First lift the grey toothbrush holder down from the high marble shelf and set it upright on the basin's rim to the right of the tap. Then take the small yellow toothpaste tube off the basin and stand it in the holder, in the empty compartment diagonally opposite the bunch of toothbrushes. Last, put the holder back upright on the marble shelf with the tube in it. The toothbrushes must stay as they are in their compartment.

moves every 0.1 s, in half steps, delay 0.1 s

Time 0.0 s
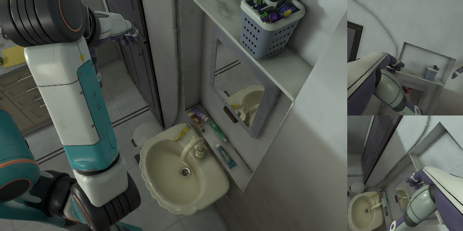C559 R460602345500600500526500596093t515490622i521603619m504605623r487605619l472601598e460626285 L368600396584538462448536422093t515510622i521397619m504395623r487394619l472399598e300672403

hold
Rt500498500i500502499
Rt500491498i500510495m500506497r500503499
Rt499482493i500522486m500513492r500506497l499506496
Rt500478488i500523483m500520487r500519488l499511492
Rt501481486i500517484m500519485r500522483l498517485
Rt499489489m500512490r500522483l498516484
Rt500495493m500508492r500509492
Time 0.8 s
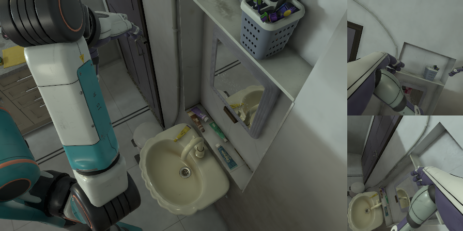C559 R460602345500600500526500596093t515469612i521627603m504624611r487622610l470612591e460626285 L368600396584538462448536422093t515510622i521397619m504395623r487394619l472399598e300672403

Rt500498497r500504495
Rm500501499r500498500
R512502504506498500500t500503501i500497503m500494505r500492506l501496505
R531508514515494501500t500507504i500493507m500490509
R548512521523490500500t500509507i500490509m500495504r500494506 L501498497
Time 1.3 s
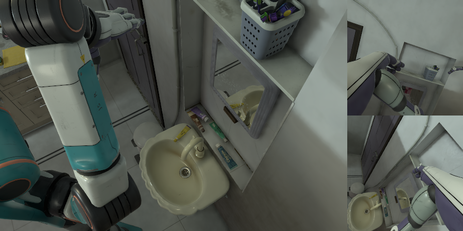C559 R461602346500600502526498597093t515463606i521630599m504630605r487630602l469622580e461627284 L368600396584538462448536422093t515510622i521397619m504395623r487394619l472399598e300672403

R563516526530488500500t500505504i500496504m500496504r500497503l501496504
R574520533539488501500t500504505i500496504m500497502r500497503l501497503
R584522540546486503500t500503503i500497502
R592526543550484503500t500504503i500498502m500500499 L500500500
R595528546553484504500t500509505i500496502m500499500
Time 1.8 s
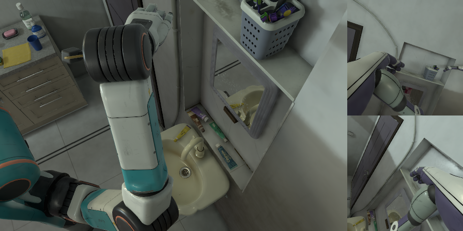C559 R478607356497595533515468594093t515472613i521621608m504621612r487622609l471616587e479641279 L368600395584538462448536422093t515510622i521397619m504395623r487394619l472399598e300672403

R595530546555486506500t500500501i500499500m500501500
R592530543555486506500t500502500i500498501m500499501
R584528540555488506500t500504502i500496502m500497502
R578528540555490506500t501508504i500495503
R568528535555494506500t500507503
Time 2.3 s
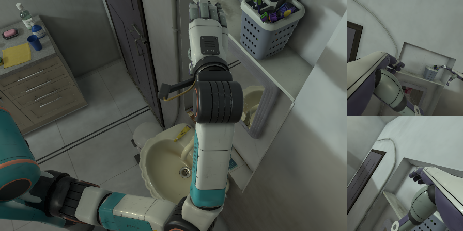C559 R504614370486566574506426567093t515477616i521617610m504621613r487621610l471615587e499671280 L368600396584538462448536422093t515510622i521397619m504395623r487394619l472399598e300672403

R558528530555496506500t500493496i500504498m500502499
R544524522557500505500m500502499
R531522516557506505500
R519520510555508506500
R513518508551508507500
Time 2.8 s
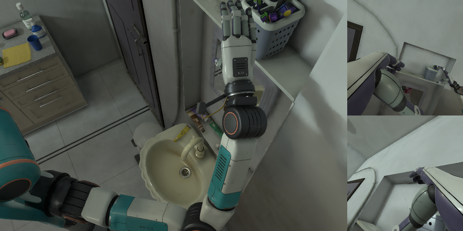C559 R518620378483519597509403521093t515475615i521619609m504620613r487621610l471615587e505699283 L368600396584538462448536422093t515510622i521397619m504395623r487394619l472399598e300672403

R513518508550510514500
R514520510548514521500
R506520511544518527500
R499514509541520530500e485576565
R498510505538524533500e486552550
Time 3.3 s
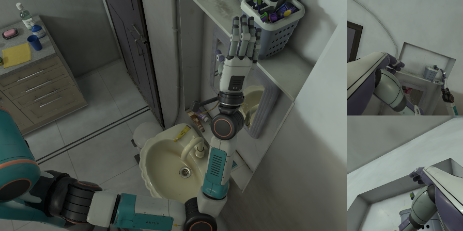C559 R522623381497472596524407473093t515474615i521619609m504620613r487621610l471615587e503723294 L368600396584538462448536422093t515510622i521397619m504395623r487394619l472399598e300672403

R496508499534528535500e490528544
R496510499529530539500e494514547
R496510501526530542500e493508562
R496506501522528543500e485512588
R494504502521526546500
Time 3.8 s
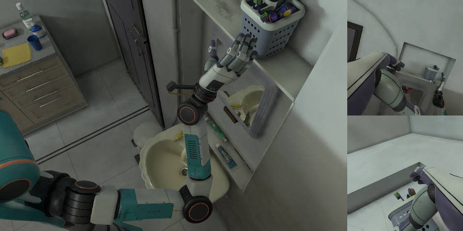C559 R523626381535450579541432439093t515474615i521619609m504620613r487621610l471615587e500732309 L368600395584538462448536422093t515510622i521397619m504395623r487394619l472399598e300672403

R494504502518522549500
R495502498512520551500
R497502497508518552500
R497502497506516553500
R496500499504514554500
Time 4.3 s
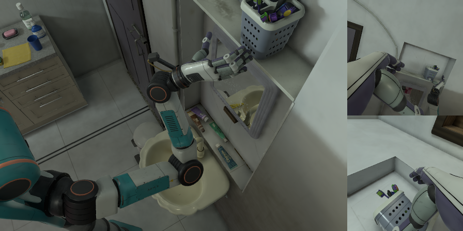C559 R523627381570465562551463422093t515474615i521619609m504620613r487621610l471615587e493728339 L368600396584538462448536422093t515510622i521397619m504395623r487394619l472399598e300672403

R496498499500514553500
R497498497498512547500
R499498496498510541500e458444560
R501498496498508535500e451450558
R499498498498506529500e452462549
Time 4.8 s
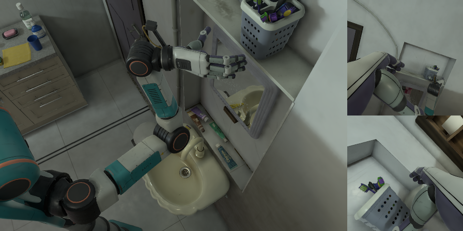C559 R522628380585502552552488415093t515474615i521619609m504620613r487621610l471615587e481711360 L368600396584538462448536422093t515510622i521397619m504395623r487394619l472399598e300672403

R498498501499504520500
R499498498499502509500
hold
hold
hold
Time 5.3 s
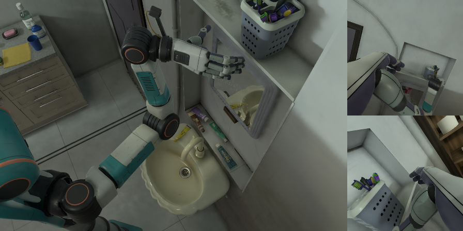C559 R522629380586516549551495414093t515474615i521619609m504620613r487621610l471615587e475705367 L368600396584538462448536422093t515510622i521397619m504395623r487394619l472399598e300672403

hold
hold
hold
hold
R522504513t500502501i500498502m500498502r500498502l500500501e480506516
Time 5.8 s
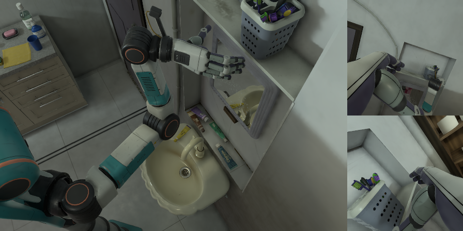C559 R522629380586516549551495414093t515474615i521619609m504620613r487621610l471615587e475705367 L368600396584538462448536422093t515510622i521397619m504395623r487394619l472399598e300672403

R542510529t500505502i500498501m500499500l501498502e478512516
R557514541500498500500t500502501i500499501m500500501r500498501l500501499e493510505
R566512540t500502501i500498501m500499500l500499501e507500495
R563510534t500507503i500496502m500498501l500499501
R553504528t500499499i500499500m500499500
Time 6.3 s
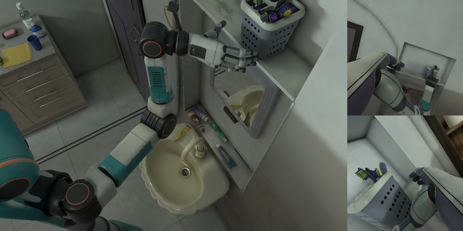C559 R534631388585516550551495414093t515477616i521617610m504620614r488619611l471615587e473706369 L368600396584538462448536422093t515510622i521397619m504395623r487394619l472399598e300672403

R540502524t500503502i500498501m500499501
R530500519t500496498i500502500m500500501
R518500508i500501500
R506500500
hold
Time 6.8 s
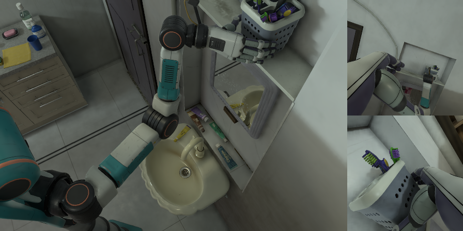C559 R544632394585516550551495414093t515478616i521616611m504618615r488619611l471613589e474704368 L368600396584538462448536422093t515510622i521397619m504395623r487394619l472399598e300672403

Rt500501500i500498501m500498501r500499501l500499501
Rt500505502i500495503m500495503r500496503l500496503
Rm500495503r500495503l500496503
Rt500504502i500496503m500495503r500495504l500496503
Ri500496503m500496503r500495503l500495504
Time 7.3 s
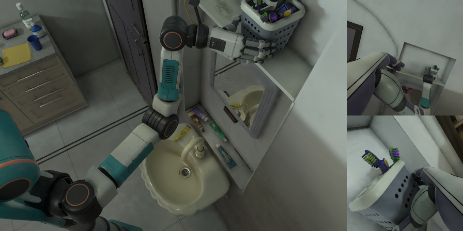C559 R544632394585516550551495414093t515480617i521612614m504614617r488616613l471610592e474704368 L368600396584538462448536422093t515510622i521397619m504395623r487394619l472399598e300672403

Ri500501500m500496503r500495503l500494505
Rt500502501i500502499m500496503r500493504l500494504
Rt500502501m500495503l500495503
Rt500504502i500501499m500494502r500495502l501496503
Rt500504502m500494501r500493501
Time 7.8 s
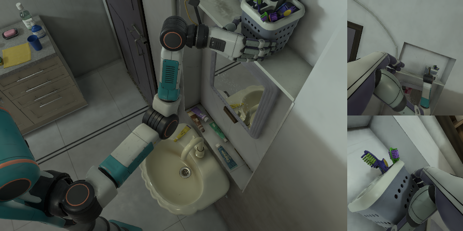C559 R544632394585516550551495414093t515484619i521613614m504608622r488608619l471602597e474704368 L368600396584538462448536422093t515510622i521397619m504395623r487394619l472399598e300672403

Rt500504502m500499500
Rt500502501i500499501r500497500
Rt500511502i500494502m500498500r500502500l500501500
Rt500522503i500489504m500494501
Rt501530502i500486504m500490501r500500501
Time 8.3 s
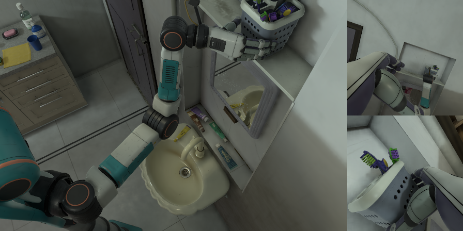C559 R544632394585516550551495414093t515487621i521612614m504606622r488603619l472600599e474704368 L368600396584538462448536422093t515510622i521397619m504395623r487394619l472399598e300672403

Rm500489502r500493502
Rt500527502i500486504m500487502r500492502l500499500
hold
hold
R497488499505500496500
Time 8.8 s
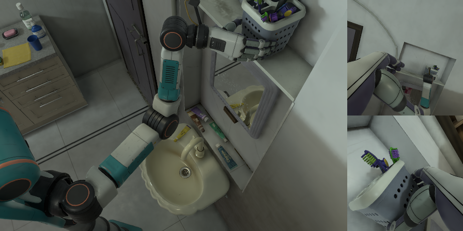C559 R544632394585516550551495414093t516491622i521609615m504606622r487604619l472600599e474704368 L368600396584538462448536422093t515510622i521397619m504395623r487394619l472399598e300672403

R497476499507500491500
R492470495505500490500
R481470488
R465472479501500497500
R451476471t498527501r501493502
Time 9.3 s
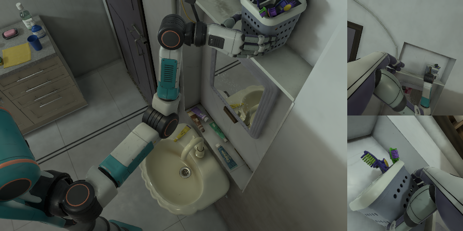C559 R543627393586509550551495414093t516491622i521609615m503606622r487604619l472600599e474702368 L368600396584538462448536422093t515510622i521397619m504395623r487394619l472399598e300672403

R436484464e495500504
R427490456
R426500454
R427508458
R439522467e471528519
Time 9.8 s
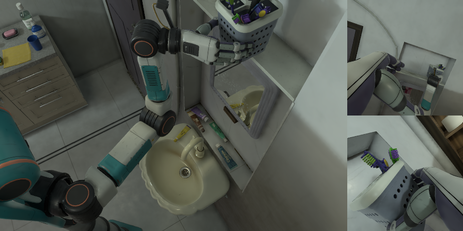C559 R525623383586508551551495414093t515491622i521609615m503606622r487604619l472600599e471703370 L368600396584538462448536422093t515510622i521397619m504395623r487394619l472399598e300672403

R452536473e463540522
R463552481500502500500e460554519
R474564486e465566510
R485580493500504500500t497526501m501487502
R493592498
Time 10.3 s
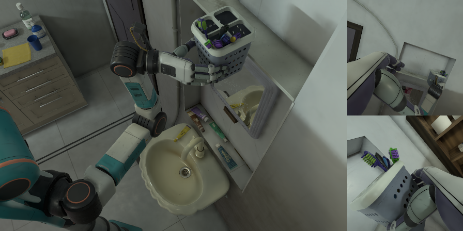C559 R513635376586508550551495414093t515491622i521609615m503606622r487604619l472600599e463715374 L368600396584538462448536422093t515510622i521397619m504395623r487394619l472399598e300672403

R501600504501504502500
R509604507501504502500
R512604510500504500500e491598452
R515604512
R516604509498504501500
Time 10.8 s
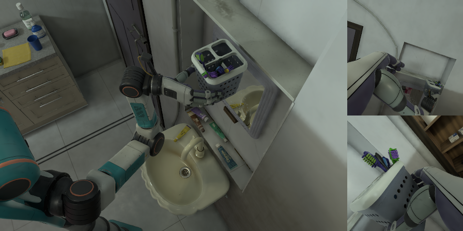C559 R513660377587508548548495413093t514491622i521609615m504606622r487604619l472600599e459742365 L368600396584538462448536422093t515510622i521397619m504395623r487394619l472399598e300672403

R513604508t499525501m501486502
R511604507500502500500
R510604505501502502500e489568428
R508604504501502502500e494560424
R507604502500502500500e482556426
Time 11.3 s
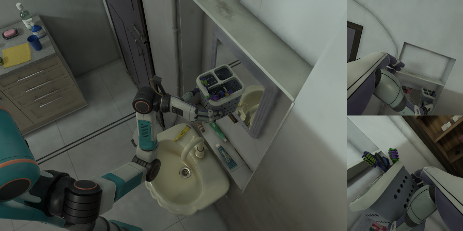C559 R517692380589508546546495411093t514491622i521609615m504606622r487604619l472600599e454765348 L368600396584538462448536422093t515510622i521397619m504395623r487394619l472399598e300672403

R506604500e470552430
R504606499e467544433
R501606497500502500500e473538431
R501604496t500525501r501492502e491528427
R502604493e499520426
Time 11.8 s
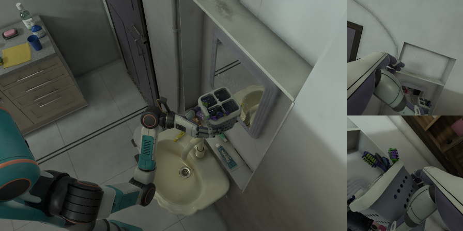C559 R519722380589508544545495411093t514491622i521609615m504606622r487604619l472600599e447778327 L368600396584538462448536422093t515510622i521397619m504395623r487394619l472399598e300672403

R501604491e487518435
R499598492e479516448
R495588493e479512459
R496564495
R499540496
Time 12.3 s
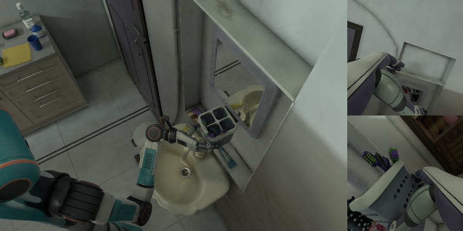C559 R519749378589508544544495411093t515491622i521609615m504606622r488604619l472600599e443783310 L368600396584538462448536422093t515510622i521397619m504395623r487394619l472399598e300672403

R499518498
hold
hold
R499498498
R499508498e469516513 L499510498e504510501
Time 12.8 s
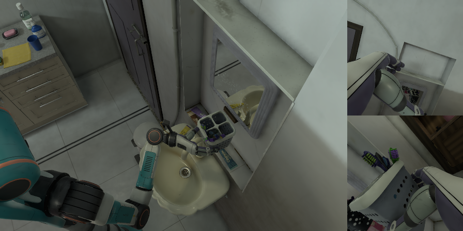C559 R518755378589508544545495411093t515491622i521609615m504606622r488604619l472600599e442784308 L368600396584538462448536422093t515510622i521397619m504395623r487394619l472399598e300672403

R499526498e438538529 L499526498e508528504
R498540501e431548533 L498540501e508542504
R498544501e437546531 L498548501e506548504
R499546498500500500500t499524501m500486502r501492502e443542529 L502548499e504548505
R499540498e450538531 L501538497e505540502
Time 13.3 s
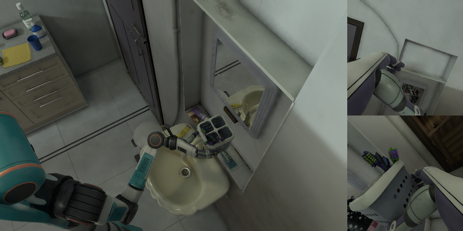C559 R518765378589508544545495411093t515491622i521609615m504606622r488604619l472600599e428793315 L368610396584538462448536422093t515510622i521397619m504395623r487394619l472399598e301681404

R499524498e455530533 L499522496e508526499
Re465510527
hold
hold
hold
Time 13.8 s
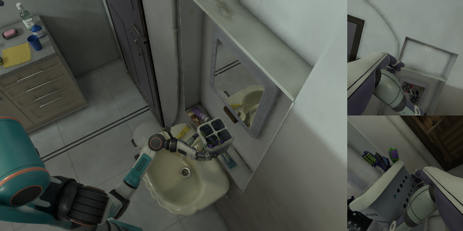C559 R518769378589508544545495411093t515491622i521609615m504606622r488604619l472600599e418799321 L368614396584538462448536422093t515510622i521397619m504395623r487394619l472399598e302686404

hold
R501512497e512504485
R502530493e528508465
R505554485500498500500e545512437 L501500497
R510576480500496500500e560510419
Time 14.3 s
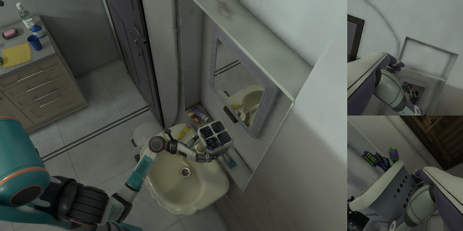C559 R519774377589508544545495411093t515491622i521609615m504606622r488604619l472600599e421799317 L368614396584538462448536422093t515510622i521397619m504395623r487394619l472399598e302687404

R511594477500494500500t498523501e565502415
R511602477499494498500e566494419
R508604476499492498500e564488430
R508604476500490500500e540490447
R508604476500488500500e505496466
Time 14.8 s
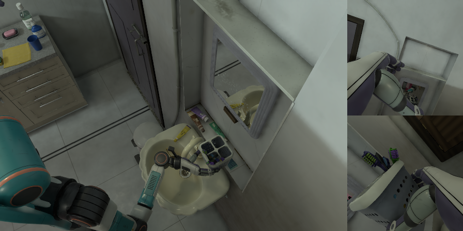C559 R521801371587507550550494414093t515491622i521609615m504606622r488604619l472600599e438799296 L368614396584538462448536422093t515510622i521397619m504395623r487394619l472399598e302687404

R504604477500486500500
R504604482500486500500
R506604487500488500500
R511606494500490500500
R510602498501492502500
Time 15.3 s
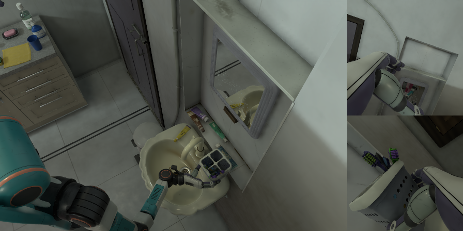C559 R523830366580506560560494420093t515491622i521609615m504606622r488604619l472600599e440799292 L368614395584538462448536422093t515510622i521397619m504395623r487394619l472399598e302687404

R510588503499496503500
R510572503497500503500t497522501i500486504m501485502r501492502
R507550502494500506500
R503532501493500509500
R500520500496500508500
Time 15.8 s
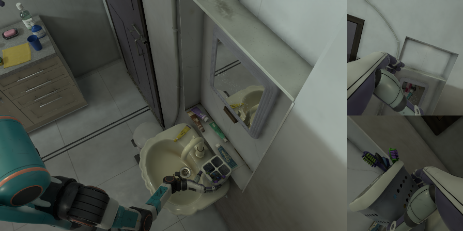C559 R526850367578510562563494422093t515490622i521609615m504605623r488604619l472600599e443798305 L368614396584538462448536422093t515510622i521397619m504395623r487394619l472399598e302687404

R500512500498500505500
R500506500
hold
hold
R500500500
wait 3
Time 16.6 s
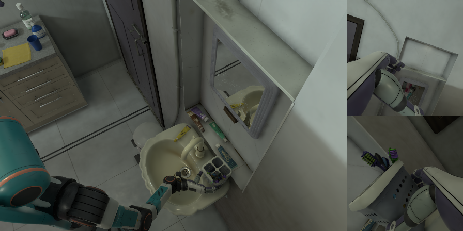C559 R526853367578513562563494422093t516490622i522608615m504605623r488603619l472600599e443798306 L368614396584538462448536422093t515510622i521397619m504395623r487394619l472399598e302687404

Rt496519502i499489504m500488502r500493502l500499501
Rt498508501i500495502m500495501r500497501l500500501
Rt500499500i500500499m500501500r500501500l500501500
Ri500501499l500501499
Rm500501499l500503498
Rt499500499i500501499m500501499r500501500l500503498
Rt499499498i500502498m500502498r500502499l500503498
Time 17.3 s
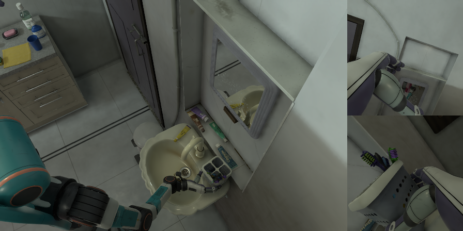C559 R526853367578513562563494422093t516488622i522610614m505607622r488605619l472601599e443798306 L368614396584538462448536422093t515510622i521397619m504395623r487394619l472399598e302687404

Rt499494496i500507495m500507495r500507496l500506496
Rt499489494i500509494m500509494r500508496l500508494
Rt500491496r500506496
R499498498t499497498i499503499m500503499r500506497
R485496488t500497499i499504498m500504498r500506496l499505496
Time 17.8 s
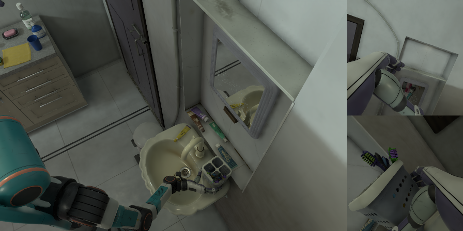C559 R526853367578513562563495422093t515478616i522619608m504616616r488613615l472610592e443798306 L368614396584538462448536422093t515510622i521397619m504395623r487394619l472399598e302687404

R465494474t500496499i500505497m500505497r500507495l499506495
R449490459i500503497r500506495
R440484452i500500499
R438484452t500499499i500498501e474498427
R442484457t500499499i500498502e487494435
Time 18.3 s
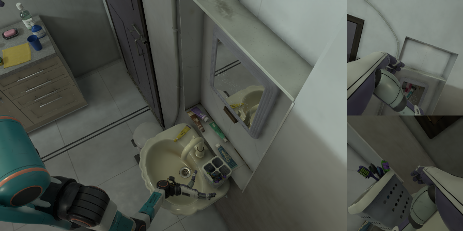C559 R515851359578514562563495422093t515474615i521623606m504621613r488621609l471616587e436799293 L368614395584538462448536422093t515510622i521397619m504395623r487394619l472399598e302687404

R463490473i500498502e492494460
R488496490t500498499i500498502
Rt500499499
hold
R500500500
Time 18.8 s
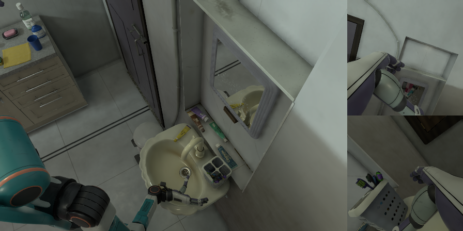C559 R507849353578513562563495422093t515473614i521620608m504621613r488622609l471616587e434798284 L368614395584538462448536422093t515510622i521397619m504395623r487394619l472399598e302687404

hold
hold
R499500498
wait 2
R500500500
Rt500501501i499498501m499496501r500499501
Rt500505504i497494505m499477505r499487506l500496503
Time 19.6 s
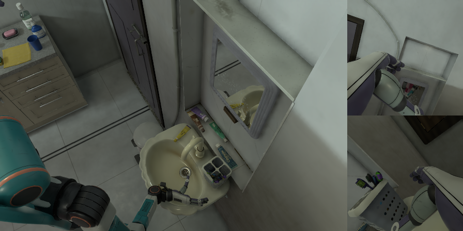C559 R507849353578513562563495422093t515473614i521620608m504621613r488622609l471616587e434798284 L368614396584538462448536422093t515510622i521397619m504395623r487394619l472399598e302687404

Rt502509506i496488508m500446502r499455508l501474515
Rt499514507i496485509m501430484r501425489l505440512
Rt500512505i497489506m502438470r503426470l510425488
Rt501508503r505452464l510441473
Rt503504501r503482479l507471471
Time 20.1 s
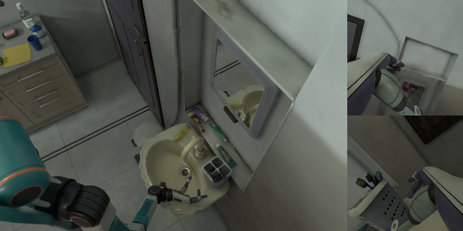C559 R507849353578513562563495422077t515486621i517605618m505551604r488551605l475561601e434798284 L368614396584538462448536422093t515510622i521397619m504395623r487394619l472399598e302687404

Rt501501500m501496494
Rt498501499i500499500r500498494l502498493
R492500513498496507500t498504499i500496501r500498494
R480500533498492518500t498508500i499493502e501498491
R469502549499488526500t499510500i499491502e511496490
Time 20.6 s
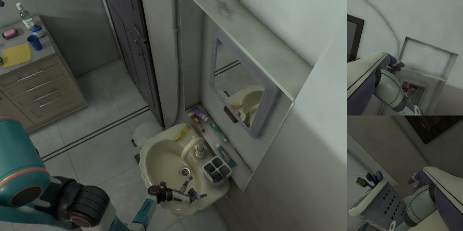C559 R507849355577515563564495423063t516491622i516602619m506537587r491532580l482532571e433798284 L368614396584538462448536422093t515510622i521397619m504395623r487394619l472399598e302687404

R462504560497484533500t500511500i500493502e505498492
R456504571496480537500t500511500i500494502e495500498
R449502578497478539500t500511500i500495501e494502506
R447502583496480537500t500510500i500493501e496504518
R446502585495480534500t500508500i500492501e510504533
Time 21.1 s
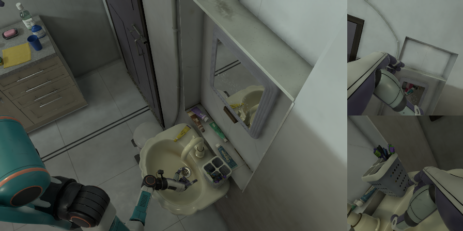C559 R495851372558538572573515434042t515507622i515592622m506537587r491531579l482532570e434798283 L368614395584538462448536422093t515510622i521397619m504395623r487394619l472399598e302687404

R448498591491484527500t500506500i500491501e521504552
R450492592483488517500t500504500i500490501e509506573
R452490596477492508500t500504500i500492500e491508593
R451488599474496503500t500504500i500494500e479504607
R455486593474498499500t500505500i500494500e476496611
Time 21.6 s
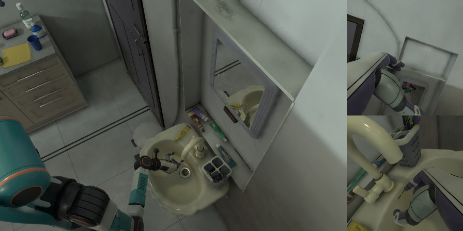C559 R480851398538558572577523440026t515516622i515579623m506537587r491531579l482532570e434800300 L368614395584538462448536422093t515510622i521397619m504395623r487394619l472399598e302687404

R462486584475500496500t500506500e477486606
R469490568480500497500i500496500
R475490556482500498500t500501499i500493499m500499499r500500498
R486494533489502498500t500499500i500498500m500500499r500500499
R495496510t500499500
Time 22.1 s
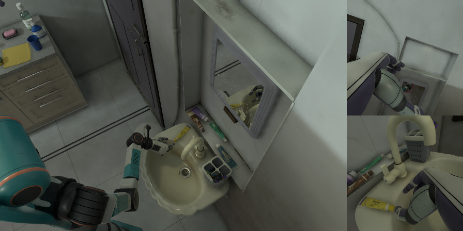C559 R470848419540571558578508437015t515523622i515571623m506536587r491531579l482532570e428797327 L368614396584538462448536422093t515510622i521397619m504395623r487394619l472399598e302687404

Rt501509498i501494499m500500498r500499498l501500499
R501498497t500501500i500501500m500500501r500500499l500501501
Rt500501500m500500501
R501502502i499504500
R508516510t500502500i500499500l501500500
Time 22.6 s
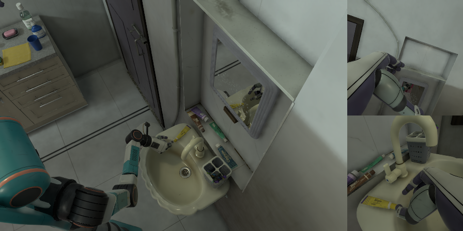C559 R469848420541572557577507437012t515525621i516569623m506536586r491532578l482532570e428796330 L368614395584538461448536423093t515510622i521397619m504395623r487394619l472399598e302687404

R519534518t500500501i500501500
R526544520t500503500i500499500
R525546521501498502500t501509498i501493499m500499497r500499497l501500499
R519542517t500499500i499500500m499500500r500499500l500500501
R515536512m500500501
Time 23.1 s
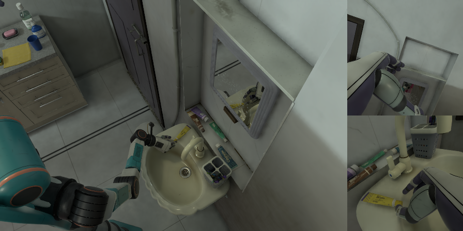C559 R474857425540572557577507437009t515528622i516568623m506536586r491532578l482532570e429792339 L368614396584538462448536422093t515510622i521397619m504395623r487394619l472399598e302687404

R510530509500500500500t499495501r500500501
R505524509i500502500m500500501
R504514505
hold
R499500498
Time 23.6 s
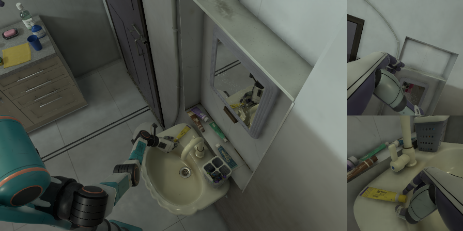C559 R477865427540571557578507437012t515525622i515569623m506536587r491531579l482532570e430786349 L368614396584538462448536422093t515510622i521397619m504395623r487394619l472399598e302687404

Rt500501500i500502500
Rt500505500i500499500
hold
Rt500505500
Rt500504500i500498500
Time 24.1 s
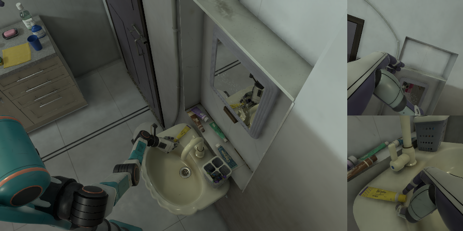C559 R477865427540572557578507437009t515529622i515569623m506536587r491531579l482532570e430786349 L368614396584538462448536422093t515510622i521397619m504395623r487394619l472399598e302687404

Rt500504500
Rt500504500i500498500
Rt500504500i500498500
Rt500504500i500498500
Ri500497500
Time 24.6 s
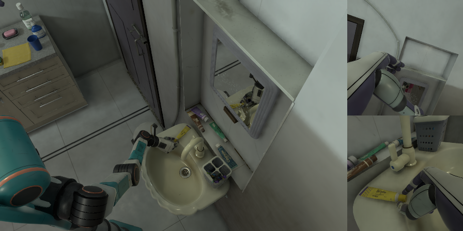C559 R477865427540572557578507437002t515534622i516567623m506536587r491531579l482532570e430786349 L368614396584538462448536422093t515510622i521397619m504395623r487394619l472399598e302687404

Rt500503500i500497500
Rt500501500i500499500
R499498498t500505498i500494499m500500499r500500498 L499498496
Rt501512495i502488497m501498496r500499496l501500497
Ri502487497l502499496
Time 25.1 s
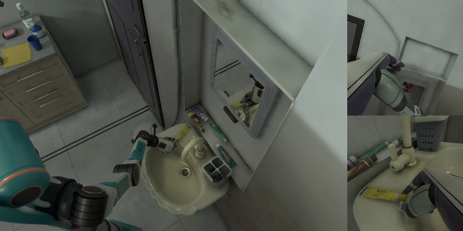C559 R476865427540572557578507437000t515537622i515565623m506536587r491531579l482532570e430786349 L368614395584538462448536422093t515510622i521397619m504395623r487394619l472399598e302687404

Rt501513495i502487497m501498496r500499496
Rm500498496r500499496l502500496
Rm500498496r500499496l501499496
Rm500498496r500499496l501499496
Rm500499496r500499496l501499496
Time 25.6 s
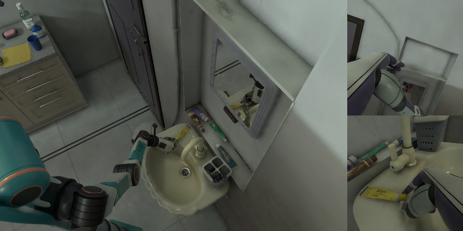C559 R477865427540572557578507437000t515538622i516563622m507534582r492530573l483531564e430786349 L368614396584538462448536422093t515510622i521397619m504395623r487394619l472399598e302687404

Rm500499496r500499496l501500497
R499492498m500499496r500499496l501500497 L499500498
R499474496499496498500m500499496r500499496l500500498
R498454490499492498500m500499496r500499496e512536438
R496440484501490497500t502514495i502487497m500499496r500500496l500501499e516536426
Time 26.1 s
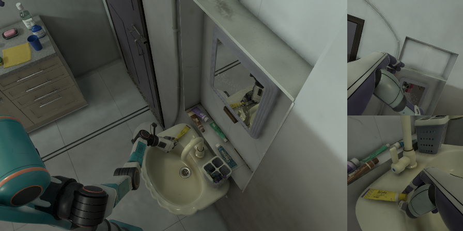C559 R477861427539572558579506439000t515538622i516563622m507532576r492528568l484530559e430788345 L368614396584538461448536422093t515510622i521397619m504395623r487394619l472399598e302687404

R497428480504488499500t502515494i502485496m500499496l500501499e517536417
R498416471508482499500t503517493i503483496m500500497e520534403
R501406461514476497500i503482495m500500497r500500497e529528392
R502402453518472496500m500501498e539518384
R504402446524470496500i502483495m500501498r500501497e546508379
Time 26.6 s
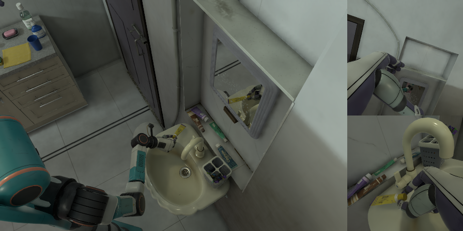C559 R476839419529567569588509453000t516538622i516563622m507532571r492528565l483531557e436797321 L368614396584538461448536422093t515510622i521397619m504395623r487394619l472399598e302687404

R504404441528470496500e553496375
R505406438532468495500
R505410437535468492500
R509414435535468492500
R510416435534468488500
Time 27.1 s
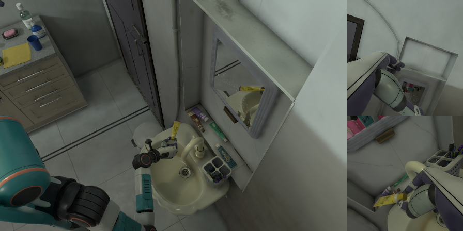C559 R476813403509543590598513484000t516538622i516562622m507533570r492529564l483531557e450795287 L368614396584538462448536422093t515510622i521397619m504395623r487394619l472399598e302687404

R512418438534468483500
R515424441530466478500
R520428444525466474500
R526434448518470468500e493456428
R528444454512472464500e471476444
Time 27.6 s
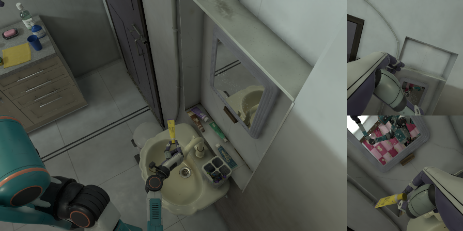C559 R479790387484520597598494517000t516538622i516562622m507533570r492529564l483531557e461778259 L368614396584538462448536422093t515510622i521397619m504395623r487394619l472399598e302687404

R531454461507472461500e455498463
R535462466501474461500
R537470472497476461500e429544509
R536476476494476460500t501513494i502488497l501500500e444548527
R533480480492476460500t500507497i501494499e482530528
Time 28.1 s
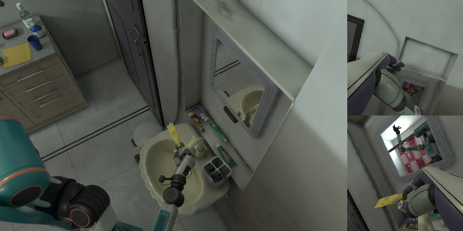C559 R487780379469525592585463538000t516538622i516562622m507533570r492529564l483531557e450778251 L368614395584538462448536422093t515510622i521397619m504395623r487394619l472399598e302687404

R533482484490476461500l501500501e518508521
R535486490489478459500e540494515
R533490492488478460500m500500501r499500500
R531492493486478460500
R534494494486478460500
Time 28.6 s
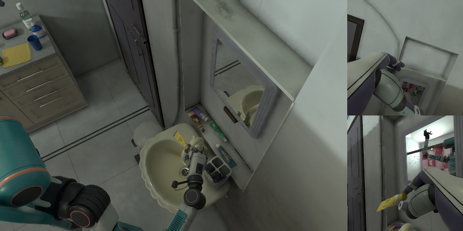C559 R496777374464547581555441559000t515538621i516563622m507533570r492529564l483531556e455780256 L368614396584538462448536422093t515510622i521397619m504395623r487394619l472399598e302687404

R535498496484478461500
R535500498482480462500
R539506501481484460500
R536510506479484461500l501500501e555458512
R534512507478484461500t502510497i501491498e557452511
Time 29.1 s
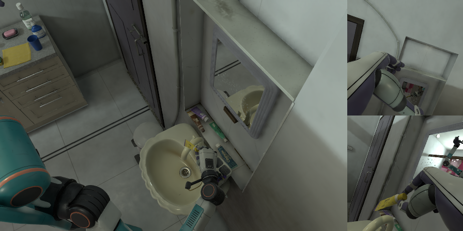C559 R508779373474573563514439578000t515538621i516563622m507533571r492529565l483531557e470773260 L368614396584538462448536422093t515510622i521397619m504395623r487394619l472399598e302687404

R537516508477488459500t502509497i501492498m500500499r500500498
R539522509475490460500t502508498i501493499
R540526511474492463500
R538530512470496464500t501509496i501491498
R537532514470498464500t501511496i502488498
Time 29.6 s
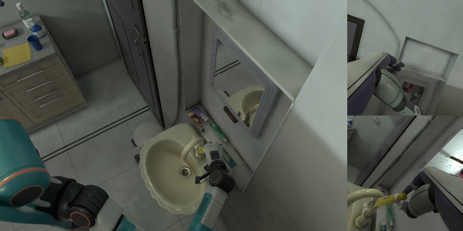C559 R519785375499591541486459590000t516538622i516563622m507533570r492529564l483531557e484760264 L368614396584538462448536422093t515510622i521397619m504395623r487394619l472399598e302687404

R536534517469500467500t501513495i502487497
R533536520470502470500t501514494i502485496e546436532
R528532520474502475500t501517493i502484496
R523528515478504480500t502517492
R517522513481504483500t501515493i502485496
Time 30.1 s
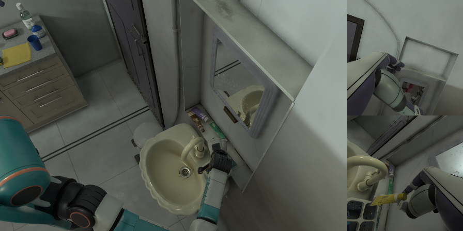C559 R529795379525596515479491597000t516538622i516562622m507533570r492529564l483531557e496744272 L368614396584538462448536422093t515510622i521397619m504395623r487394619l472399598e302687404

R513516508487504488500t502514494i502488497
R508506504t502515494i502487497
R502502499t501510496i501492498l501500500
Rt501507498i501495499
Rl500500501
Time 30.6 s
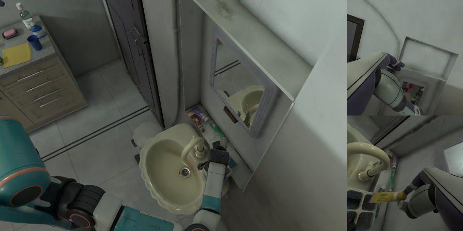C559 R532798380532594507481500598000t516538621i516561622m507533570r492529564l483531557e500738278 L368614396584538462448536422093t515510622i521397619m504395623r487394619l472399598e302687404

Rm500500501
Rt501509497r500501499
hold
hold
hold
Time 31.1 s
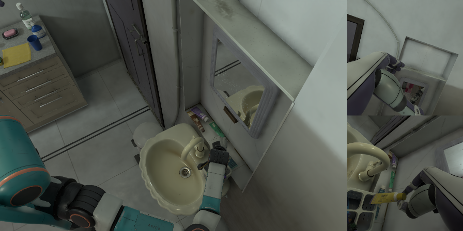C559 R532798380532594507481500598000t516538622i516562622m507533571r492529564l482531557e500738278 L368614396584538462448536422093t515510622i521397619m504395623r487394619l472399598e302687404

hold
hold
hold
hold
hold
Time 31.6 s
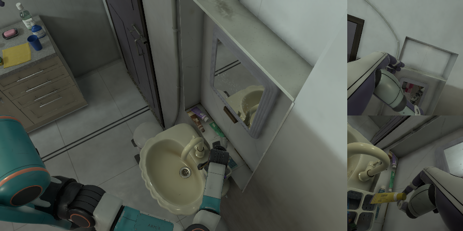C559 R532798380532594507481500598000t516538622i516562622m507533571r492529564l482531557e500738278 L368614396584538462448536422093t515510622i521397619m504395623r487394619l472399598e302687404

hold
L499498496
R500498500
hold
hold
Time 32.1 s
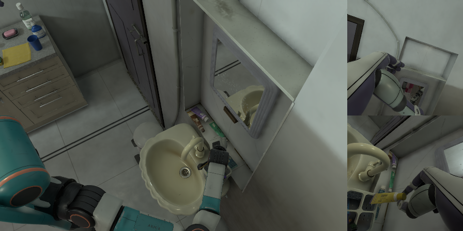C559 R532798381532595507481500598000t516538622i516562622m507533571r492529564l482531557e500738278 L368614396584538462448536422093t515510622i521397619m504395623r487394619l472399598e302687404

R507506495499500498500 L499500498
R513516495
R510530498
R504538501
R500548500
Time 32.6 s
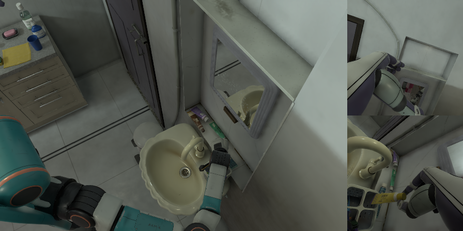C559 R534803380533594506481500598000t516538622i516562622m507533571r492529564l482531557e500740279 L368614396584538462448536422093t515510622i521397619m504395623r487394619l472399598e302687404

R497556499
R497564499
R497566499
R498562501
R498554501l501500501
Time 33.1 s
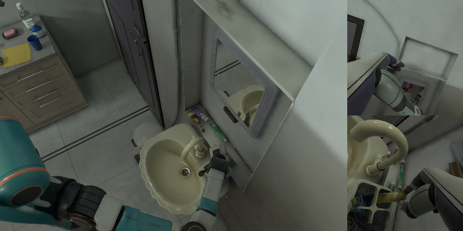C559 R534820380532594506481500598000t516538622i516562622m507533571r492529564l482531557e497750281 L368614396584538462448536422093t515510622i521397619m504395623r487394619l472399598e302687404

R497542499
R497534499
R499528498
R499522498
R498510501
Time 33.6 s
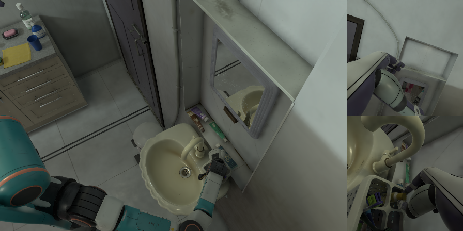C559 R533831380533594506481500598000t516538622i516562622m507533571r492530564l483531557e493757284 L368614396584538462448536422093t515510622i521397619m504395623r487394619l472399598e302687404

R498502501
hold
hold
hold
hold
R502498499
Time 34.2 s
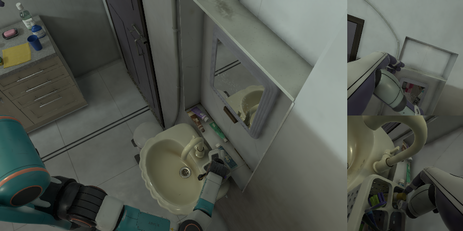C559 R533832380533594506481500598000t516538622i516562622m507533571r492530564l483531557e493759285 L368614396584538462448536422093t515510622i521397619m504395623r487394619l472399598e302687404

hold
R499498498
hold
hold
hold
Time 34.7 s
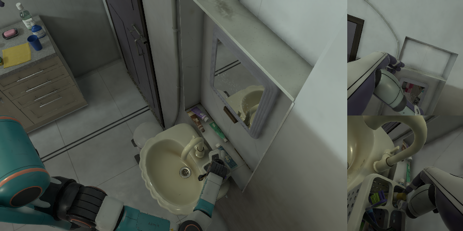C559 R533832380533594506481500598000t516538622i516562622m507533571r492530564l483531557e493758284 L368614395584538462448536422093t515510622i521397619m504395623r487394619l472399598e302687404

R500498500
Rt501506498i500497500
R499496498t500501500i500499500r499500500
R499492498t500499500i500501500r500500501l500500501
R499486498r500500499l500500499
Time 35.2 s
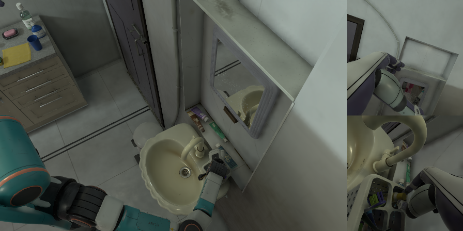C559 R533831380533594506481500598000t516537622i516562622m507533571r492530564l483531557e493758284 L368614396584538462448536422093t515510622i521397619m504395623r487394619l472399598e302687404

R499478498t500499499i500501500r500500499l500500499
R499462498505504502500i500501500r500500499l501500500
R498448494511508502500t500498499i500502500
R491440486518512504500t500493500i499505500m500500504r500500503l500500502
R484440480528514507500t500490501i499508501m500501506r499500507l500501509
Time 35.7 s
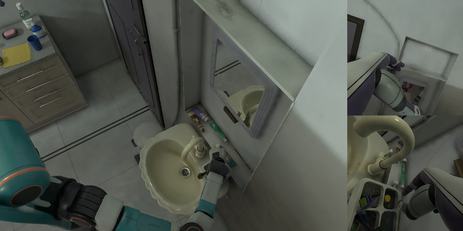C559 R533823380532594509484496599000t516535621i516564623m507533571r493529564l483531557e495753280 L368614396584538462448536422093t515510622i521397619m504395623r487394619l472399598e302687404

R480446473537518508500t499489501i499508501m500502510r499500506l500500506
R478456468541520508500i500505500m500502507l500501509
R476468462543520508500t500496500m500502505r500501503l500501506
R476478462544520510500m500501503r500501503l500501506
R476488462546520509500m500501503r500501503
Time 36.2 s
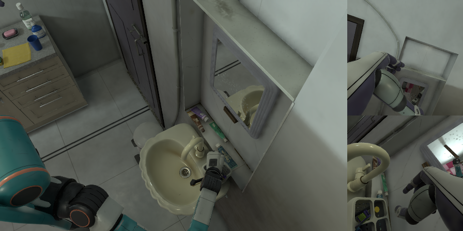C559 R527809373529589536501462593015t515524622i515572623m507535581r492530572l482531566e485755261 L368614396584538461448536423093t515510622i521397619m504395623r487394619l472399598e302687404

R476494464546520511500r499501503e496458459
R476500464543520514500m499501503r499501503l501501502
R475502466544518516500
R478506468543518519500
R478510470541518519500m500500502
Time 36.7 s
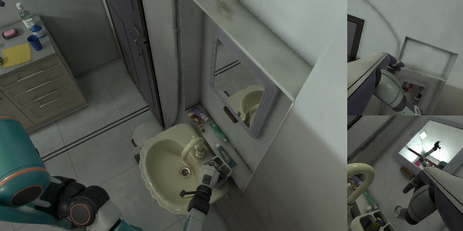C559 R521807365529571564523430567016t515523622i515573623m506536585r491531577l482532570e479752250 L368614396584538462448536422093t515510622i521397619m504395623r487394619l472399598e302687404

R480514473542518521500
R482518474540520524500
R483520476537520525500
R481522477537520525500e456548503
R484524478535520526500e456548507
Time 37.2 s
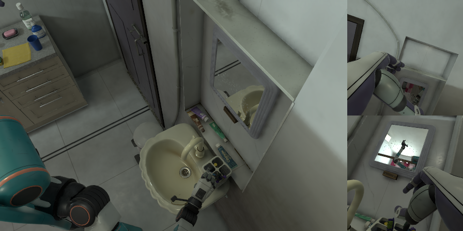C559 R516810358530549582549418531016t515523622i515573623m506536587r491532578l482532570e468763248 L368614396584538462448536422093t515510622i521397619m504395623r487394619l472399598e302687404

R487528481534522528500e453548511
R486530484534522528500
R486532484534522528500
R486532486532524529500
R487534488530524530500
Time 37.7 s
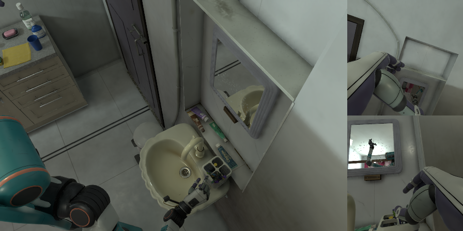C559 R512817353537529588572431493016t515523622i515573623m506536587r491532578l482532570e455776251 L368614396584538462448536422093t515510622i521397619m504395623r487394619l472399598e302687404

R488538490530526530500
R487542492528528530500
R485546495525528529500
R487550498525530529500
R490556502525532527500
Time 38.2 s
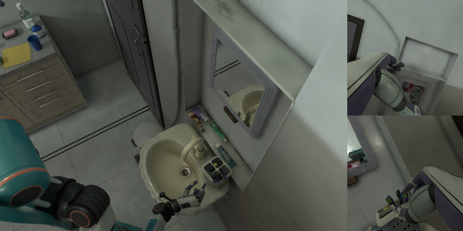C559 R509828350552518583581460457016t515523622i515573623m506536587r491532578l482532570e439788259 L368614396584538462448536422093t515510622i521397619m504395623r487394619l472399598e302687404

R489558506522534526500e471534561
R490560512519534523500e495526563
R492560513514532521500e507522566
R494552513510526516500e508518563
R496540512506520511500e506512551
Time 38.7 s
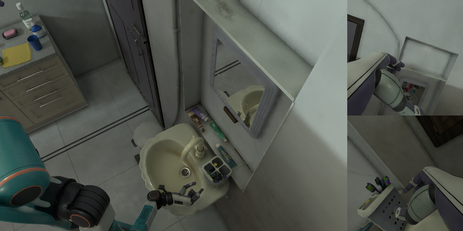C559 R507844352572516567569489428016t515523622i515573623m506536587r491532578l482532570e433797276 L368614396584538462448536422093t515510622i521397619m504395623r487394619l472399598e302687404

R498520507502512506500e504508528
R501506502501504502500
hold
R499498498
Rt500499500i500501500
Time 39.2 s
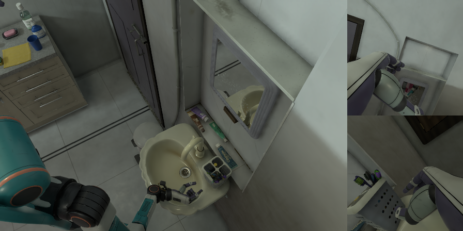C559 R506850353578518560562495422016t515523622i515573623m506536587r491532578l482532570e434798283 L368614396584538462448536422093t515510622i521397619m504395623r487394619l472399598e302687404

Rt499490502i499513499m500504505r500501503l500500501
Rt498471502i500534493m498527523r498509517l499505511
Rt498452493i503548483m497565527r495547537l493525529
Rt499452483i503546477m496583512r495582528l487563527
Rt499467483i504525484m499564498r498590504l487583499
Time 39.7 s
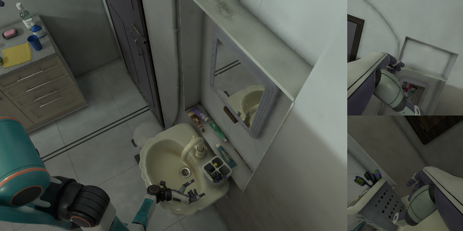C559 R506849353578518560562495422050t514506625i515594620m505549601r490536588l481534576e434798283 L368614396584538462448536422093t515510622i521397619m504395623r487394619l472399598e302687404

Rt500484488i504512490m501535491l492566483
Rt502492493m502517492l496536476
Rr501508494l501512487
Rt502498497l501505494
hold
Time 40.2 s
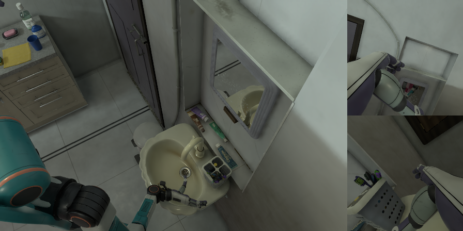C559 R506849353578518560562495422093t514464606i521630600m504630604r487631600l467622579e434798283 L368614396584538462448536422093t515510622i521397619m504395623r487394619l472399598e302687404

R511502507t500502501i500495504m500496504r500496504l501499502
R529508521t500507504i500492507m500492507r500492507l502495506
R546510534t500509507i500489509m500489509r500489509l503493509
R557510541t500511509r500494505l503491510
R557508539t500505506i500495504m500495504r500495504l502494507
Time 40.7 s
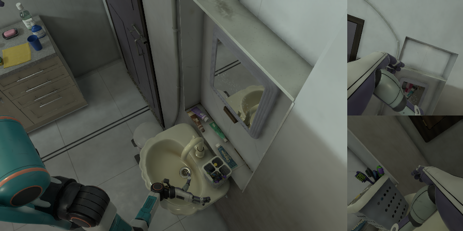C559 R512851357578518560562495422093t515468608i521623606m504625609r488625606l470620582e437799289 L368614396584538462448536422093t515510622i521397619m504395623r487394619l472399598e302687404

R549504535i500497503m500497503r500496503l501498502
R541502530499502503500t500503502i500501500m500501500l500499501
R535502526t500505502i500497501m500499500
R523502517t500499499i500499501m500499501
Rt500501500i500498501m500499500
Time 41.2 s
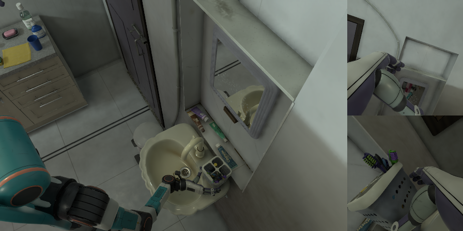C559 R525852367578518560561495421093t515476616i521618610m504620613r488619611l471614589e444798303 L368614396584538462448536422093t515510622i521397619m504395623r487394619l472399598e302687404

R500498500t500505502i500496502m500497501
Rt499500500i500498501m500499501l500499501
Rt500503501i500496503m500496503r500496503l500496503
Rt500502500
Ri500496503m500496503r500496503l500496503
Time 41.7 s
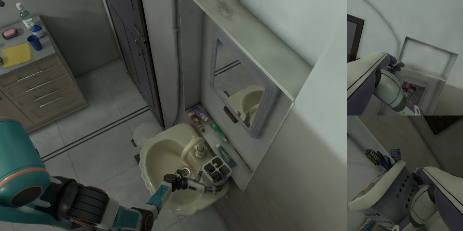C559 R526852368578519560561495421093t515478616i521614612m504617615r488618611l471612590e445798304 L368614396584538461448536422093t515510622i521397619m504395623r487394619l472399598e302687404

Rt500503501i500495503m500496503r500496503l500495504
Rt500503501i501500500m500496503r500495503l500494505
Rt500502501m500495503r500495503l500494504
Rt500503502i500502499m500495503r500494503l500495503
Rm500495503r500495503l500496503
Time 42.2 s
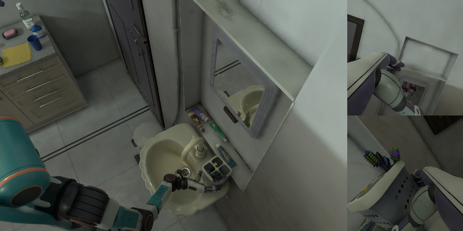C559 R526852368578519560561495421093t515483618i521611614m504611620r488610617l471604597e445798304 L368614396584538461448536422093t515510622i521397619m504395623r487394619l472399598e302687404

Rt500503502m500495502r500495502
Rt500504502m500495501r500496501
Rt500504502m500495501r500495500l501498501
Rm499500500r500495500l501497501
Rt500511502i500494503m500498501r500501500l500501500
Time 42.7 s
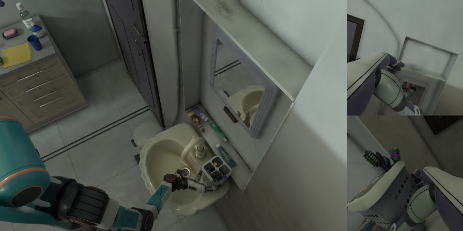C559 R526852368578519560561495421093t515486620i521612614m504605622r488604619l471600599e445798304 L368614396584538462448536422093t515510622i521397619m504395623r487394619l472399598e302687404

Rt500523503i500488504m500495501
Rt501531502i500485504m500491501l500502499
Ri500486504m500489501r500494502
Rt500529502i500485505m500487502r500492502l500499501
Rt500527502i500484505m500486502
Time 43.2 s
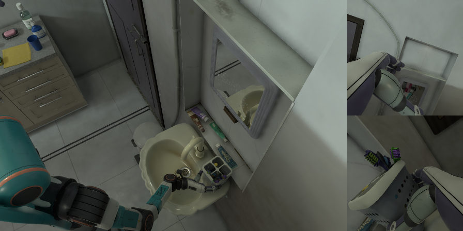C559 R526853368578519560562495421093t515491622i521610615m504606622r488605619l472600599e445798304 L368614396584538462448536422093t515510622i521397619m504395623r487394619l472399598e302687404

Rt500528502
hold
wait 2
R499500503
hold
hold
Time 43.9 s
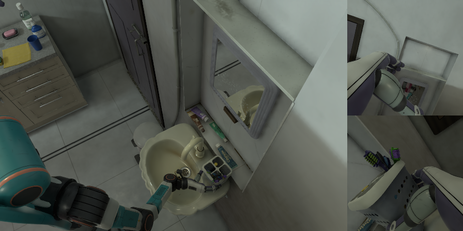C559 R526853368578519560561495421093t515490622i521609616m504605623r488603620l471599600e445798305 L368614396584538462448536422093t515510622i521397619m504395623r487394619l472399598e302687404

hold
R497488499505500496500t499529502
R497476499507500491500
R497460499507500491500
R495444498504500494500e501498461
R491422499503504497500e498498452
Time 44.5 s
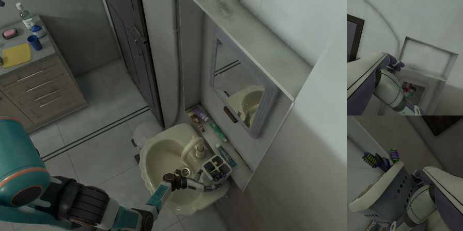C559 R525848368579513560561495421093t514490622i521609616m504605623r487603619l471599600e444798302 L368614396584538462448536422093t515510622i521397619m504395623r487394619l472399598e302687404

R490406502502506499500
R491398505500508500500
R493396511499512498500
R495396515501514497500e496502506
R495396515501512497500t499528502i499486504m501488502r501493502
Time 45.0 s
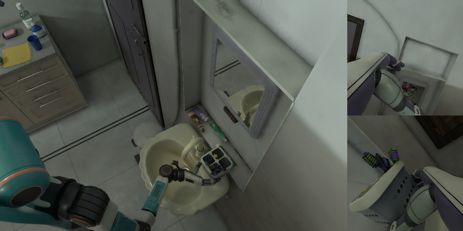C559 R523823369583512555556495417093t514490622i521609616m504605623r487603619l471599600e441798293 L368614395584538462448536422093t515510622i521397619m504395623r487394619l472399598e302687404

R495396515501510497500
R494398513501508497500
R491398512502506499500e507498519
R490396514502504499500e510498522
R490396514499504498500e512498528
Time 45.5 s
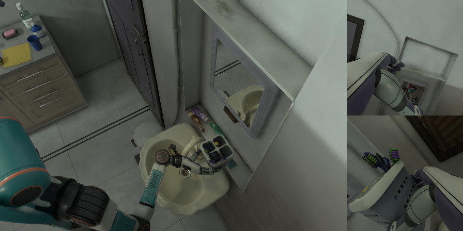C559 R522795372587512547548495412093t514490622i520609616m504605623r487603620l471599600e441799297 L368614396584538462448536422093t515510622i521397619m504395623r487394619l472399598e302687404

R489398510
R489398510
R489398510
R489396510e521490546
R489396510e527486550
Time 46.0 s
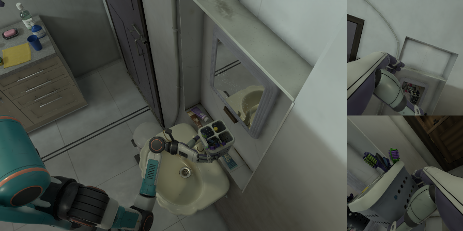C559 R519767376588512546546495412093t514490622i520609616m504605623r487603620l471599600e444798307 L368614396584538462448536422093t515510622i521397619m504395623r487394619l472399598e302687404

R489398510t501527502m501487502e527482556
R489398510e524480561
R488396509e526474565
R488398509e526470567
R488406509e524466566
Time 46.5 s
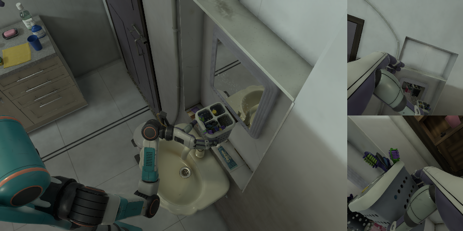C559 R516738379588512545546495412093t514490622i520609616m504605623r487603620l471599600e451792323 L368614396584538462448536422093t515510622i521397619m504395623r487394619l472399598e302687404

R490418508502498499500e521468558
R491438505e514474544
R494460502e497486533
R498480501e490496519
Re494500506
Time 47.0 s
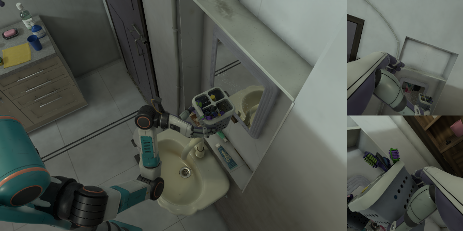C559 R513719381588512546547495412093t515490622i520609616m504605623r487603620l471599600e455785338 L368614396584538462448536422093t515510622i521397619m504395623r487394619l472399598e302687404

hold
hold
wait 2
R499498496
Rt499527502i500487504r501492502
hold
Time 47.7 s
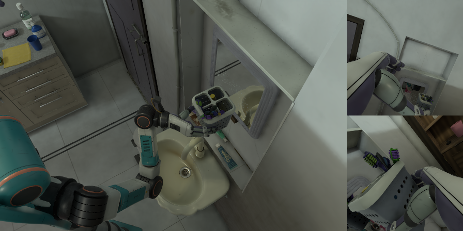C559 R513718381588511546547495412093t515490622i520609616m504605623r487603620l471599600e454785338 L368614396584538462448536422093t515510622i521397619m504395623r487394619l472399598e302687404

hold
R498486501
R498468501
R498442501501500497500
R496420501e507458559
R494404500499498498500e496446576
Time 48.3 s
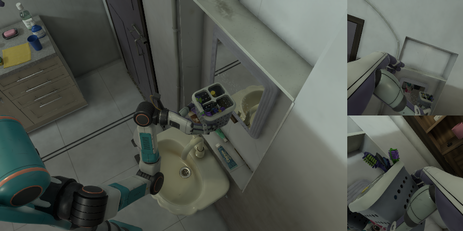C559 R513712381588511546547495412093t514489622i521609616m504605623r487603620l471599600e456781343 L368614396584538462448536422093t515510622i521397619m504395623r487394619l472399598e302687404

R492398496
R492396495501498497500
R492394490501498497500
R493394486502496499500
R490396484e520408548
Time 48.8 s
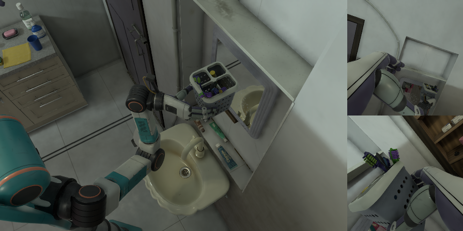C559 R512684380587510547548495412093t514489622i521609616m504605623r487603620l471599600e458762362 L368614396584538461448536422093t515510622i521397619m504395623r487394619l472399598e302687404

R488396490e519406540
R488396490499498498500
R491396486501496497500t499526502
R495396485501496497500
R502398489501496497500
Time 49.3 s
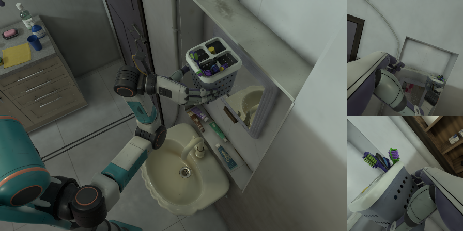C559 R509656377586510550550495414093t514489622i521609616m504605623r487603620l471599600e461735374 L368614396584538462448536422093t515510622i521397619m504395623r487394619l472399598e302687404

R507402491e510408505
R516416498
R525428504501498497500
R534442513
R543454519
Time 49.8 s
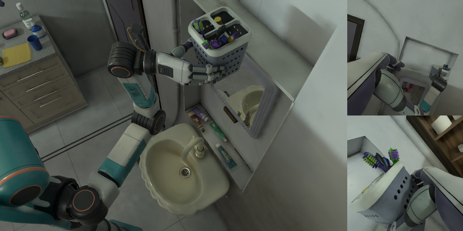C559 R512631376585509552552495415093t514489622i521608616m504605623r487603620l471599600e462711376 L368614396584538462448536422093t515510622i521397619m504395623r487394619l472399598e302687405

R554470527500498500500
R563480534
R572492540
R576502541
R569508537t500525502r501491502
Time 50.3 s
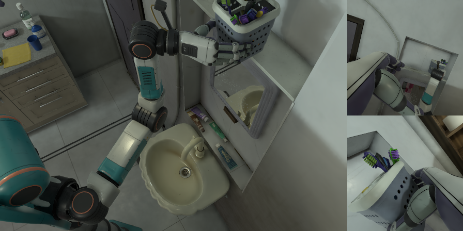C559 R528624385585509552553495415093t514489622i521608616m504605623r487603620l471599600e465703373 L368614396584538462448536422093t515510622i521397619m504395623r487394619l472399598e302687405

R556514531
R540520522
R527524516498500501500e512512493
R515524507496500506500e507510495
R505522502495500508500e504504499
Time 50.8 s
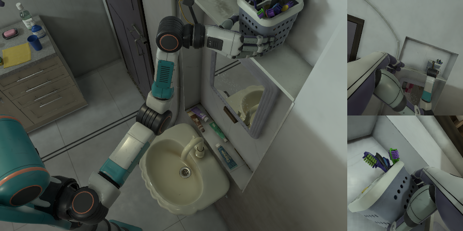C559 R543628393585510552553495415093t514489622i521608616m504605623r487602620l471599600e469704371 L368614396584538462448536422093t515510622i521397619m504395623r487394619l472399598e302687404

R499514498
R497510497499500503500
hold
R500502500
hold
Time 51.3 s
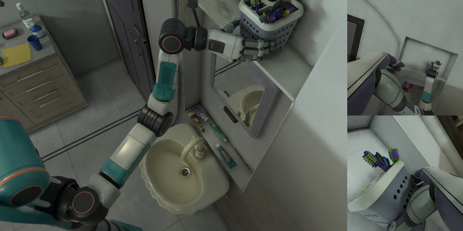C559 R543632393584515552553494416093t515489622i521608616m505604623r488602620l471599600e469705371 L368614396584538462448536422093t515510622i521397619m504395623r487394619l472399598e302687404

hold
R499498498500500500500
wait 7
Rt498524502i499489503
Rt499511502i499495502m500494501r500496501
Rt500499500i500501500m500501500r500501500
hold
Rt500500499i500501499m500501499l500501499
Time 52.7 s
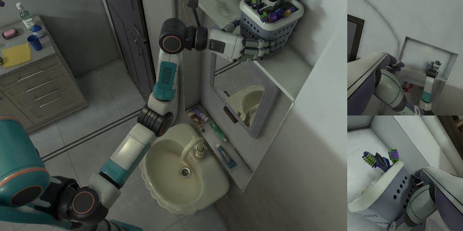C559 R544632393584515552553494416093t515488621i521609616m504605623r488603620l471599600e469705371 L368614396584538462448536422093t515510622i521397619m504395623r487394619l472399598e302687404

Rt500500499m500501499
Rt500499499i500501499m500502499r500502500l500502499
Rt500495497i500505496m500506496r500505498l500504498
Rt505490494i500509494m500510494r500513492l500509493
Rt501492495i500507495r500511493l501508494
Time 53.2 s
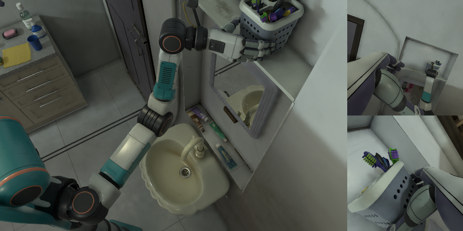C559 R544632393584515552553494416093t515484619i521613613m504610620r488607619l471602598e469705371 L368614396584538462448536422093t515510622i521397619m504395623r487394619l472399598e302687404

Rt498496497i500503498
Rt497500500i500499501l500505496
Rt500499500i500499501m500501499r500502499
R486498490t501495499i500503498m500505496r500505496l499506494
R465498479t500495498i500503498
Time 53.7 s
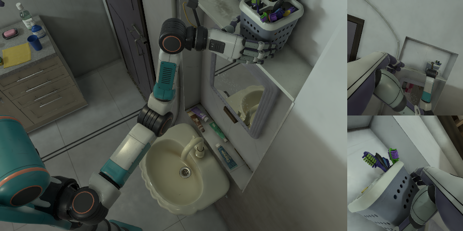C559 R543632393584515552553494416093t515478616i521617611m504617616r488617612l471612590e469705371 L368614396584538462448536422093t515510622i521397619m504395623r487394619l472399598e302687404

R442496468
R427492458t500498499m500501499
R419490453
R419490453
R429490457e488494507
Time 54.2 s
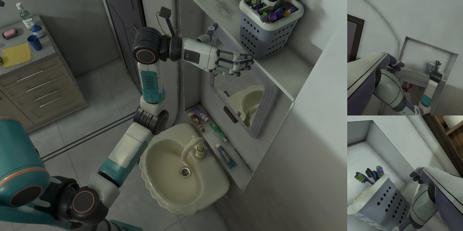C559 R528631384584514552553494416093t515473614i521620609m504621612r488622609l471616587e465708374 L368614396584538462448536422093t515510622i521397619m504395623r487394619l472399598e302687404

R440490464
R463494475
R485498488
hold
hold
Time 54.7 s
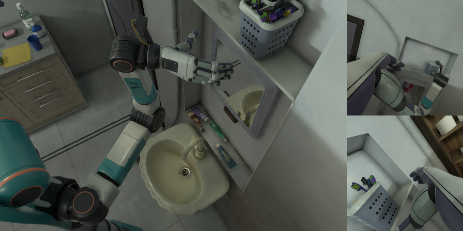C559 R514629376584515552553494416093t515473614i521620609m504621612r488622609l471616587e463707375 L368614396584538462448536422093t515510622i521397619m504395623r487394619l472399598e302687404

R500498500
hold
hold
R499498498
R499498498
hold
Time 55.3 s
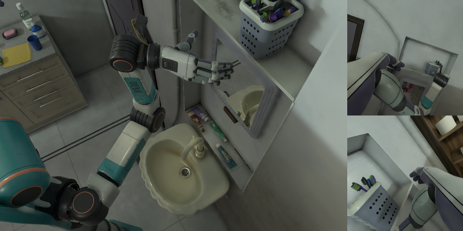C559 R514629376584515552553494416093t515473614i521620609m504621612r488622609l471616587e462707375 L368614395584538462448536422093t515510622i521397619m504395623r487394619l472399598e302687404

hold
hold
hold
hold
hold
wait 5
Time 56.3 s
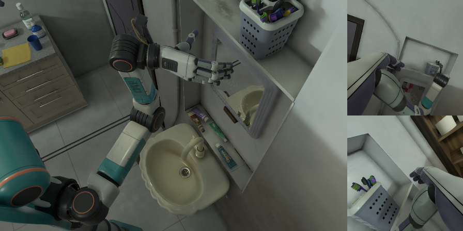C559 R514629376584515552553494416093t515473614i521620609m504621612r488622609l471616587e462707375 L368614396584538462448536422093t515510622i521397619m504395623r487394619l472399598e302687404

hold
hold
hold
hold
hold
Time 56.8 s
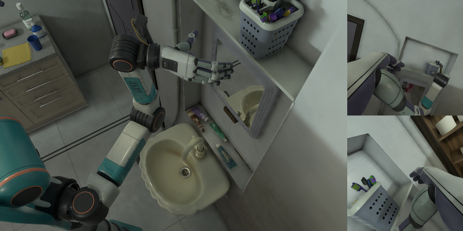C559 R514629376584515552553494416093t515473614i521620609m504621612r488622609l471616587e462707375 L368614396584538462448536422093t515510622i521397619m504395623r487394619l472399598e302687404

done
